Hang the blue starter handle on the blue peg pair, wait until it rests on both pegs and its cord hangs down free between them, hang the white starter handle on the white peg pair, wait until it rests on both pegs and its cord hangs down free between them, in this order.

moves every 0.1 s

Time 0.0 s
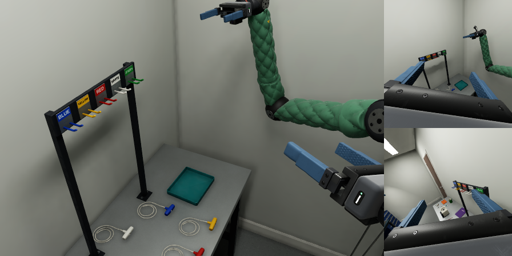C536 R518577520422507438439516578110e602691561 L548576346455507589585533540110e621665229

R502498499500500500478 L502499499
R501502498
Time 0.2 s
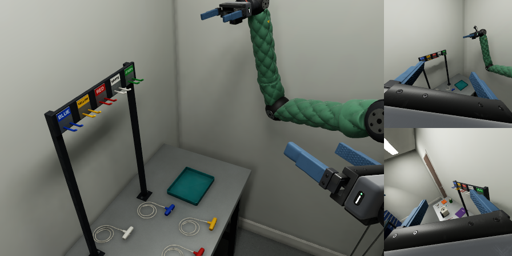C536 R518577520422507438439516578092e602691561 L548576346455507589585533540110e621666229

R499507495500502499500
R495517491501504498500
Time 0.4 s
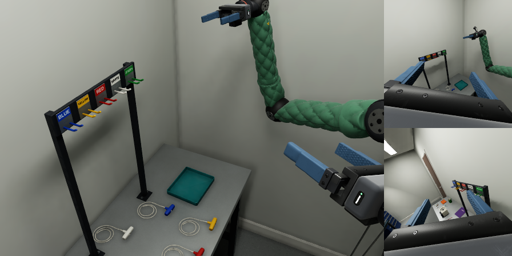C536 R517580519421508439441517579088e603692561 L548576346455507589585533540110e621666229

R492529486502506496500
R489539482502509494500
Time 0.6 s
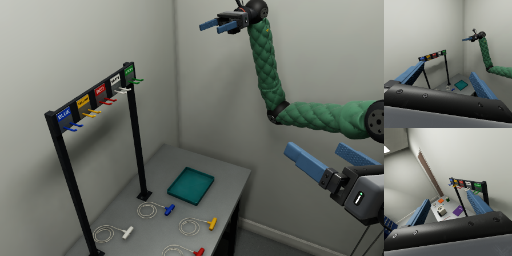C536 R515587516418512444446517582088e604696560 L548576346455507589585533540110e621665229

R487544479502512493500
R486546479502513493500
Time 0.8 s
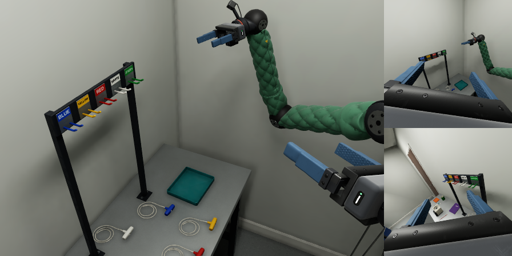C536 R511598511414517452455519587088e607700559 L548576346455507589585533540110e621665229

R486546479502514492500
R487546480502515492500
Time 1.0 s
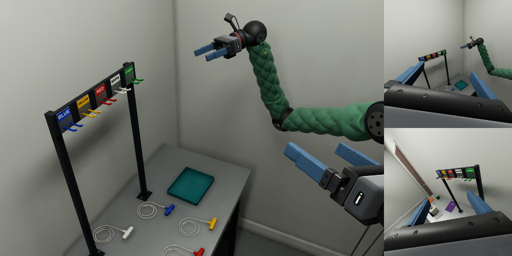C536 R507608507410523462466520592088e611704558 L548576346455507589585533540110e621665229

R487546481502516492500
R487545482502516491500
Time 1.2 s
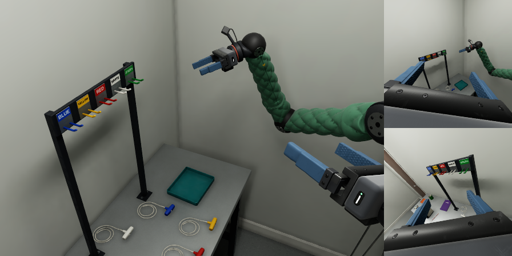C536 R504618503408529473478521595088e613706558 L548576346455507589585533540110e621665229

R488544483501516491500
R488546484501516491500
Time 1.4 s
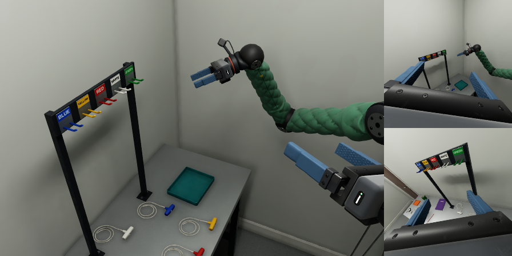C536 R501629500408535484492521597088e615706558 L548576346455507589585533540110e621665229

R489547485500516491500
R489548486500516491500e495492503
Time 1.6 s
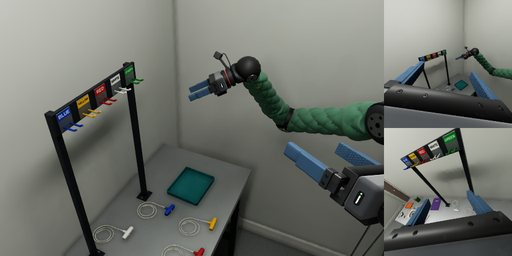C536 R498639497409541495505522597088e615705558 L548576346455507589585533540110e621665229

R489549486500516491500e492491503
R490550487499515491500e490494500
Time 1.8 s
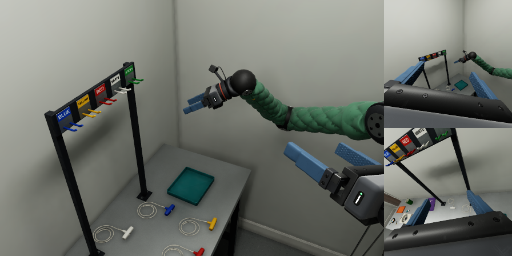C536 R495651494412547506518521596088e614704559 L548576346455507589585533540110e621665229

R490549489499513492500
R491550490499511493500
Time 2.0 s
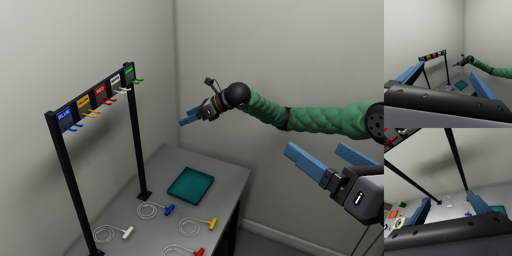C536 R492662492416552514528521594088e612704558 L548576346455507589585533540110e621665229

R491550491499510493500
R491551492499509493500
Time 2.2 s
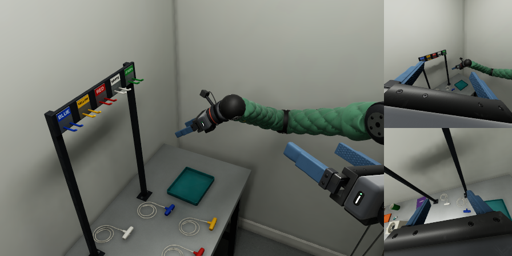C536 R490674490420557520536520591088e611706556 L548576346455507589585533540110e621665229

R492551492499507494500
R493551494500505495500
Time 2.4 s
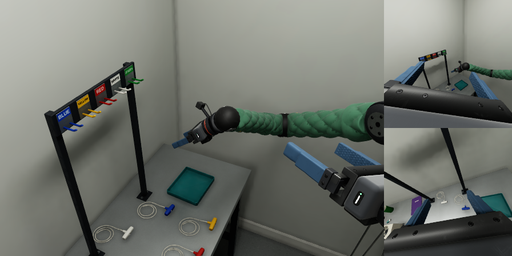C536 R488685488424560523542519589088e611710553 L548576346455507589585533540110e621665229

R493553495500504495500
R493551496500503496500e501514489
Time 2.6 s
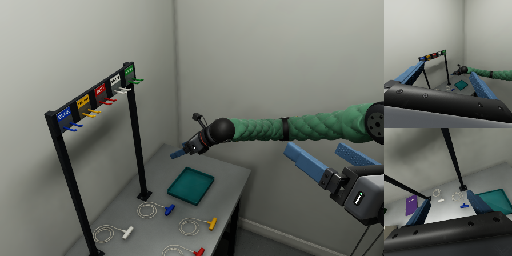C536 R486697488426563525545517588088e612714551 L548576346455507589585533540110e621665229

R493552496500502496500e501502499
R494551498501500496500e499486511
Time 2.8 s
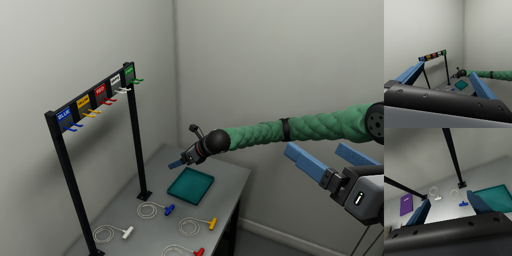C536 R484709487429565526546515587088e613714551 L548576346455507589585533540110e621665229

R495551500501499496500e496476516
R496551501501499497500e492472516
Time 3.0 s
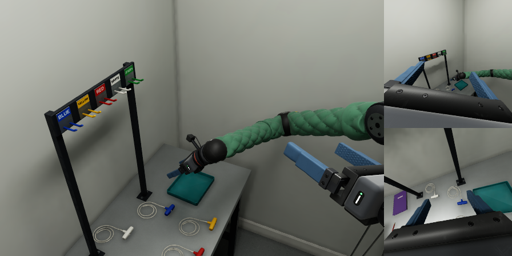C536 R482721487430567527546513588088e613709555 L548576346455507589585533540110e621665229

R495551502502499497500e487469515
R496551502502499497500e482468512
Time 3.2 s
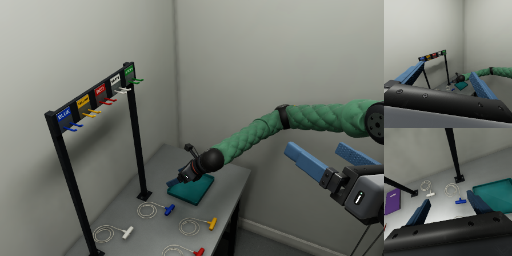C536 R481729487431567527546511588088e611702559 L548576346455507589585533540110e621665229

R496551503502499497500e477467508
R497550504502499496500e474470504
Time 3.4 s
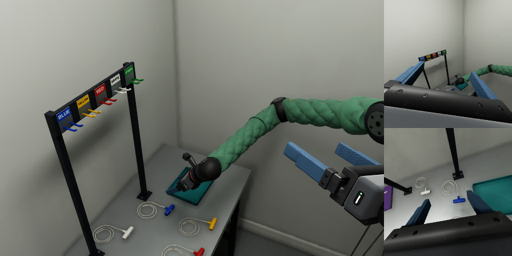C536 R480744488433569528546508589088e607694562 L548576346455507589585533540110e621665229

R497550505502500496500e472475499
R498549506501501496500e473486492
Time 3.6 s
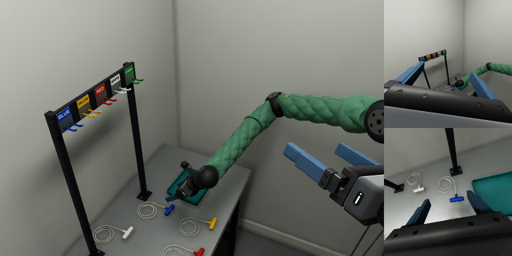C536 R479756490435570530546505588088e601687562 L548576346455507589585533540110e621665229

R498548506501502496500e476498487 L503498499
R499543505501503496500e480509484
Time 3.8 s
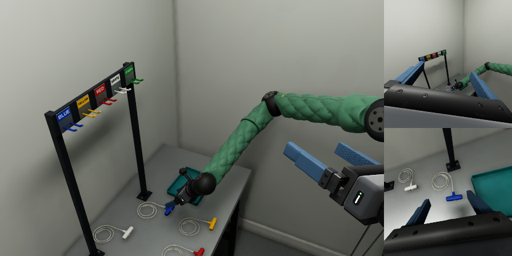C536 R478767492438572532548503587088e597685561 L548576346455507589585533540110e621665229

R499536504501504496500e486516484
R500525502501503497500e491517486
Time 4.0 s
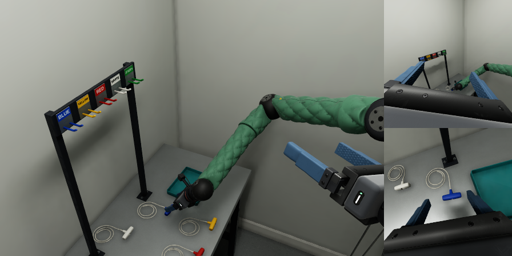C536 R478774492441573534551501586088e594687558 L548576346455507589585533540110e621665229

R501515501501502498500
R501506500
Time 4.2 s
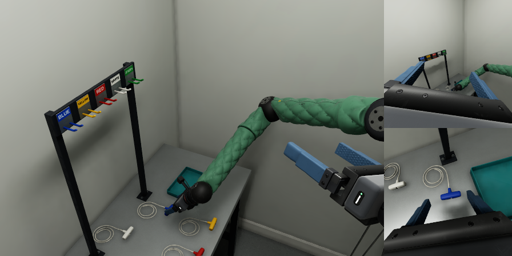C536 R477777493442574535552500585088e593689557 L548576346455507589585533540110e621665229

hold
hold
hold
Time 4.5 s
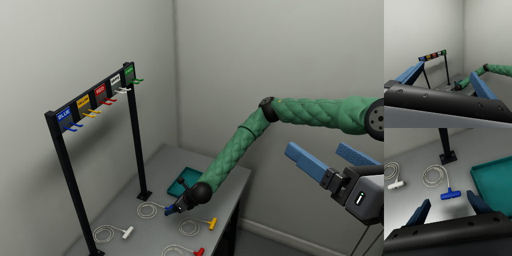C536 R477777493442574535552500585088e593690557 L548576346455507589585533540110e621665229

R501499500
hold
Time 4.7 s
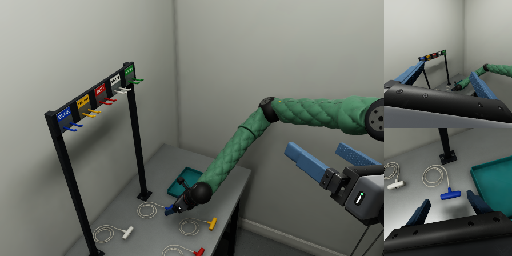C536 R477777493442574535552500585088e593690556 L548576346455507589585533540110e621665229

hold
R502496499
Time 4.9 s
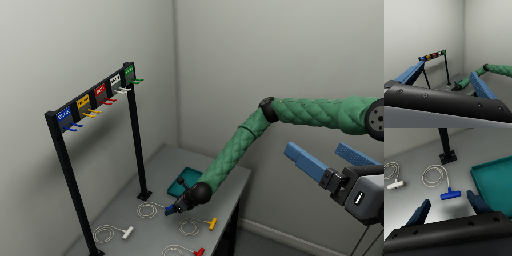C536 R477778493442574535552500585088e593690556 L548576346455507589585533540110e621665229

hold
R502497500
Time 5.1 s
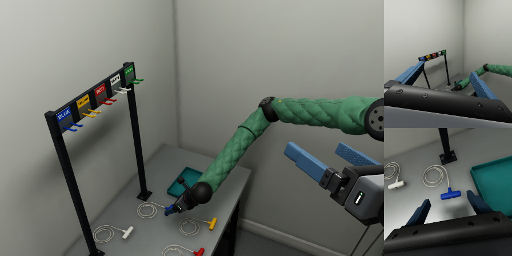C536 R478777493442574535552500585088e593690557 L548576346455507589585533540110e621665229

hold
hold
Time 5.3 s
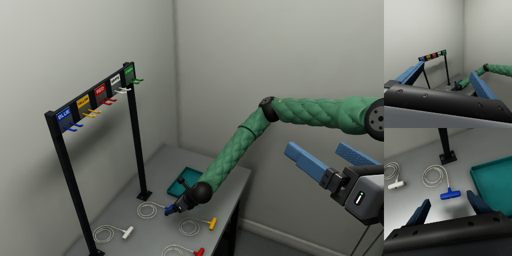C536 R478777493442574535552500585088e593690557 L548576346455507589585533540110e621665229

R499502501
R497507503e493504493
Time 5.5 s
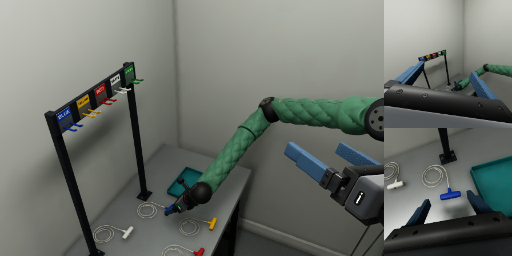C536 R477778493442574535552500585088e593690556 L548576346455507589585533540110e621665229

R495514506e489501492
R492518509e486500491
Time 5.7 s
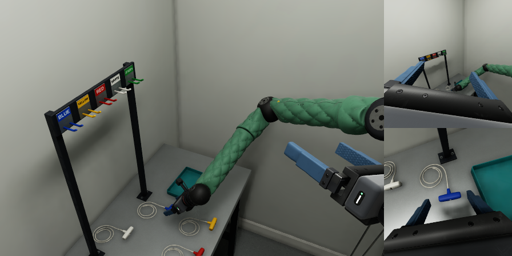C536 R476782495442574535552500585088e591689556 L548576346455507589585533540110e621665229

R493518508e486502490
R494514505e488503490
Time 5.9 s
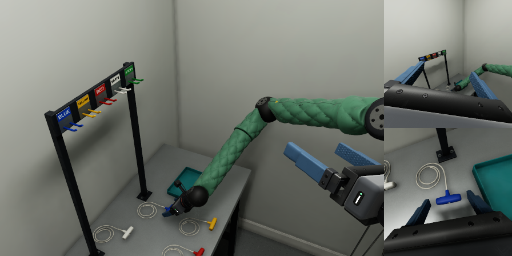C536 R474787497442574535552500585088e589688555 L548576346455507589585533540110e621665229

R496510503e490504491
R498506502e492504492
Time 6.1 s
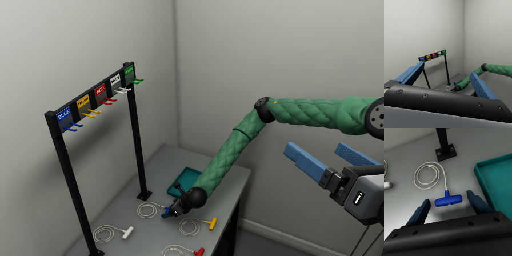C536 R473789497442574535552500585088e587688554 L548576346455507589585533540110e621665229

R500502501
hold
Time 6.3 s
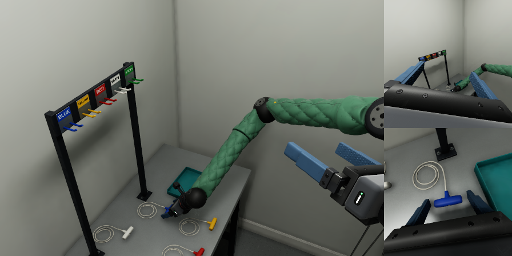C536 R472790497442574535552500585088e587688553 L548576346455507589585533540110e621665229

hold
R501498500500500500460
R501498500500500500460
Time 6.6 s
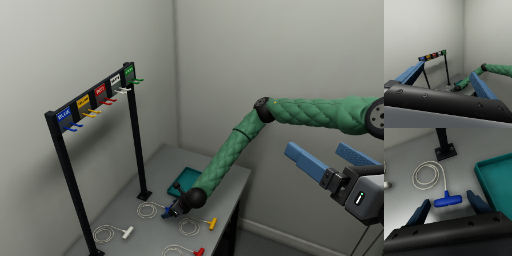C536 R472790497442574535552500585088e587688553 L548576346455507589585533540110e621665229

R501498499500500500460
R502498499500500500460
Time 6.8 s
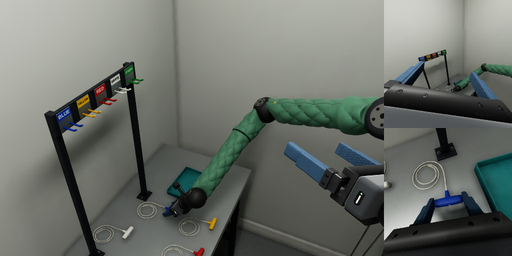C536 R472790497442574535552500585064e587688553 L548576346455507589585533540110e621665229

R502498499500500500460
R501498500500500500490
R501498500500500500490
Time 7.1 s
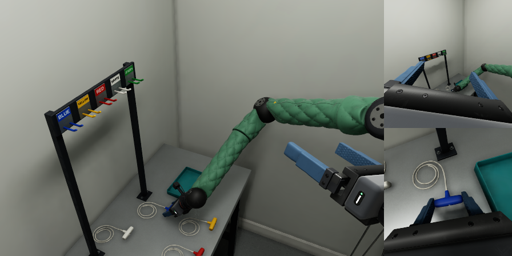C536 R472790497443574535552500585064e587688553 L548576346455507589585533540110e621665229

R501498500500500500490
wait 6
R501497499
hold
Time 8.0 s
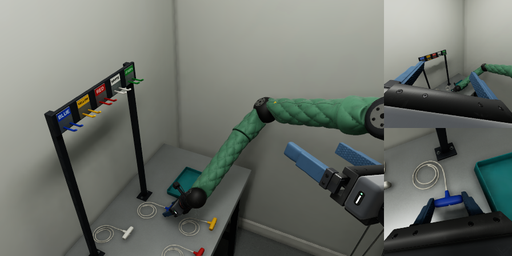C536 R472790497443574535552500585064e587688553 L548576346455507589585533540110e621665229

hold
hold
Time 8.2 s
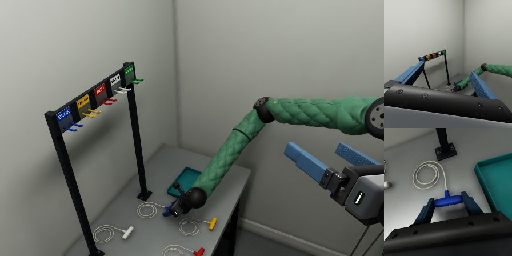C536 R472789497443574535552500585064e587688553 L548576346455507589585533540110e621665229

R501493498
R501486497
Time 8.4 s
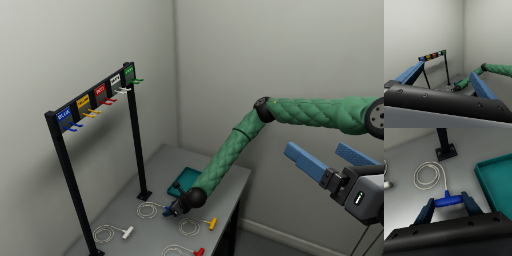C536 R472788497443574535552500585064e587688553 L548576346455507589585533540110e621665229

R499474495
R498464493
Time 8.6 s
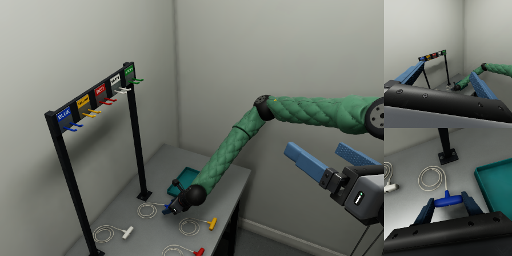C536 R472782496443574535552500585064e587686554 L548576346455507589585533540110e621665229

R498454490
R498447489500499501500
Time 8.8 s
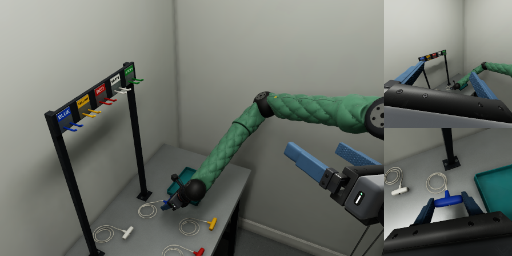C536 R471775494443574535552500585064e586682556 L548576346455507589585533540110e621665229

R497445489e494484503
R497445489e492485501
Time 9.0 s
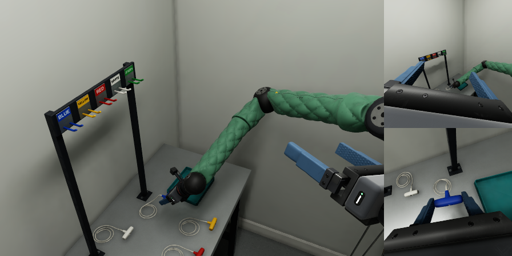C536 R471763492442574534551501586064e586678558 L548576346455507589585533540110e621665229

R496445489501499500500e492486500
R496445489
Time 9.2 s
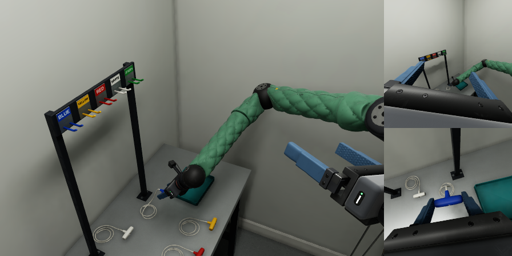C536 R469749489441573534550500586064e585673559 L548576346455507589585533540110e621665229

R497446489
R497445488
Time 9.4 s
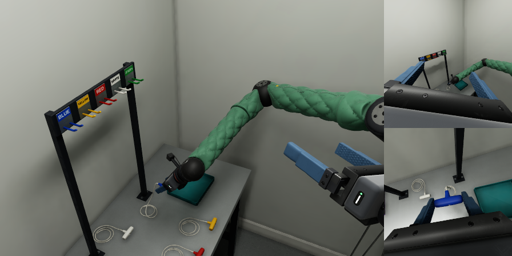C536 R468737486441573534550500586064e585670559 L548576346455507589585533540110e621665229

R497445489500499500500
R497444489
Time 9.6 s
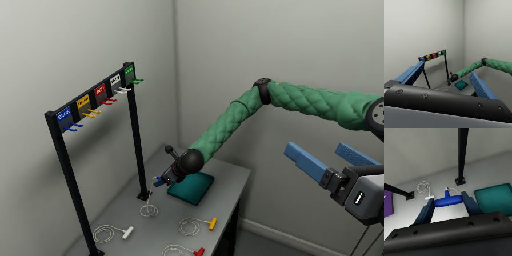C536 R467725484441573534550500587064e584668560 L548576346455507589585533540110e621665229

R497444489500499501500
R497446488
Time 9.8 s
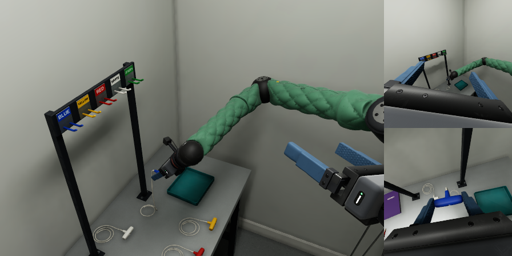C536 R467714482440573533549500587064e583666559 L548576346455507589585533540110e621665229

R497445488e485495490
R496446487
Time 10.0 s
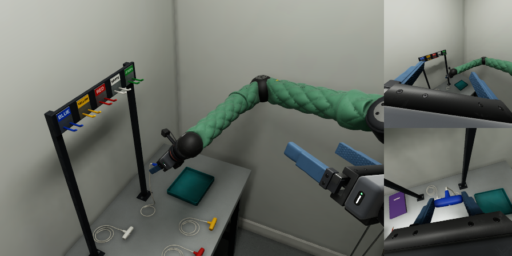C536 R466702479440573533549500587064e581664558 L548576346455507589585533540110e621665229

R494445486500499500500
R493448484
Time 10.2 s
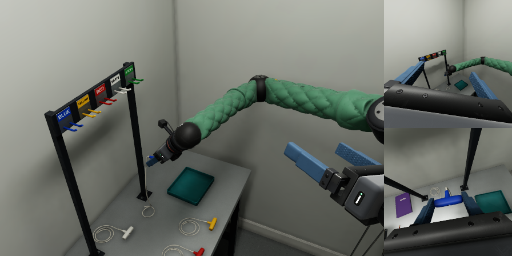C536 R464694477440573533548500588064e578662557 L548576346455507589585533540110e621665229

R492448482501499501500
R490447480
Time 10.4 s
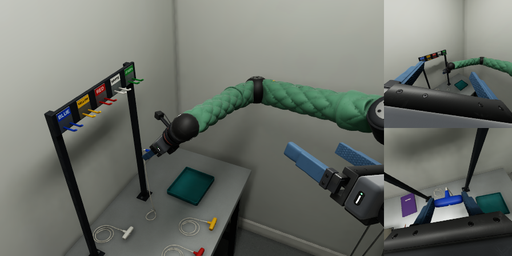C536 R462680472440573533548500588064e573662553 L548576346455507589585533540110e621665229

R489451478
R487452476500499500500e468500469
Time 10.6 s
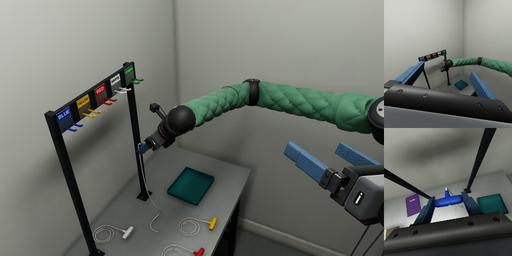C536 R459670467440573533547500588064e568662548 L548576346455507589585533540110e621665229

R485453474e467497467
R484454472500499501500e466494464
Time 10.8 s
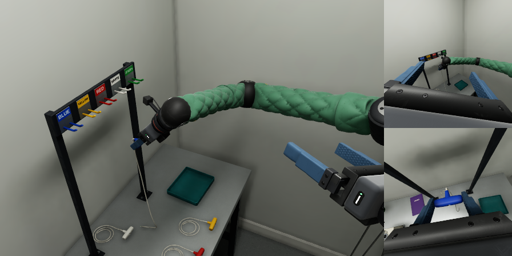C536 R455660462440573532547500588064e561661542 L548576346455507589585533540110e621665229

R483455470e466495461
R481456469500499501500
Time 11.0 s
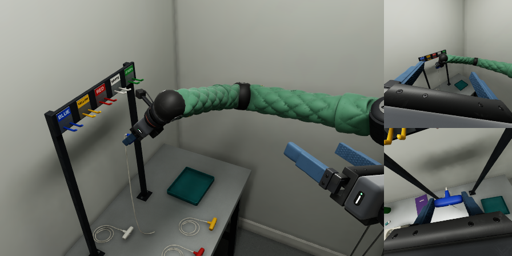C536 R450651455439573532546500589064e554659535 L548576346455507589585533540110e621665229

R480460467
R480463467501499501500
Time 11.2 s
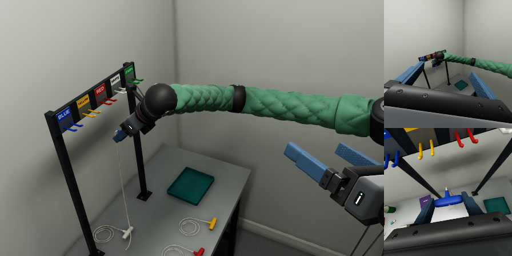C536 R445643448439573531546500589064e548657526 L548576346455507589585533540110e621665229

R479464466e472472461
R479465467500499501500e476458467
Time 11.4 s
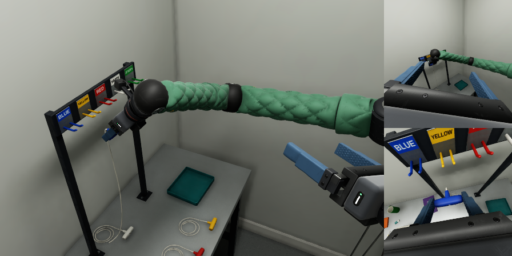C536 R440636441439572532545499589064e542651519 L548576346455507589585533540110e621665229

R483468472e483457475
R486473476e485461475
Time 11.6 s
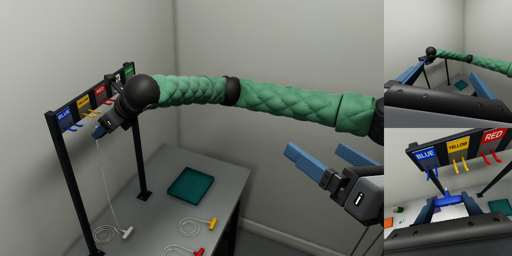C536 R436629435438572531545500589064e538641514 L548576346455507589585533540110e621665229

R489478481e489470478 Le497505504
R491483485e490482478
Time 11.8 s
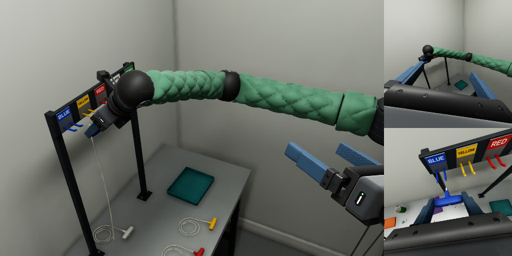C536 R433625431438572531545500589064e536634511 L548576346455507589585533540110e621665229

R494488490
R497493493
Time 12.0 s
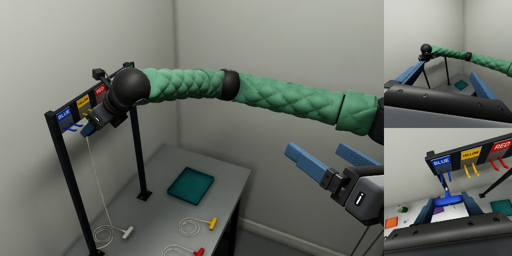C536 R432624429438572531545500589064e535631508 L548576346455507589585533540110e621665229

hold
hold
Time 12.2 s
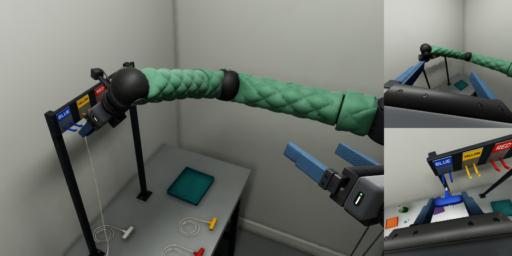C536 R431623429438572531545500589064e535631507 L548576346455507589585533540110e621665229

R502498500
hold
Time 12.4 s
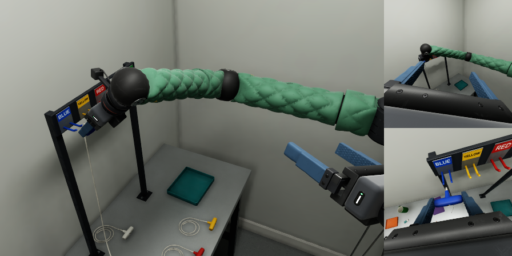C536 R431623429438572531545500590064e535631507 L548576346455507589585533540110e621665229

hold
hold
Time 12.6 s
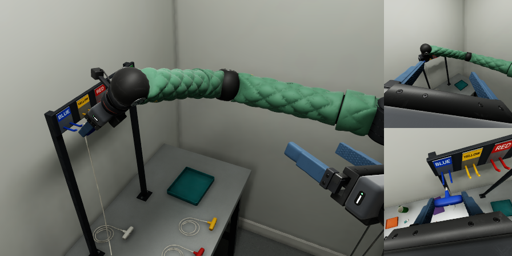C536 R431623429438572531545500590064e535631507 L548576346455507589585533540110e621665229

hold
R502498499
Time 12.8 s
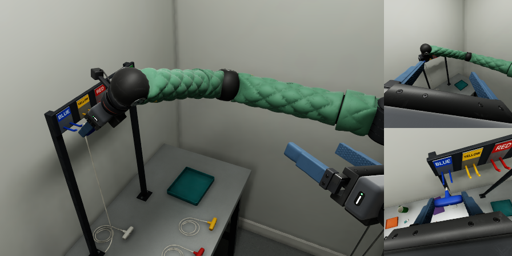C536 R431623429438572531545500590064e535631507 L548576346455507589585533540110e621665229

hold
hold
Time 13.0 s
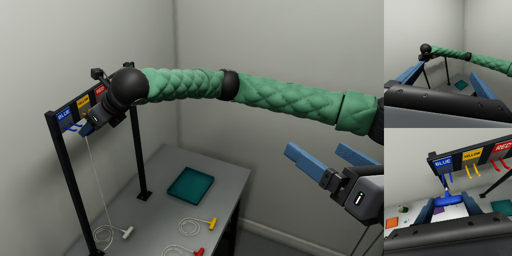C536 R431623429438572531545500590064e535631507 L548576346455507589585533540110e621665229

hold
hold
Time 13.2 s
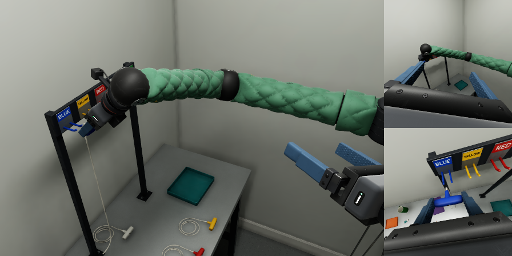C536 R431623429438572531545500589064e535631507 L548576346455507589585533540110e621665229

hold
hold
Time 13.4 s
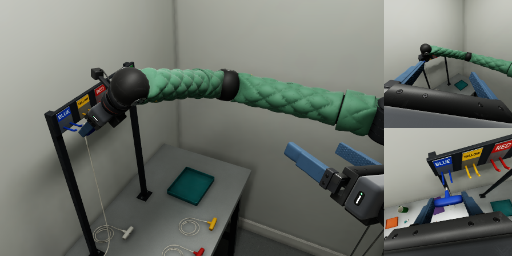C536 R431623429438572531545500589064e535631507 L548576346455507589585533540110e621665229

hold
hold
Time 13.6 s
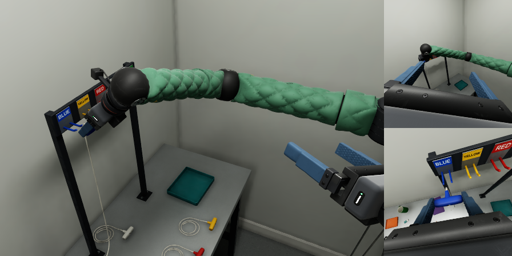C536 R431623429438572531545500589064e535631507 L548576346455507589585533540110e621665229

hold
hold
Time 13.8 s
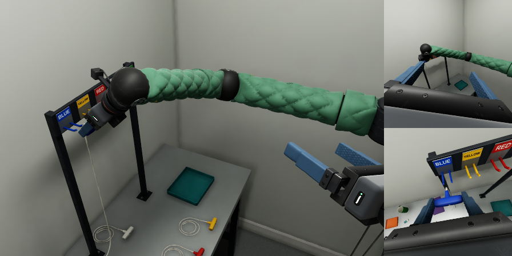C536 R431623429438572531545500589064e535631507 L548576346455507589585533540110e621665229

hold
hold
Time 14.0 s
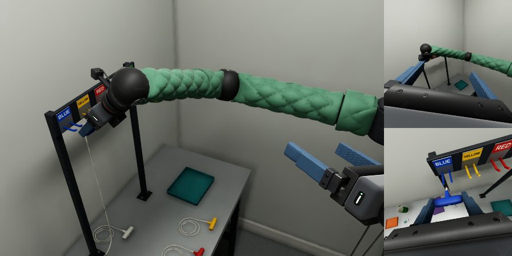C536 R431623429438572531545500589064e535631507 L548576346455507589585533540110e621665229

hold
hold
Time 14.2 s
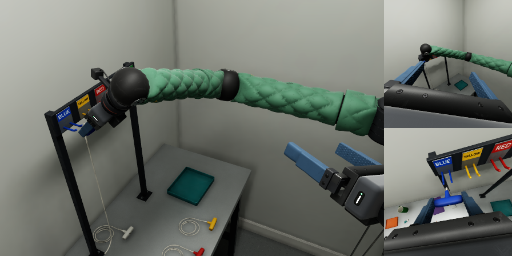C536 R431623429438572531545500589064e535631507 L548576346455507589585533540110e621665229

hold
hold
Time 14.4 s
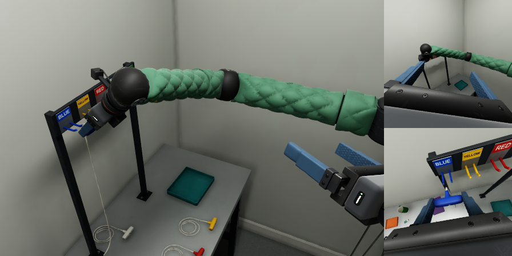C536 R431623429438572531545500589064e535631507 L548576346455507589585533540110e621665229

hold
hold
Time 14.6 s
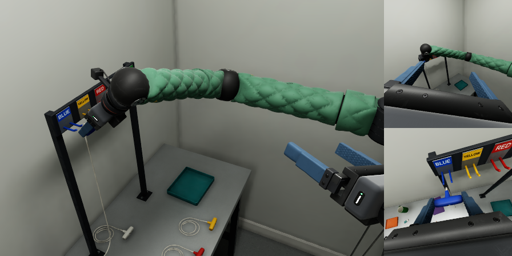C536 R431623429438572531545500589064e535631507 L548576346455507589585533540110e621665229

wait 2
R499498501500499500500
R494498504
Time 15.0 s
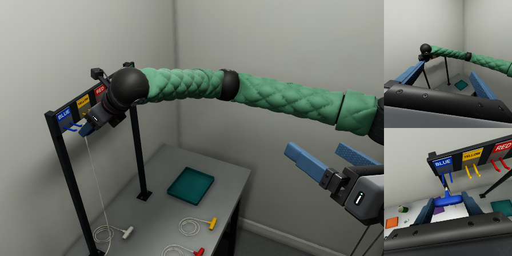C536 R431623429438572531544500590064e535631507 L548576346455507589585533540110e621665229

R487499508499500498500
R481499511499500497500
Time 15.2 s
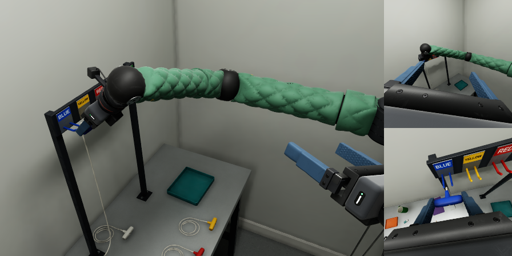C536 R428623431439573530544500590064e535631507 L548576346455507589585533540110e621665229

R478499512499500498500
R478499512499500498500
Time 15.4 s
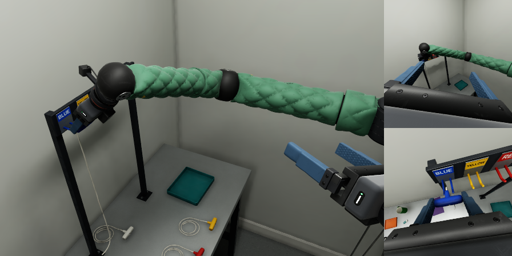C536 R423624434441575530544500590064e534630505 L548576346455507589585533540110e621665229

R482501510499500498500
R487503508499500499500
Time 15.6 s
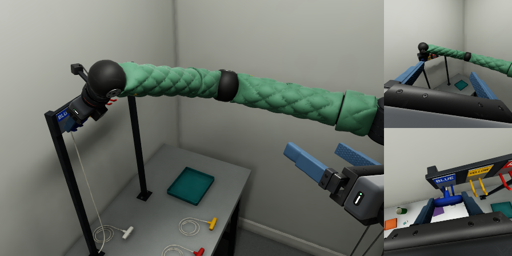C536 R418624436442576529544500590064e533630504 L548576346455507589585533540110e621665229

R493504505
R498503502
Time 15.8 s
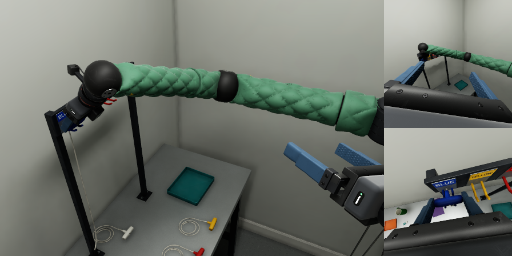C536 R416626438442577528544500590064e533630504 L548576346455507589585533540110e621665229

R501501500
R502500499500500500512
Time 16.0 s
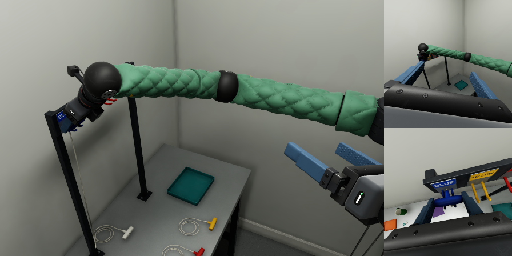C536 R415627438442576528544500590064e533631504 L548576346455507589585533540110e621665229

hold
hold
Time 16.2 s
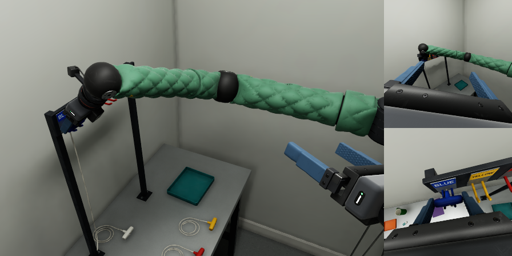C536 R415627438442576528544500590075e533631504 L548576346455507589585533540110e621665229

hold
hold
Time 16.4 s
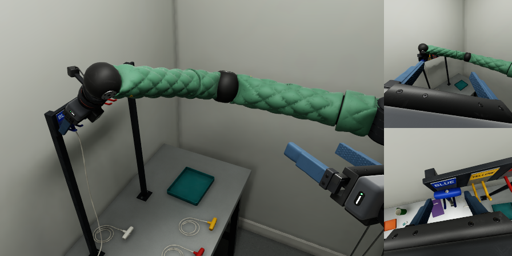C536 R415627438442576528544500590076e533631504 L548576346455507589585533540110e621665229

hold
hold
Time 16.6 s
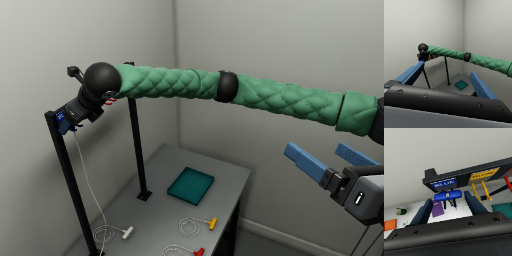C536 R415627438442576528544500590076e533631504 L548576346455507589585533540110e621665229

hold
hold
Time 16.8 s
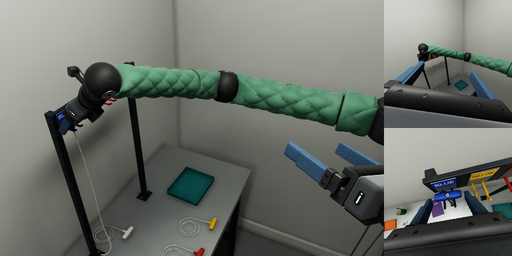C536 R415627438442576528544500590076e533631504 L548576346455507589585533540110e621665229

hold
hold
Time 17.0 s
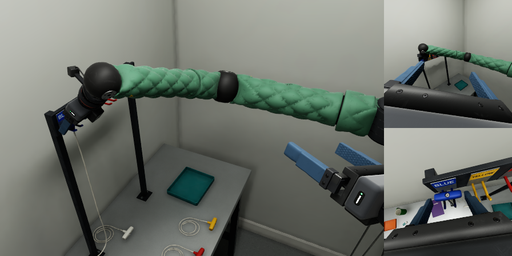C536 R415627438442576528544500590076e533631504 L548576346455507589585533540110e621665229

hold
hold
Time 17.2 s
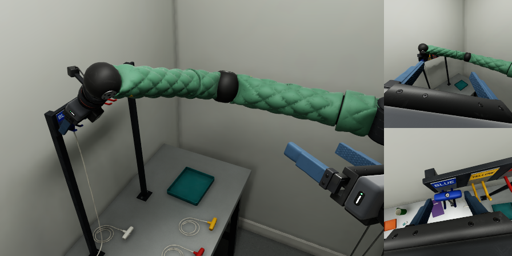C536 R415627438442576528544500590076e533631504 L548576346455507589585533540110e621665229

hold
hold
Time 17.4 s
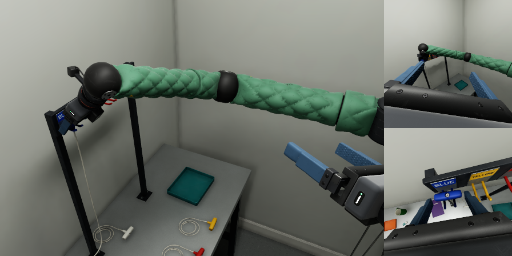C536 R415627438442576528544500590076e533631504 L548576346455507589585533540110e621665229

hold
hold
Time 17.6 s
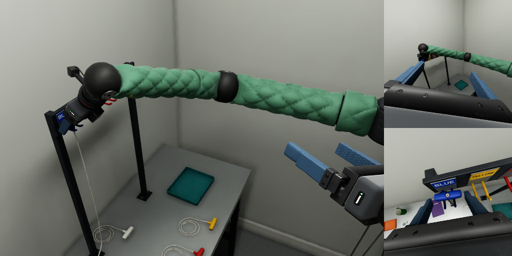C536 R415627438442576528544500590076e533631504 L548576346455507589585533540110e621665229

hold
hold
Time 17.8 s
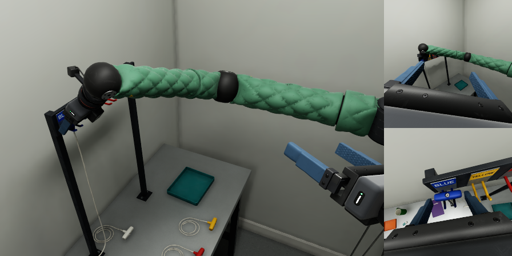C536 R415627438442576528544500590076e533631504 L548576346455507589585533540110e621665229

hold
hold
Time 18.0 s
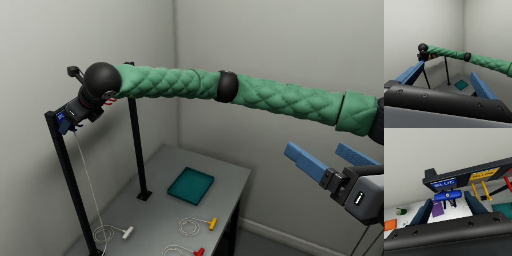C536 R415627438442576528544500590076e533631504 L548576346455507589585533540110e621665229

hold
hold
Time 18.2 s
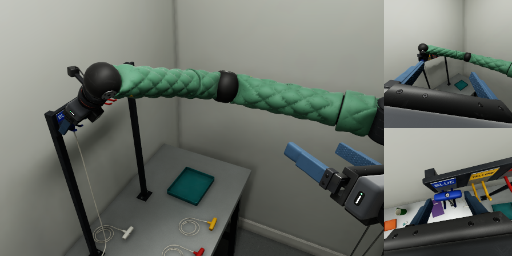C536 R415627438442576528544500590076e533631504 L548576346455507589585533540110e621665229

hold
hold
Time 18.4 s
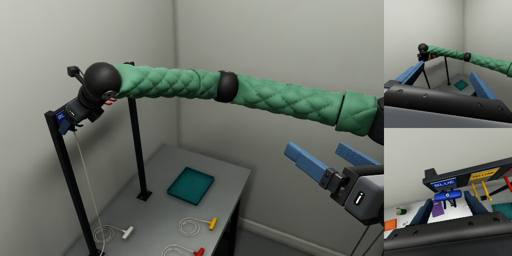C536 R415627438442576528544500590076e533631504 L548576346455507589585533540110e621665229

hold
hold
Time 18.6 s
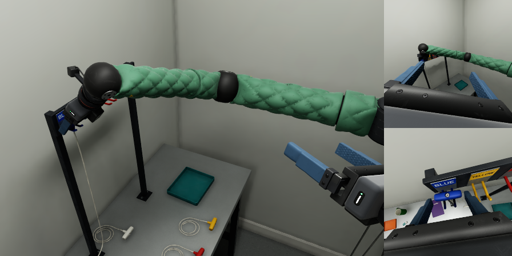C536 R415627438442576528544500590076e533631504 L548576346455507589585533540110e621665229

hold
hold
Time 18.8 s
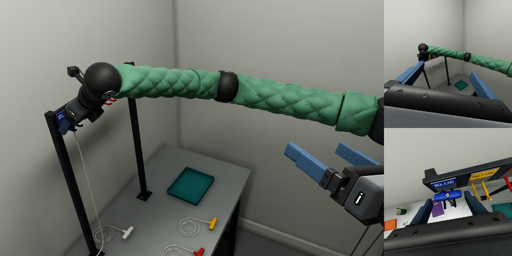C536 R415627438442576528544500590076e533631504 L548576346455507589585533540110e621665229

hold
hold
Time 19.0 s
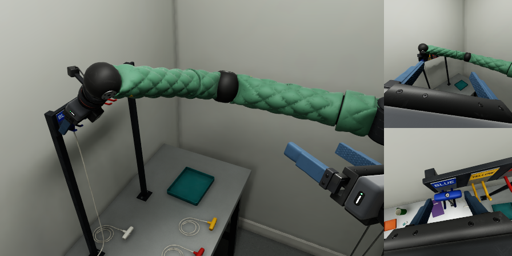C536 R415627438442576528544500590076e533631504 L548576346455507589585533540110e621665229

hold
hold
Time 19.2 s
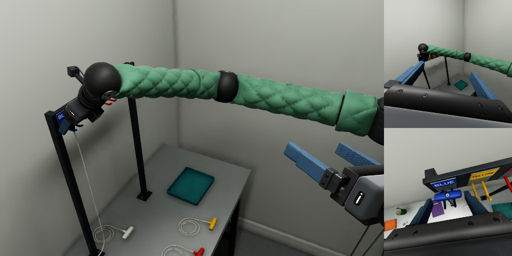C536 R415627438442576528544500590076e533631504 L548576346455507589585533540110e621665229

R503497499
R507497497
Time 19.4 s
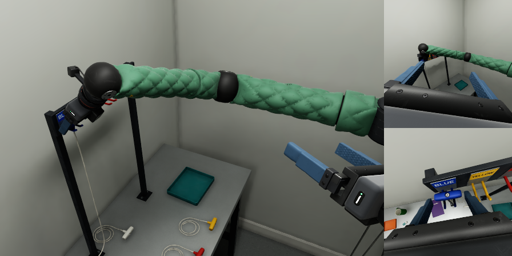C536 R416627438442576528544500590076e533631504 L548576346455507589585533540110e621665229

R511497495
R519497491
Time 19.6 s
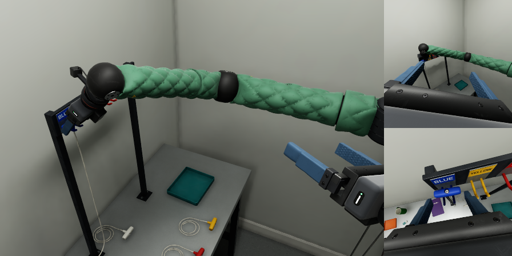C536 R418627436442576528544500590076e534631505 L548576346455507589585533540110e621665229

R528496487
R538497482500499500500
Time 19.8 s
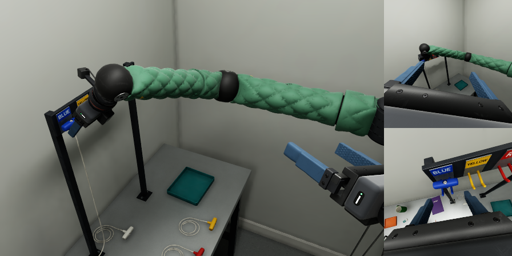C536 R425626433442576528544500590076e534632506 L548576346455507589585533540110e621665229

R543501481500498500512
R544513483500498501500
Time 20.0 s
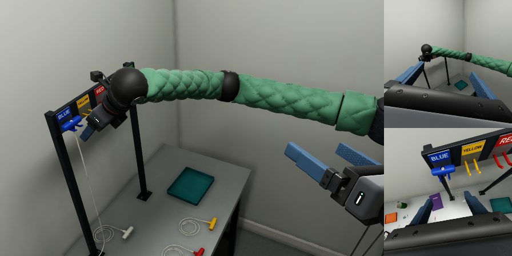C536 R434627429441576527542500591078e535633509 L548576346455507589585533540110e621665229

R539527488501498501500
R526540496501497500500
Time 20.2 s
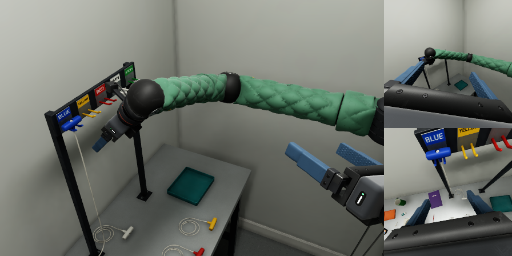C536 R442635427440575527540500591088e537637512 L549576346455507589585533540110e621665229

R512547505500497500500
R503551511500496501500
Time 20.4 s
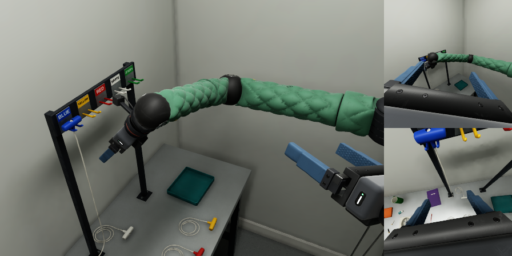C536 R443646429439575525538500592088e540641517 L548576346455507589585533540110e621665229

R499551513501496501500e510521515
R499549513501497501500e509519512
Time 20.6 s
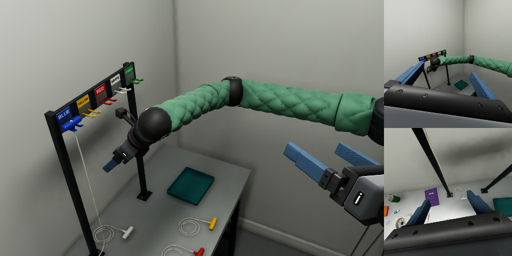C536 R442655431438574524536500593088e543646521 L548576346455507589585533540110e621665229

R499549512500497502500e509520511
R499550513500497502500e509520510
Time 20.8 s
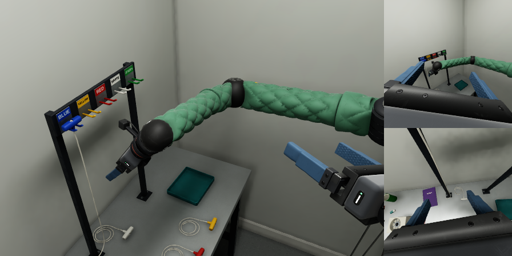C536 R442666434436573523534500594088e546649526 L548576346455507589585533540110e621665229

R498548513500497501500
R498550513500498501500
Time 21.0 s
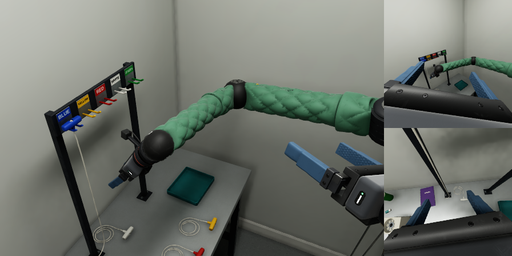C536 R441680438435573522532500595088e549653529 L548576346455507589585533540110e621665229

R498549512501499502500
R498549512
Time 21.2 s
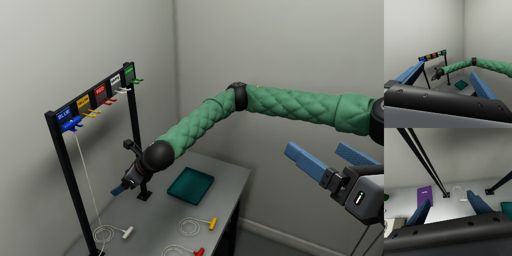C536 R440691441434572522531500595088e551657531 L548576346455507589585533540110e621665229

R498549513500499501500e505518501
R498550513500500502500e504516500
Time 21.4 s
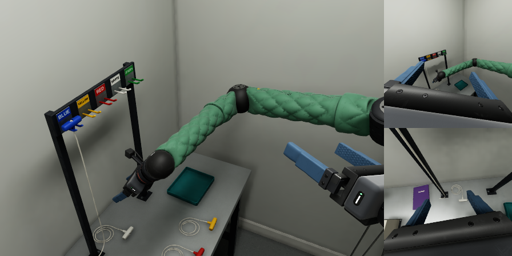C536 R439703444433571522531500595088e553661533 L548576346455507589585533540110e621665229

R498548513
R498548512501501502500
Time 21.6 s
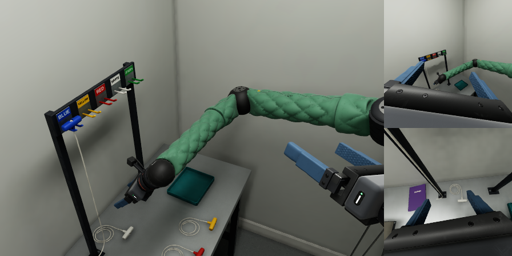C536 R439713447433570522532500595088e555664534 L548576346455507589585533540110e621665229

R498550513
R498549512500501501500
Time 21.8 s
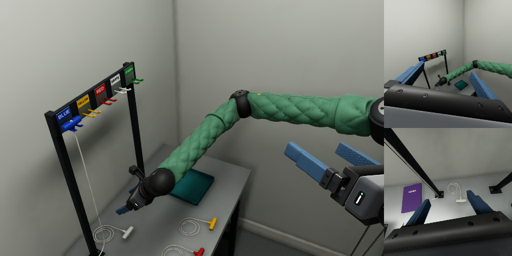C536 R438725450432570523532500595088e556668534 L548576346455507589585533540110e621665229

R498548513500502502500e499518491
R499548513501502502500
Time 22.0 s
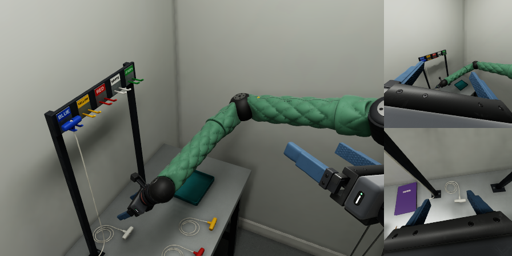C536 R437736453432569525534500594088e557671533 L548576346455507589585533540110e621665229

R498549514501502502500
R498550513
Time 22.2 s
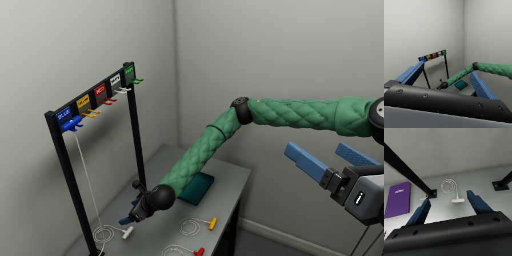C536 R436747456431568526535500594088e557675532 L548576346455507589585533540110e621665229

R498549513501501501500
R499549513501501502500e498521485
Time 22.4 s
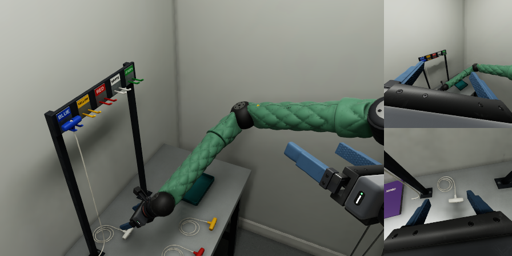C536 R436759459431567527536500593088e558680531 L548576346455507589585533540110e621665229

R499546512
R499536510500501501500
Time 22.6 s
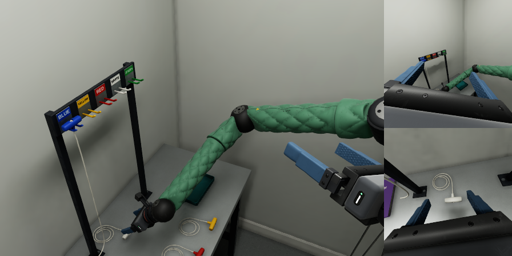C536 R435769461430566527536500593088e558683529 L548576346455507589585533540110e621665229

R500529507500501501500
R500519505e495509487
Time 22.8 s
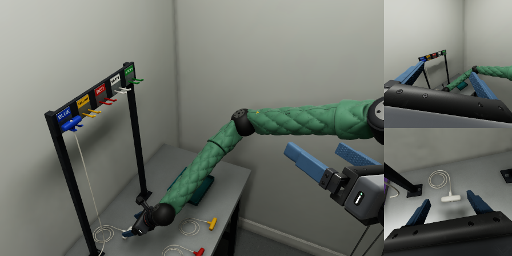C536 R435775463430566528537500593088e559686527 L548576346455507589585533540110e621665229

R501511503e493503489
R500502501e495502491
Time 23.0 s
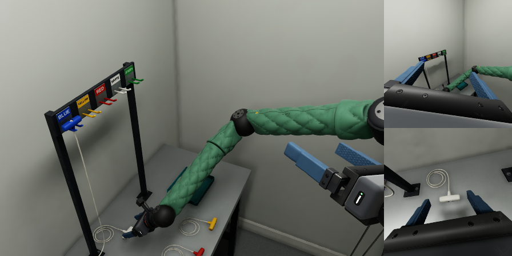C536 R434777463430566528537500593088e558686527 L548576346455507589585533540110e621665229

Re496505491
hold
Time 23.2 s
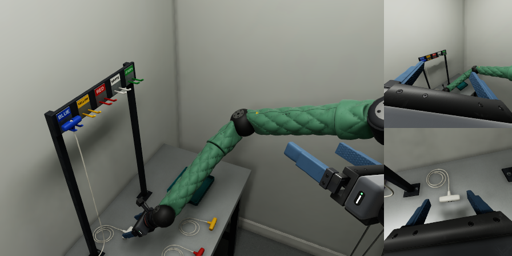C536 R434777463430566528537500593088e558686527 L548576346455507589585533540110e621665229

R502499500
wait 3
R501498499
hold
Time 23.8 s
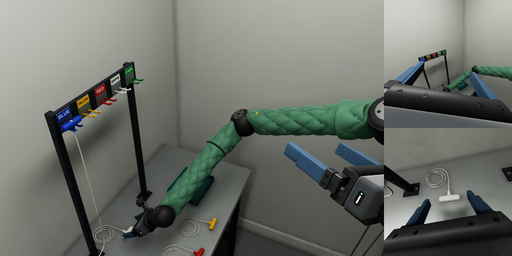C536 R434777463430566528537500593088e558686526 L548576346455507589585533540110e621665229

hold
R501498500
hold
R500500500
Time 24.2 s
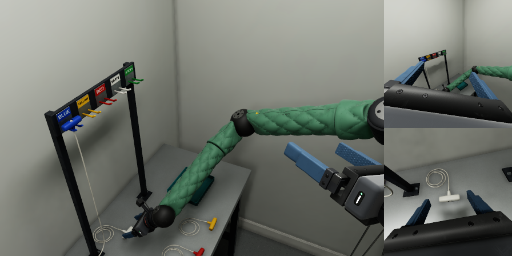C536 R434777464430566528537500593088e558686526 L548576346455507589585533540110e621665229

R498504500501502500500
R496510501501504500500e490510479
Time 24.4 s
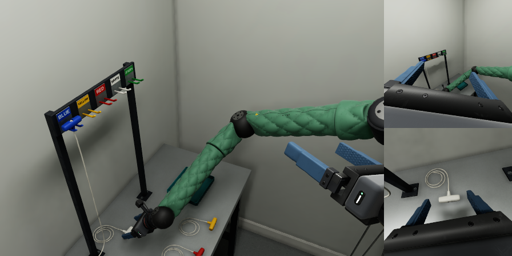C536 R433779464431566529539500592088e557687525 L548576346455507589585533540110e621665229

R493517501500506501500e489512474
R491518503500506501500e490514473
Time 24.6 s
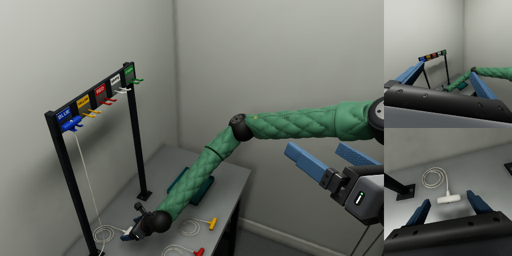C536 R431784464432565533543500590088e556689521 L548576346455507589585533540110e621665229

R493516502500504500500e492513476
R496512503e493509481
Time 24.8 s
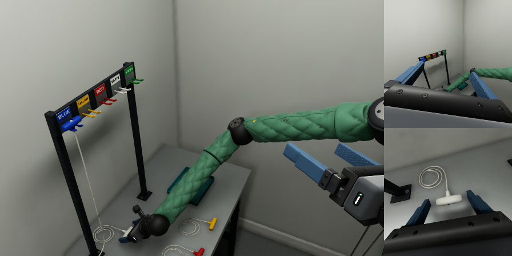C536 R429788465433566534545500589088e554691518 L548576346455507589585533540110e621665229

R498507502
R499502501
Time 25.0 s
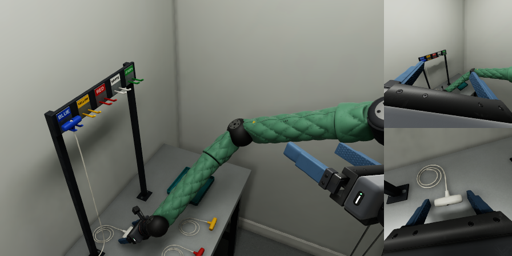C536 R429789466433566534545500589088e554692517 L548576346455507589585533540110e621665229

hold
hold
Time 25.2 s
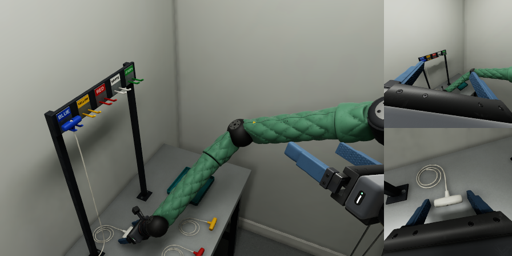C536 R429789466433566534545500589088e554692516 L548576346455507589585533540110e621665229

R501498499500500500460
R501498499500500500460
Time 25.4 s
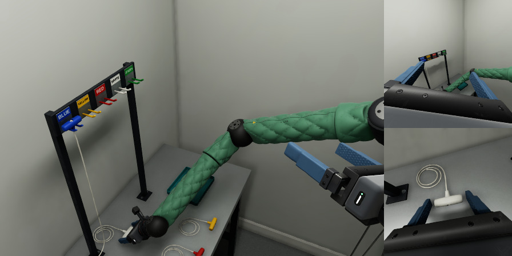C536 R429790466433566534545500589072e554692516 L548576346455507589585533540110e621665229

R501498499500500500460
R501498500500500500460
R501498500500500500490
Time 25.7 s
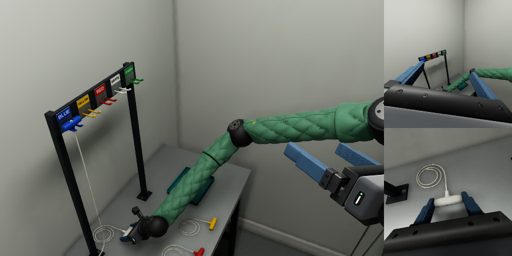C536 R429790466433566534545500589064e554692516 L548576346455507589585533540110e621665229

R501498500500500501490
R502498499500500501490
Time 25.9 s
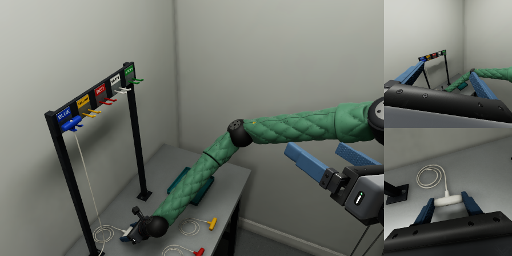C536 R429790466432565534545500589064e554692516 L548576346455507589585533540110e621665229

R502498499500500500500
hold
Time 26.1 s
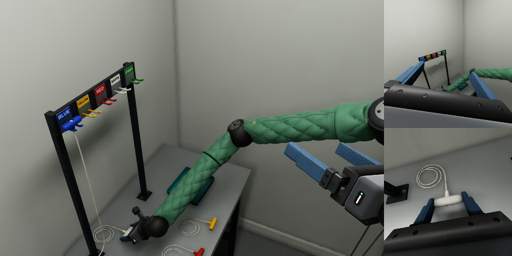C536 R429790465433565534545500589064e554692516 L548576346455507589585533540110e621665229

hold
hold
R502492500
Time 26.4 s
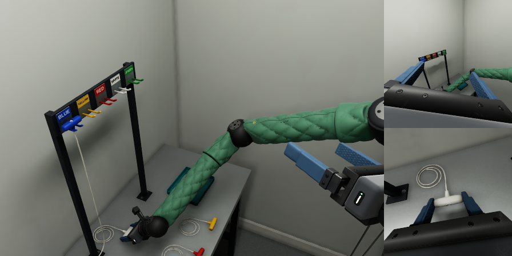C536 R429790465433565534545500589064e554692516 L548576346455507589585533540110e621665229

R504485499
R507473499
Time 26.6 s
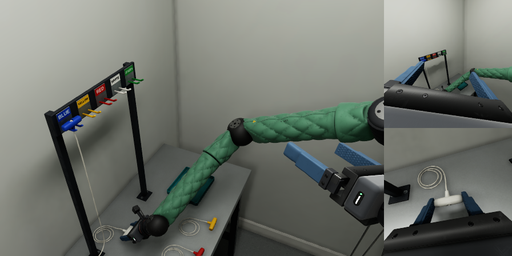C536 R429787465433566534545500589064e554691518 L548576346455507589585533540110e621665229

R510462500
R512452499e499480514
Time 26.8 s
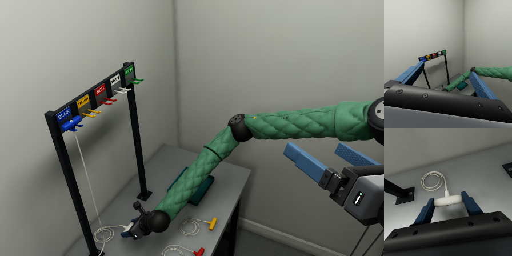C536 R431779465432565534545500589064e555688522 L548576346455507589585533540110e621665229

R513447499500500499500
R514443499
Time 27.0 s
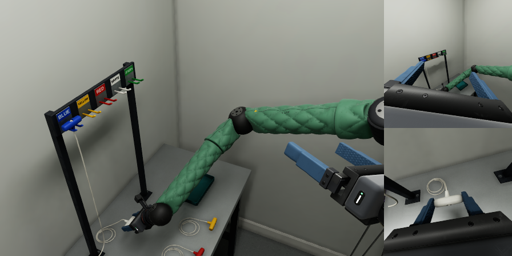C536 R434768465433566534545500589064e556682527 L548576346455507589585533540110e621665229

R514445498
R514443498e501479512
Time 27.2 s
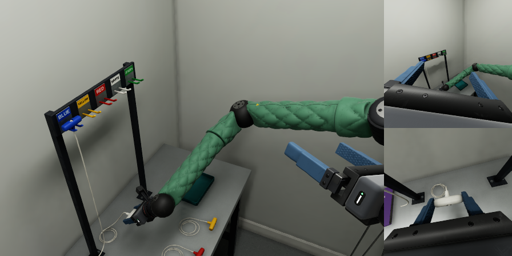C536 R437757465433566534545500589064e558677532 L548576346455507589585533540110e621665229

R513443499500500499500e501477512
R514443499
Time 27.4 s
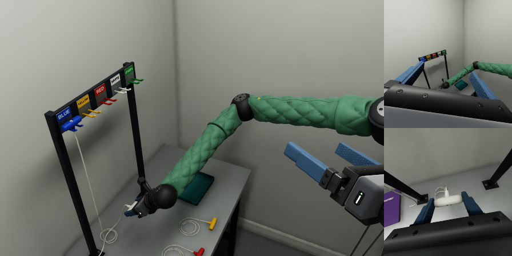C536 R440745464433566534545500589064e559671536 L548576346455507589585533540110e621665229

R514444498
R514442498500500500500
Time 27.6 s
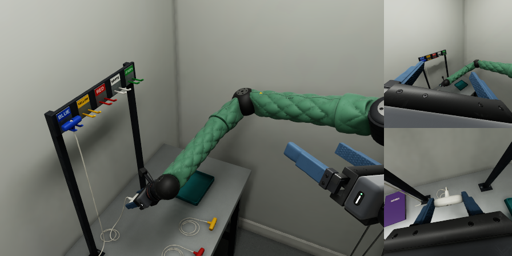C536 R442733464433567534545500589064e560667539 L548576346455507589585533540110e621665229

R514443499
R514443498e500481506
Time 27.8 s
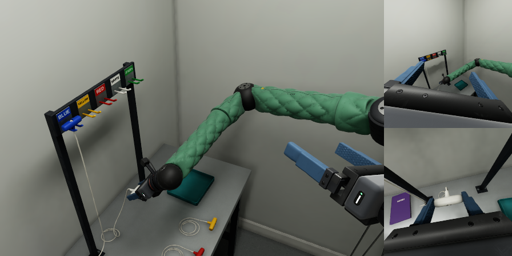C536 R445721464433567533545500590064e562663542 L548576346455507589585533540110e621665229

R513445498500500499500
R513443498
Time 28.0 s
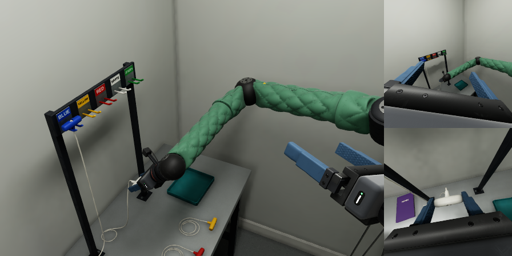C536 R448709463434567533544500590064e563658545 L548576346455507589585533540110e621665229

R513443500
R513443502
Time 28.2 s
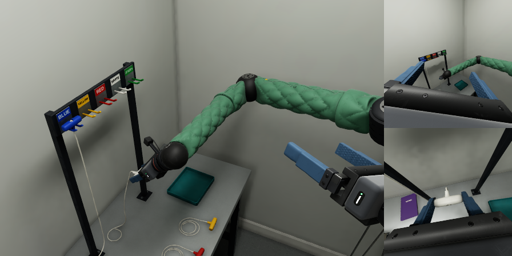C536 R451697463434567533544500590064e564655547 L548576346455507589585533540110e621665229

R512443504499500499500e500484503
R511443506e500483503
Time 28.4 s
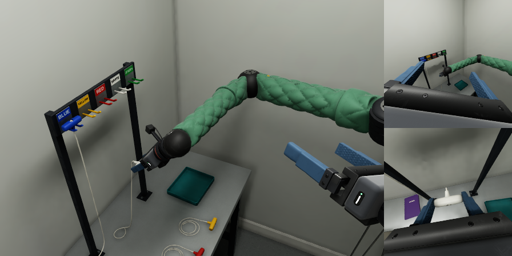C536 R453685464434568533544500590064e565651549 L548576346455507589585533540110e621665229

R510444507e499486501
R509443509e500486502
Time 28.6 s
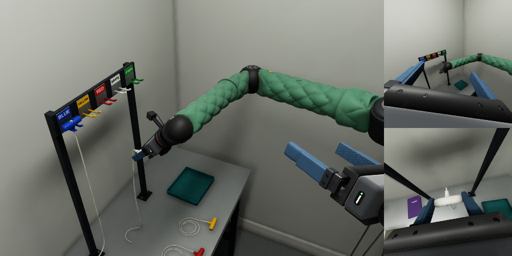C536 R455674466434568532544500590064e566647550 L548576346455507589585533540110e621665229

R508444511
R507444513
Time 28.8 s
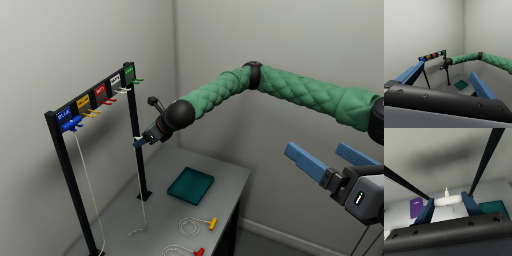C536 R457662469435568532544500590064e568643552 L548576346455507589585533540110e621665229

R505445515500500499500
R504447517
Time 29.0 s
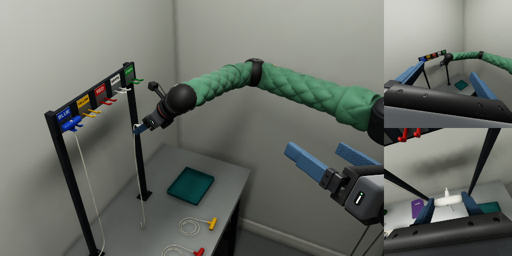C536 R458650472435569532544500590064e568640553 L548576346455507589585533540110e621665229

R504449518
R504454517
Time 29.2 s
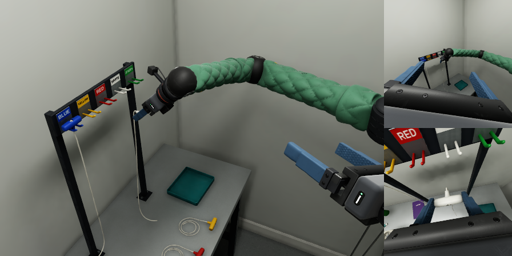C536 R458642475435569532544500590064e569638553 L548576346455507589585533540110e621665229

R503460516500500500500e498490499
R502468513e496492498
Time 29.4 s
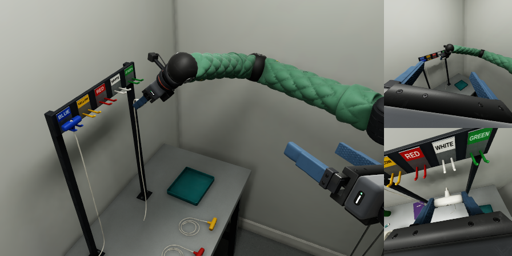C536 R458631480435569532544500590064e570635554 L548576346455507589585533540110e621665229

R502475510e496495496
R501484506e496496496
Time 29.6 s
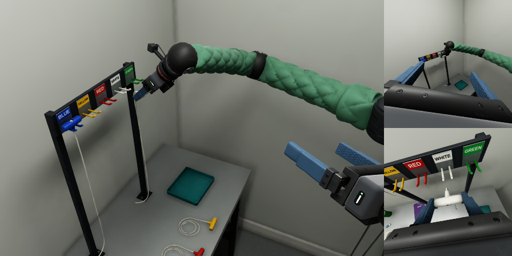C536 R459627482435569532544500590064e570634554 L548576346455507589585533540110e621665229

R501489503e495499496
R502494501
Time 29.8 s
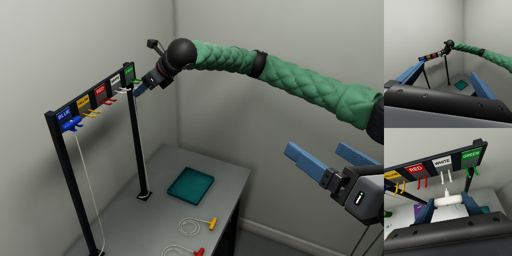C536 R458624483435569532544500590064e571633555 L548576346455507589585533540110e621665229

hold
hold
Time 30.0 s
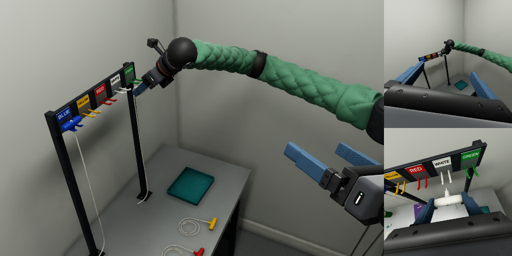C536 R458623483435569532544500590064e571633555 L548576346455507589585533540110e621665229

hold
hold
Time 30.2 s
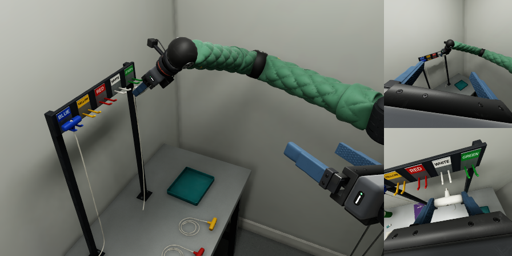C536 R459623483435569532544500590064e571633555 L548576346455507589585533540110e621665229

hold
hold
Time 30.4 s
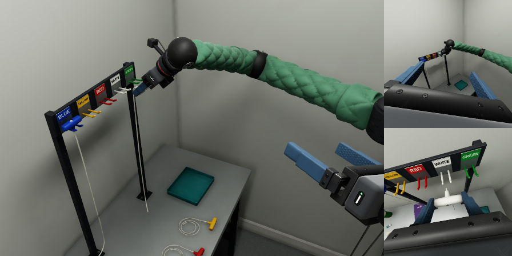C536 R459623483435569532544500590064e571633555 L548576346455507589585533540110e621665229

hold
hold
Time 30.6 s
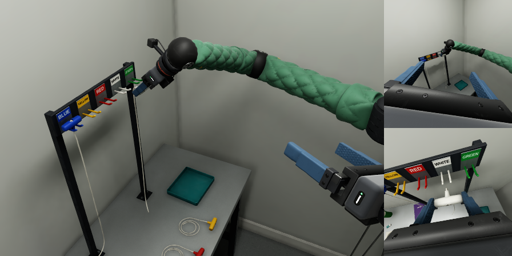C536 R459624483435569532544500590064e571633555 L548576346455507589585533540110e621665229

hold
hold
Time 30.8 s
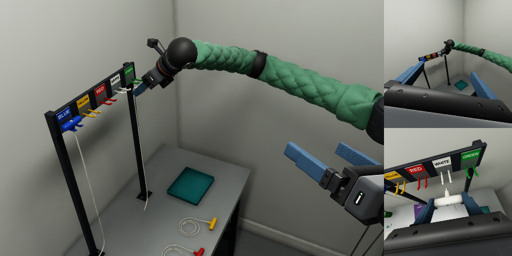C536 R458624483435569532544500590064e571633555 L548576346455507589585533540110e621665229

hold
hold
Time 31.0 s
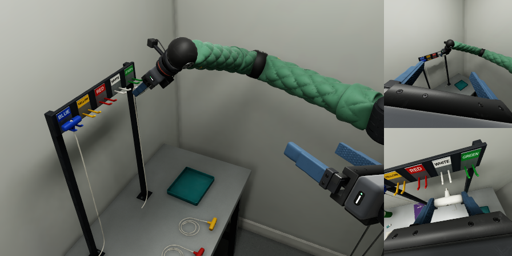C536 R458624483435569532544500590064e571633555 L548576346455507589585533540110e621665229

hold
hold
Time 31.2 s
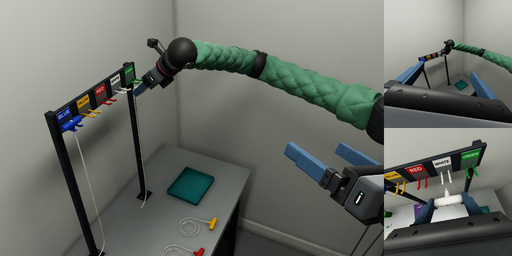C536 R458624483435569532544500590064e571633555 L548576346455507589585533540110e621665229

hold
hold
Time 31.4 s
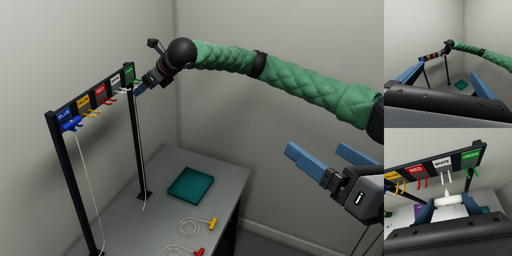C536 R458624483435569532544500590064e571633555 L548576346455507589585533540110e621665229

hold
hold
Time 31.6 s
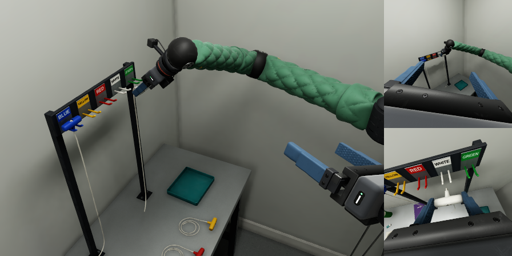C536 R458624483435569532544500590064e571633555 L548576346455507589585533540110e621665229

hold
hold
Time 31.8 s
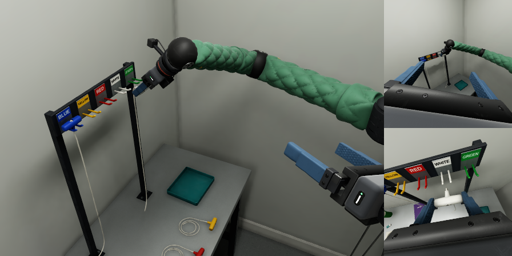C536 R458624483435569532544500590064e571633555 L548576346455507589585533540110e621665229

hold
hold
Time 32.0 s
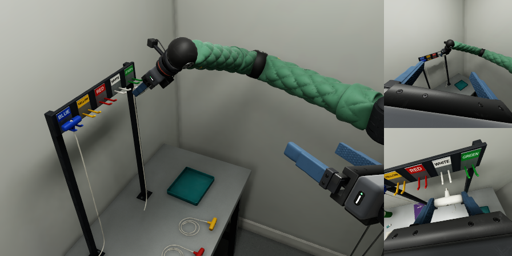C536 R458624483435569532544500590064e571633555 L548576346455507589585533540110e621665229

hold
hold
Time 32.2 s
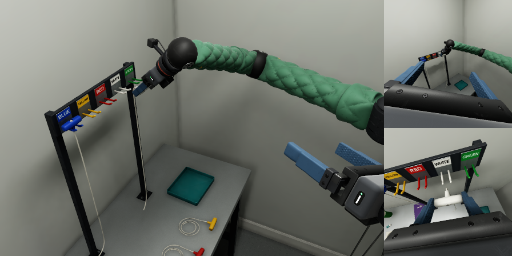C536 R458624483435569532544500590064e571633555 L548576346455507589585533540110e621665229

R498497501
R493498504499500499500
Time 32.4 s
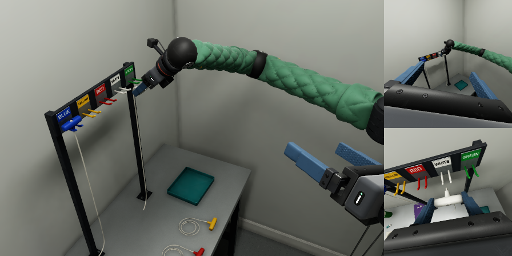C536 R458623484435569532544500590064e570633554 L548576346455507589585533540110e621665229

R487499507498500497500
R481499510498500497500
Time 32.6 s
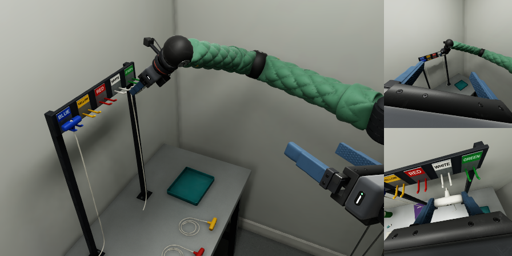C536 R455624485437571531544500590064e570633554 L548576346455507589585533540110e621665229

R477499512499500497500
R476500512499500496500
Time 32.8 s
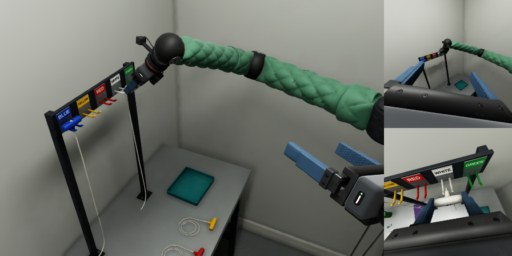C536 R449624488439573530544500590064e568633552 L548576346455507589585533540110e621665229

R481502509499500497500
R486503507499500499500
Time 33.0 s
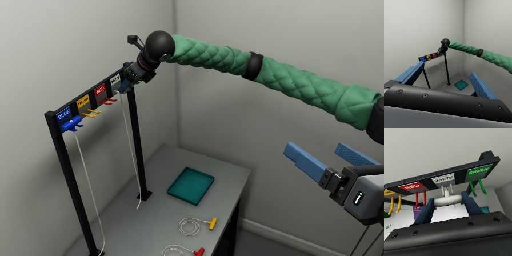C536 R444625490441575529544499590064e566633550 L548576346455507589585533540110e621665229

R493503505
R498503502
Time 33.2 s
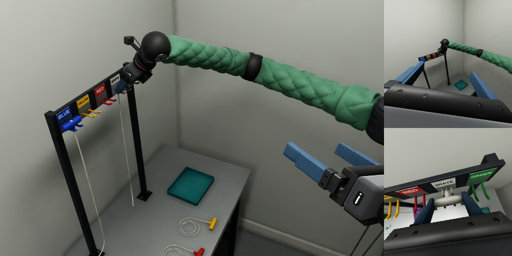C536 R442626492441576529544500590064e565634550 L548576346455507589585533540110e621665229

R501501500500500500500
R501500499500500500512
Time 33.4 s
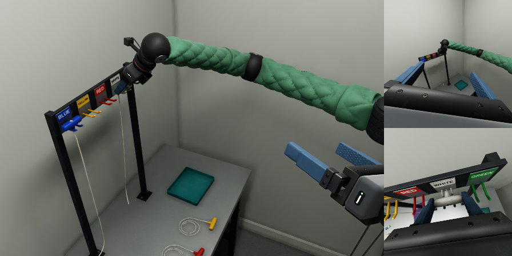C536 R442627492441576529544500590064e565634550 L548576346455507589585533540110e621665229

hold
hold
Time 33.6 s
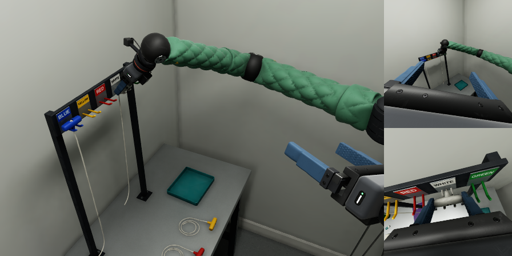C536 R442627492441576529544500590065e565634550 L548576346455507589585533540110e621665229

hold
hold
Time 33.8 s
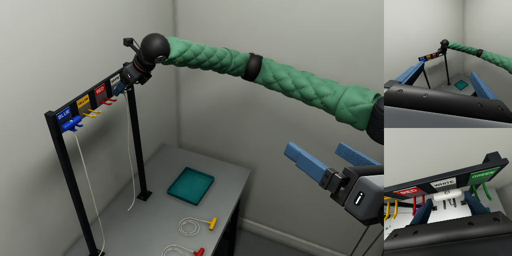C536 R442627492441576529544500590076e565634550 L548576346455507589585533540110e621665229

hold
hold
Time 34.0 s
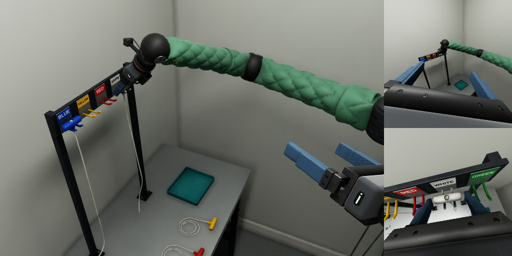C536 R442627492441576529544500590076e565634550 L548576346455507589585533540110e621665229

hold
R503497499
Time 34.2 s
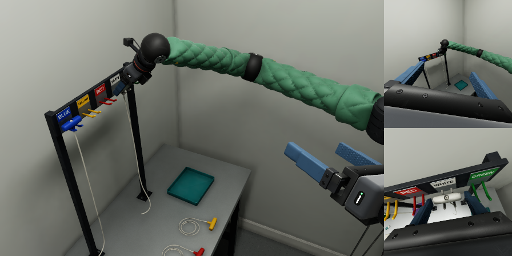C536 R442627492441576529544500590076e565634550 L548576346455507589585533540110e621665229

hold
hold
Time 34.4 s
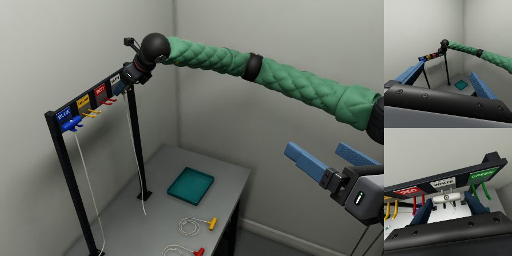C536 R442627492441576529544500590076e565634550 L548576346455507589585533540110e621665229

hold
hold
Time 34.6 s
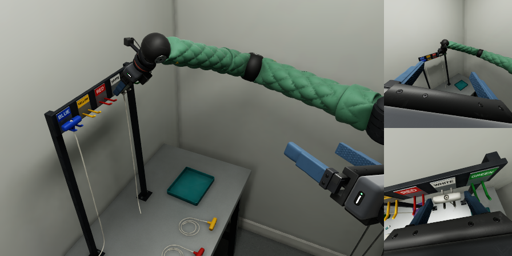C536 R442627492441576529544500590076e565634550 L548576346455507589585533540110e621665229

hold
hold
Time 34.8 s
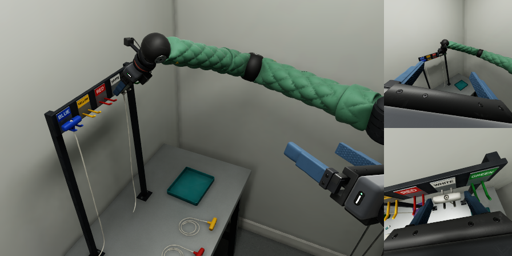C536 R442627492441576529544500590076e565634550 L548576346455507589585533540110e621665229

hold
hold
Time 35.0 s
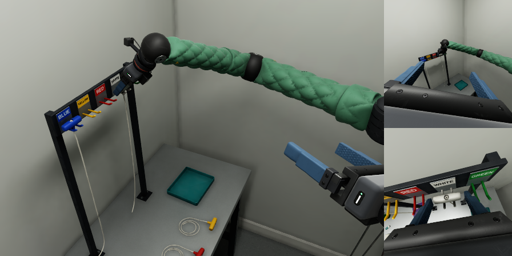C536 R442627492441576529544500590076e565634550 L548576346455507589585533540110e621665229

hold
hold
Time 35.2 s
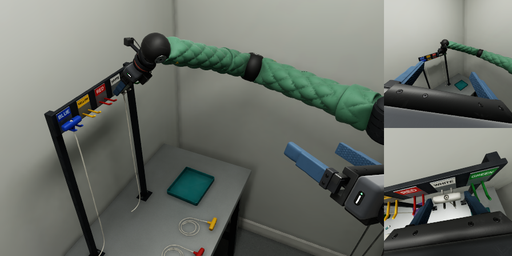C536 R442627492441576529544500590076e565634550 L548576346455507589585533540110e621665229

hold
hold
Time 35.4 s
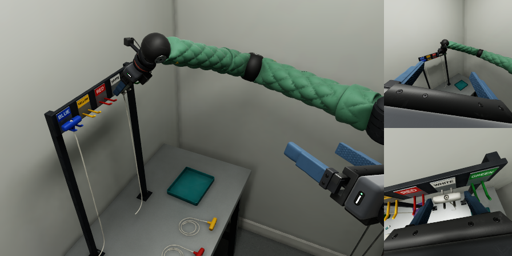C536 R442627492441576529544500590076e565634550 L548576346455507589585533540110e621665229

R506497498
R511497495501500501500
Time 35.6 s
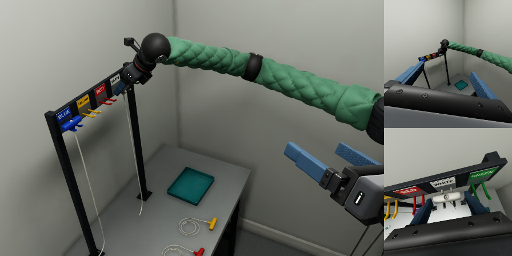C536 R443627492441576529544500590076e566634550 L548576346455507589585533540110e621665229

R518497491501500503500
R525496488502500505500
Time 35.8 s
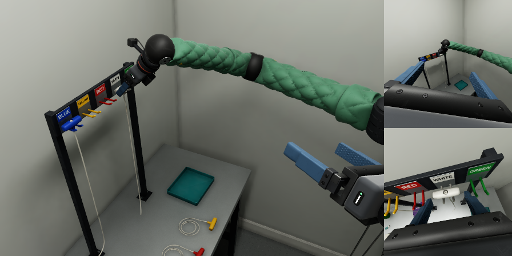C536 R446627490440574530544500590076e567634552 L548576346455507589585533540110e621665229

R535495484503500506500
R542495481503500507500
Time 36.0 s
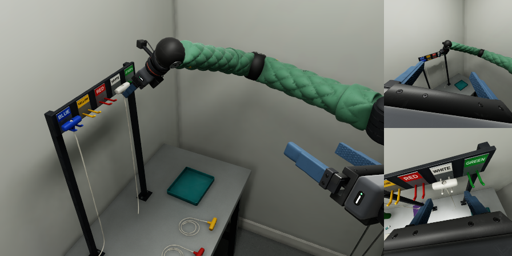C536 R453626487436570531544500590076e570634554 L548576346455507589585533540110e621665229

R543495479503500507500
R542495480504500507500e505500505
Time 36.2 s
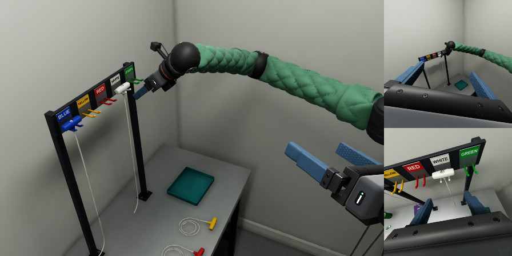C536 R462626482432566533544500590076e573635556 L549576346455507589585533540110e621665229

R537496482503500506500e504499502
R530497485502500505500e501499500
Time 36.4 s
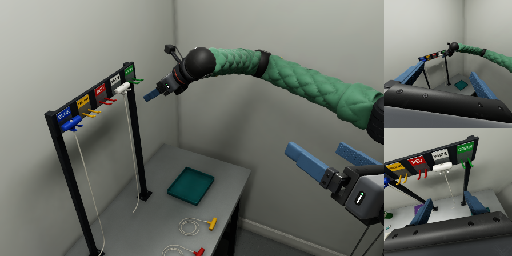C536 R470625478429561535544500590076e575634558 L548576346455507589585533540110e621665229

R520498490502500503500
R513497494
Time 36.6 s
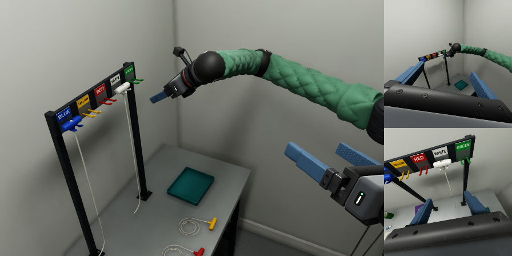C536 R474625476427559536544500590076e576634559 L548576346455507589585533540110e621665229

R507498497
hold
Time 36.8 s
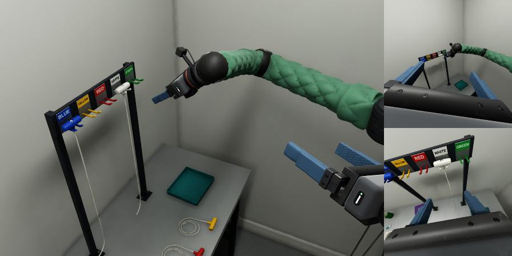C536 R476625476427559536544500590076e576634559 L548576346455507589585533540110e621665229

hold
hold
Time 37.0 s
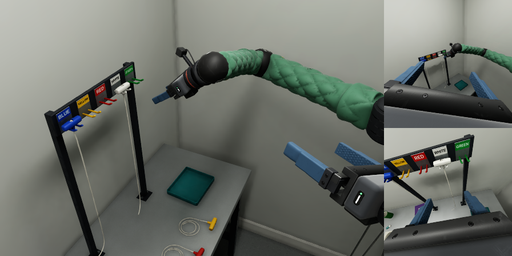C536 R476625476428559536544500590076e576634559 L548576346455507589585533540110e621665229

hold
hold
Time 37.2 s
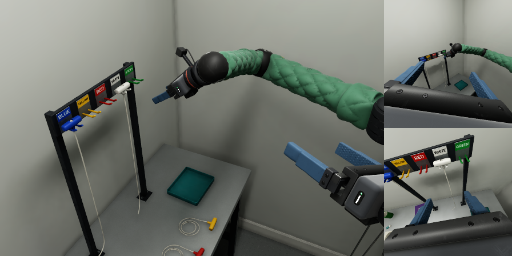C536 R476625475428559536544500590076e576634559 L548576346455507589585533540110e621665229

R501498498
hold
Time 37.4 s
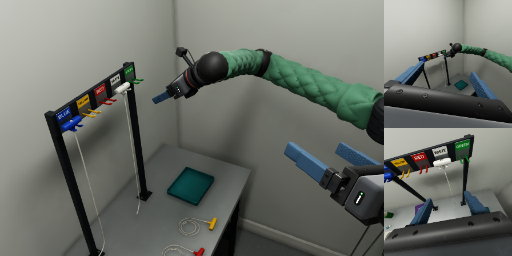C536 R476625475428559536544500590076e576634559 L548576346455507589585533540110e621665229

hold
hold
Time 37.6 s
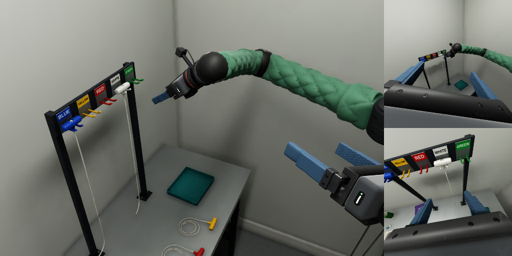C536 R475625475428559536544500590076e576634559 L548576346455507589585533540110e621665229

hold
hold
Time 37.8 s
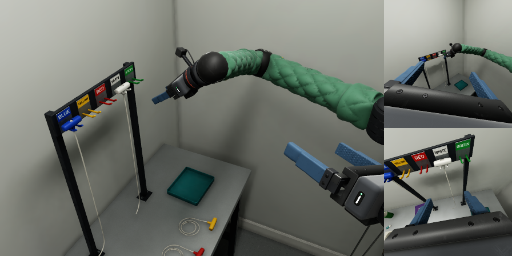C536 R476625475428559536544500590076e576634559 L548576346455507589585533540110e621665229

hold
hold
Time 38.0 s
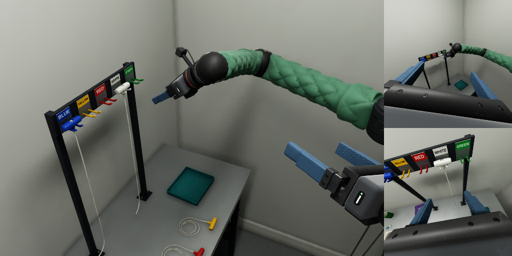C536 R476625475428559536544500590076e576634559 L548576346455507589585533540110e621665229

hold
hold
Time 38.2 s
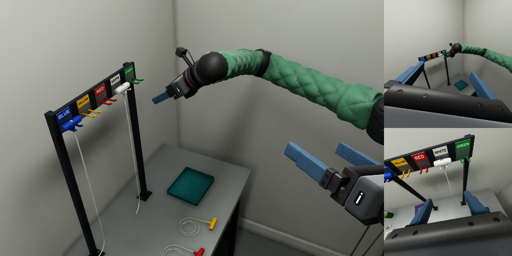C536 R476625475428559536544500590076e576634559 L548576346455507589585533540110e621665229

hold
hold
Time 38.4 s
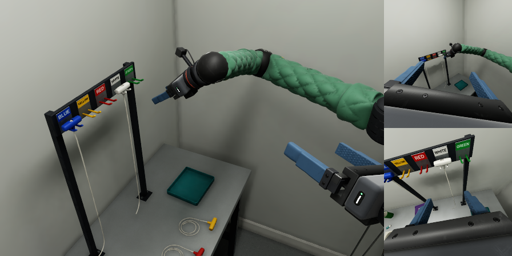C536 R476625475428559536544500590076e576634559 L548576346455507589585533540110e621665229

hold
hold
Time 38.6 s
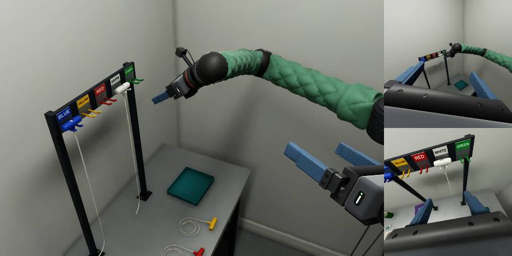C536 R476625475428559536544500590076e576634559 L548576346455507589585533540110e621665229

hold
hold
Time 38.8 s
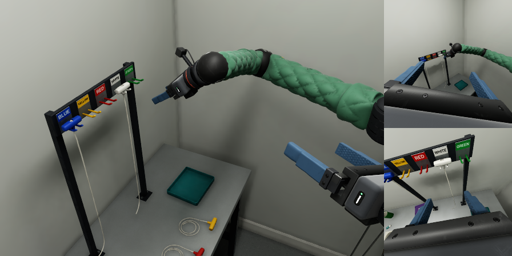C536 R476625475428559536544500590076e576634559 L548576346455507589585533540110e621665229

done
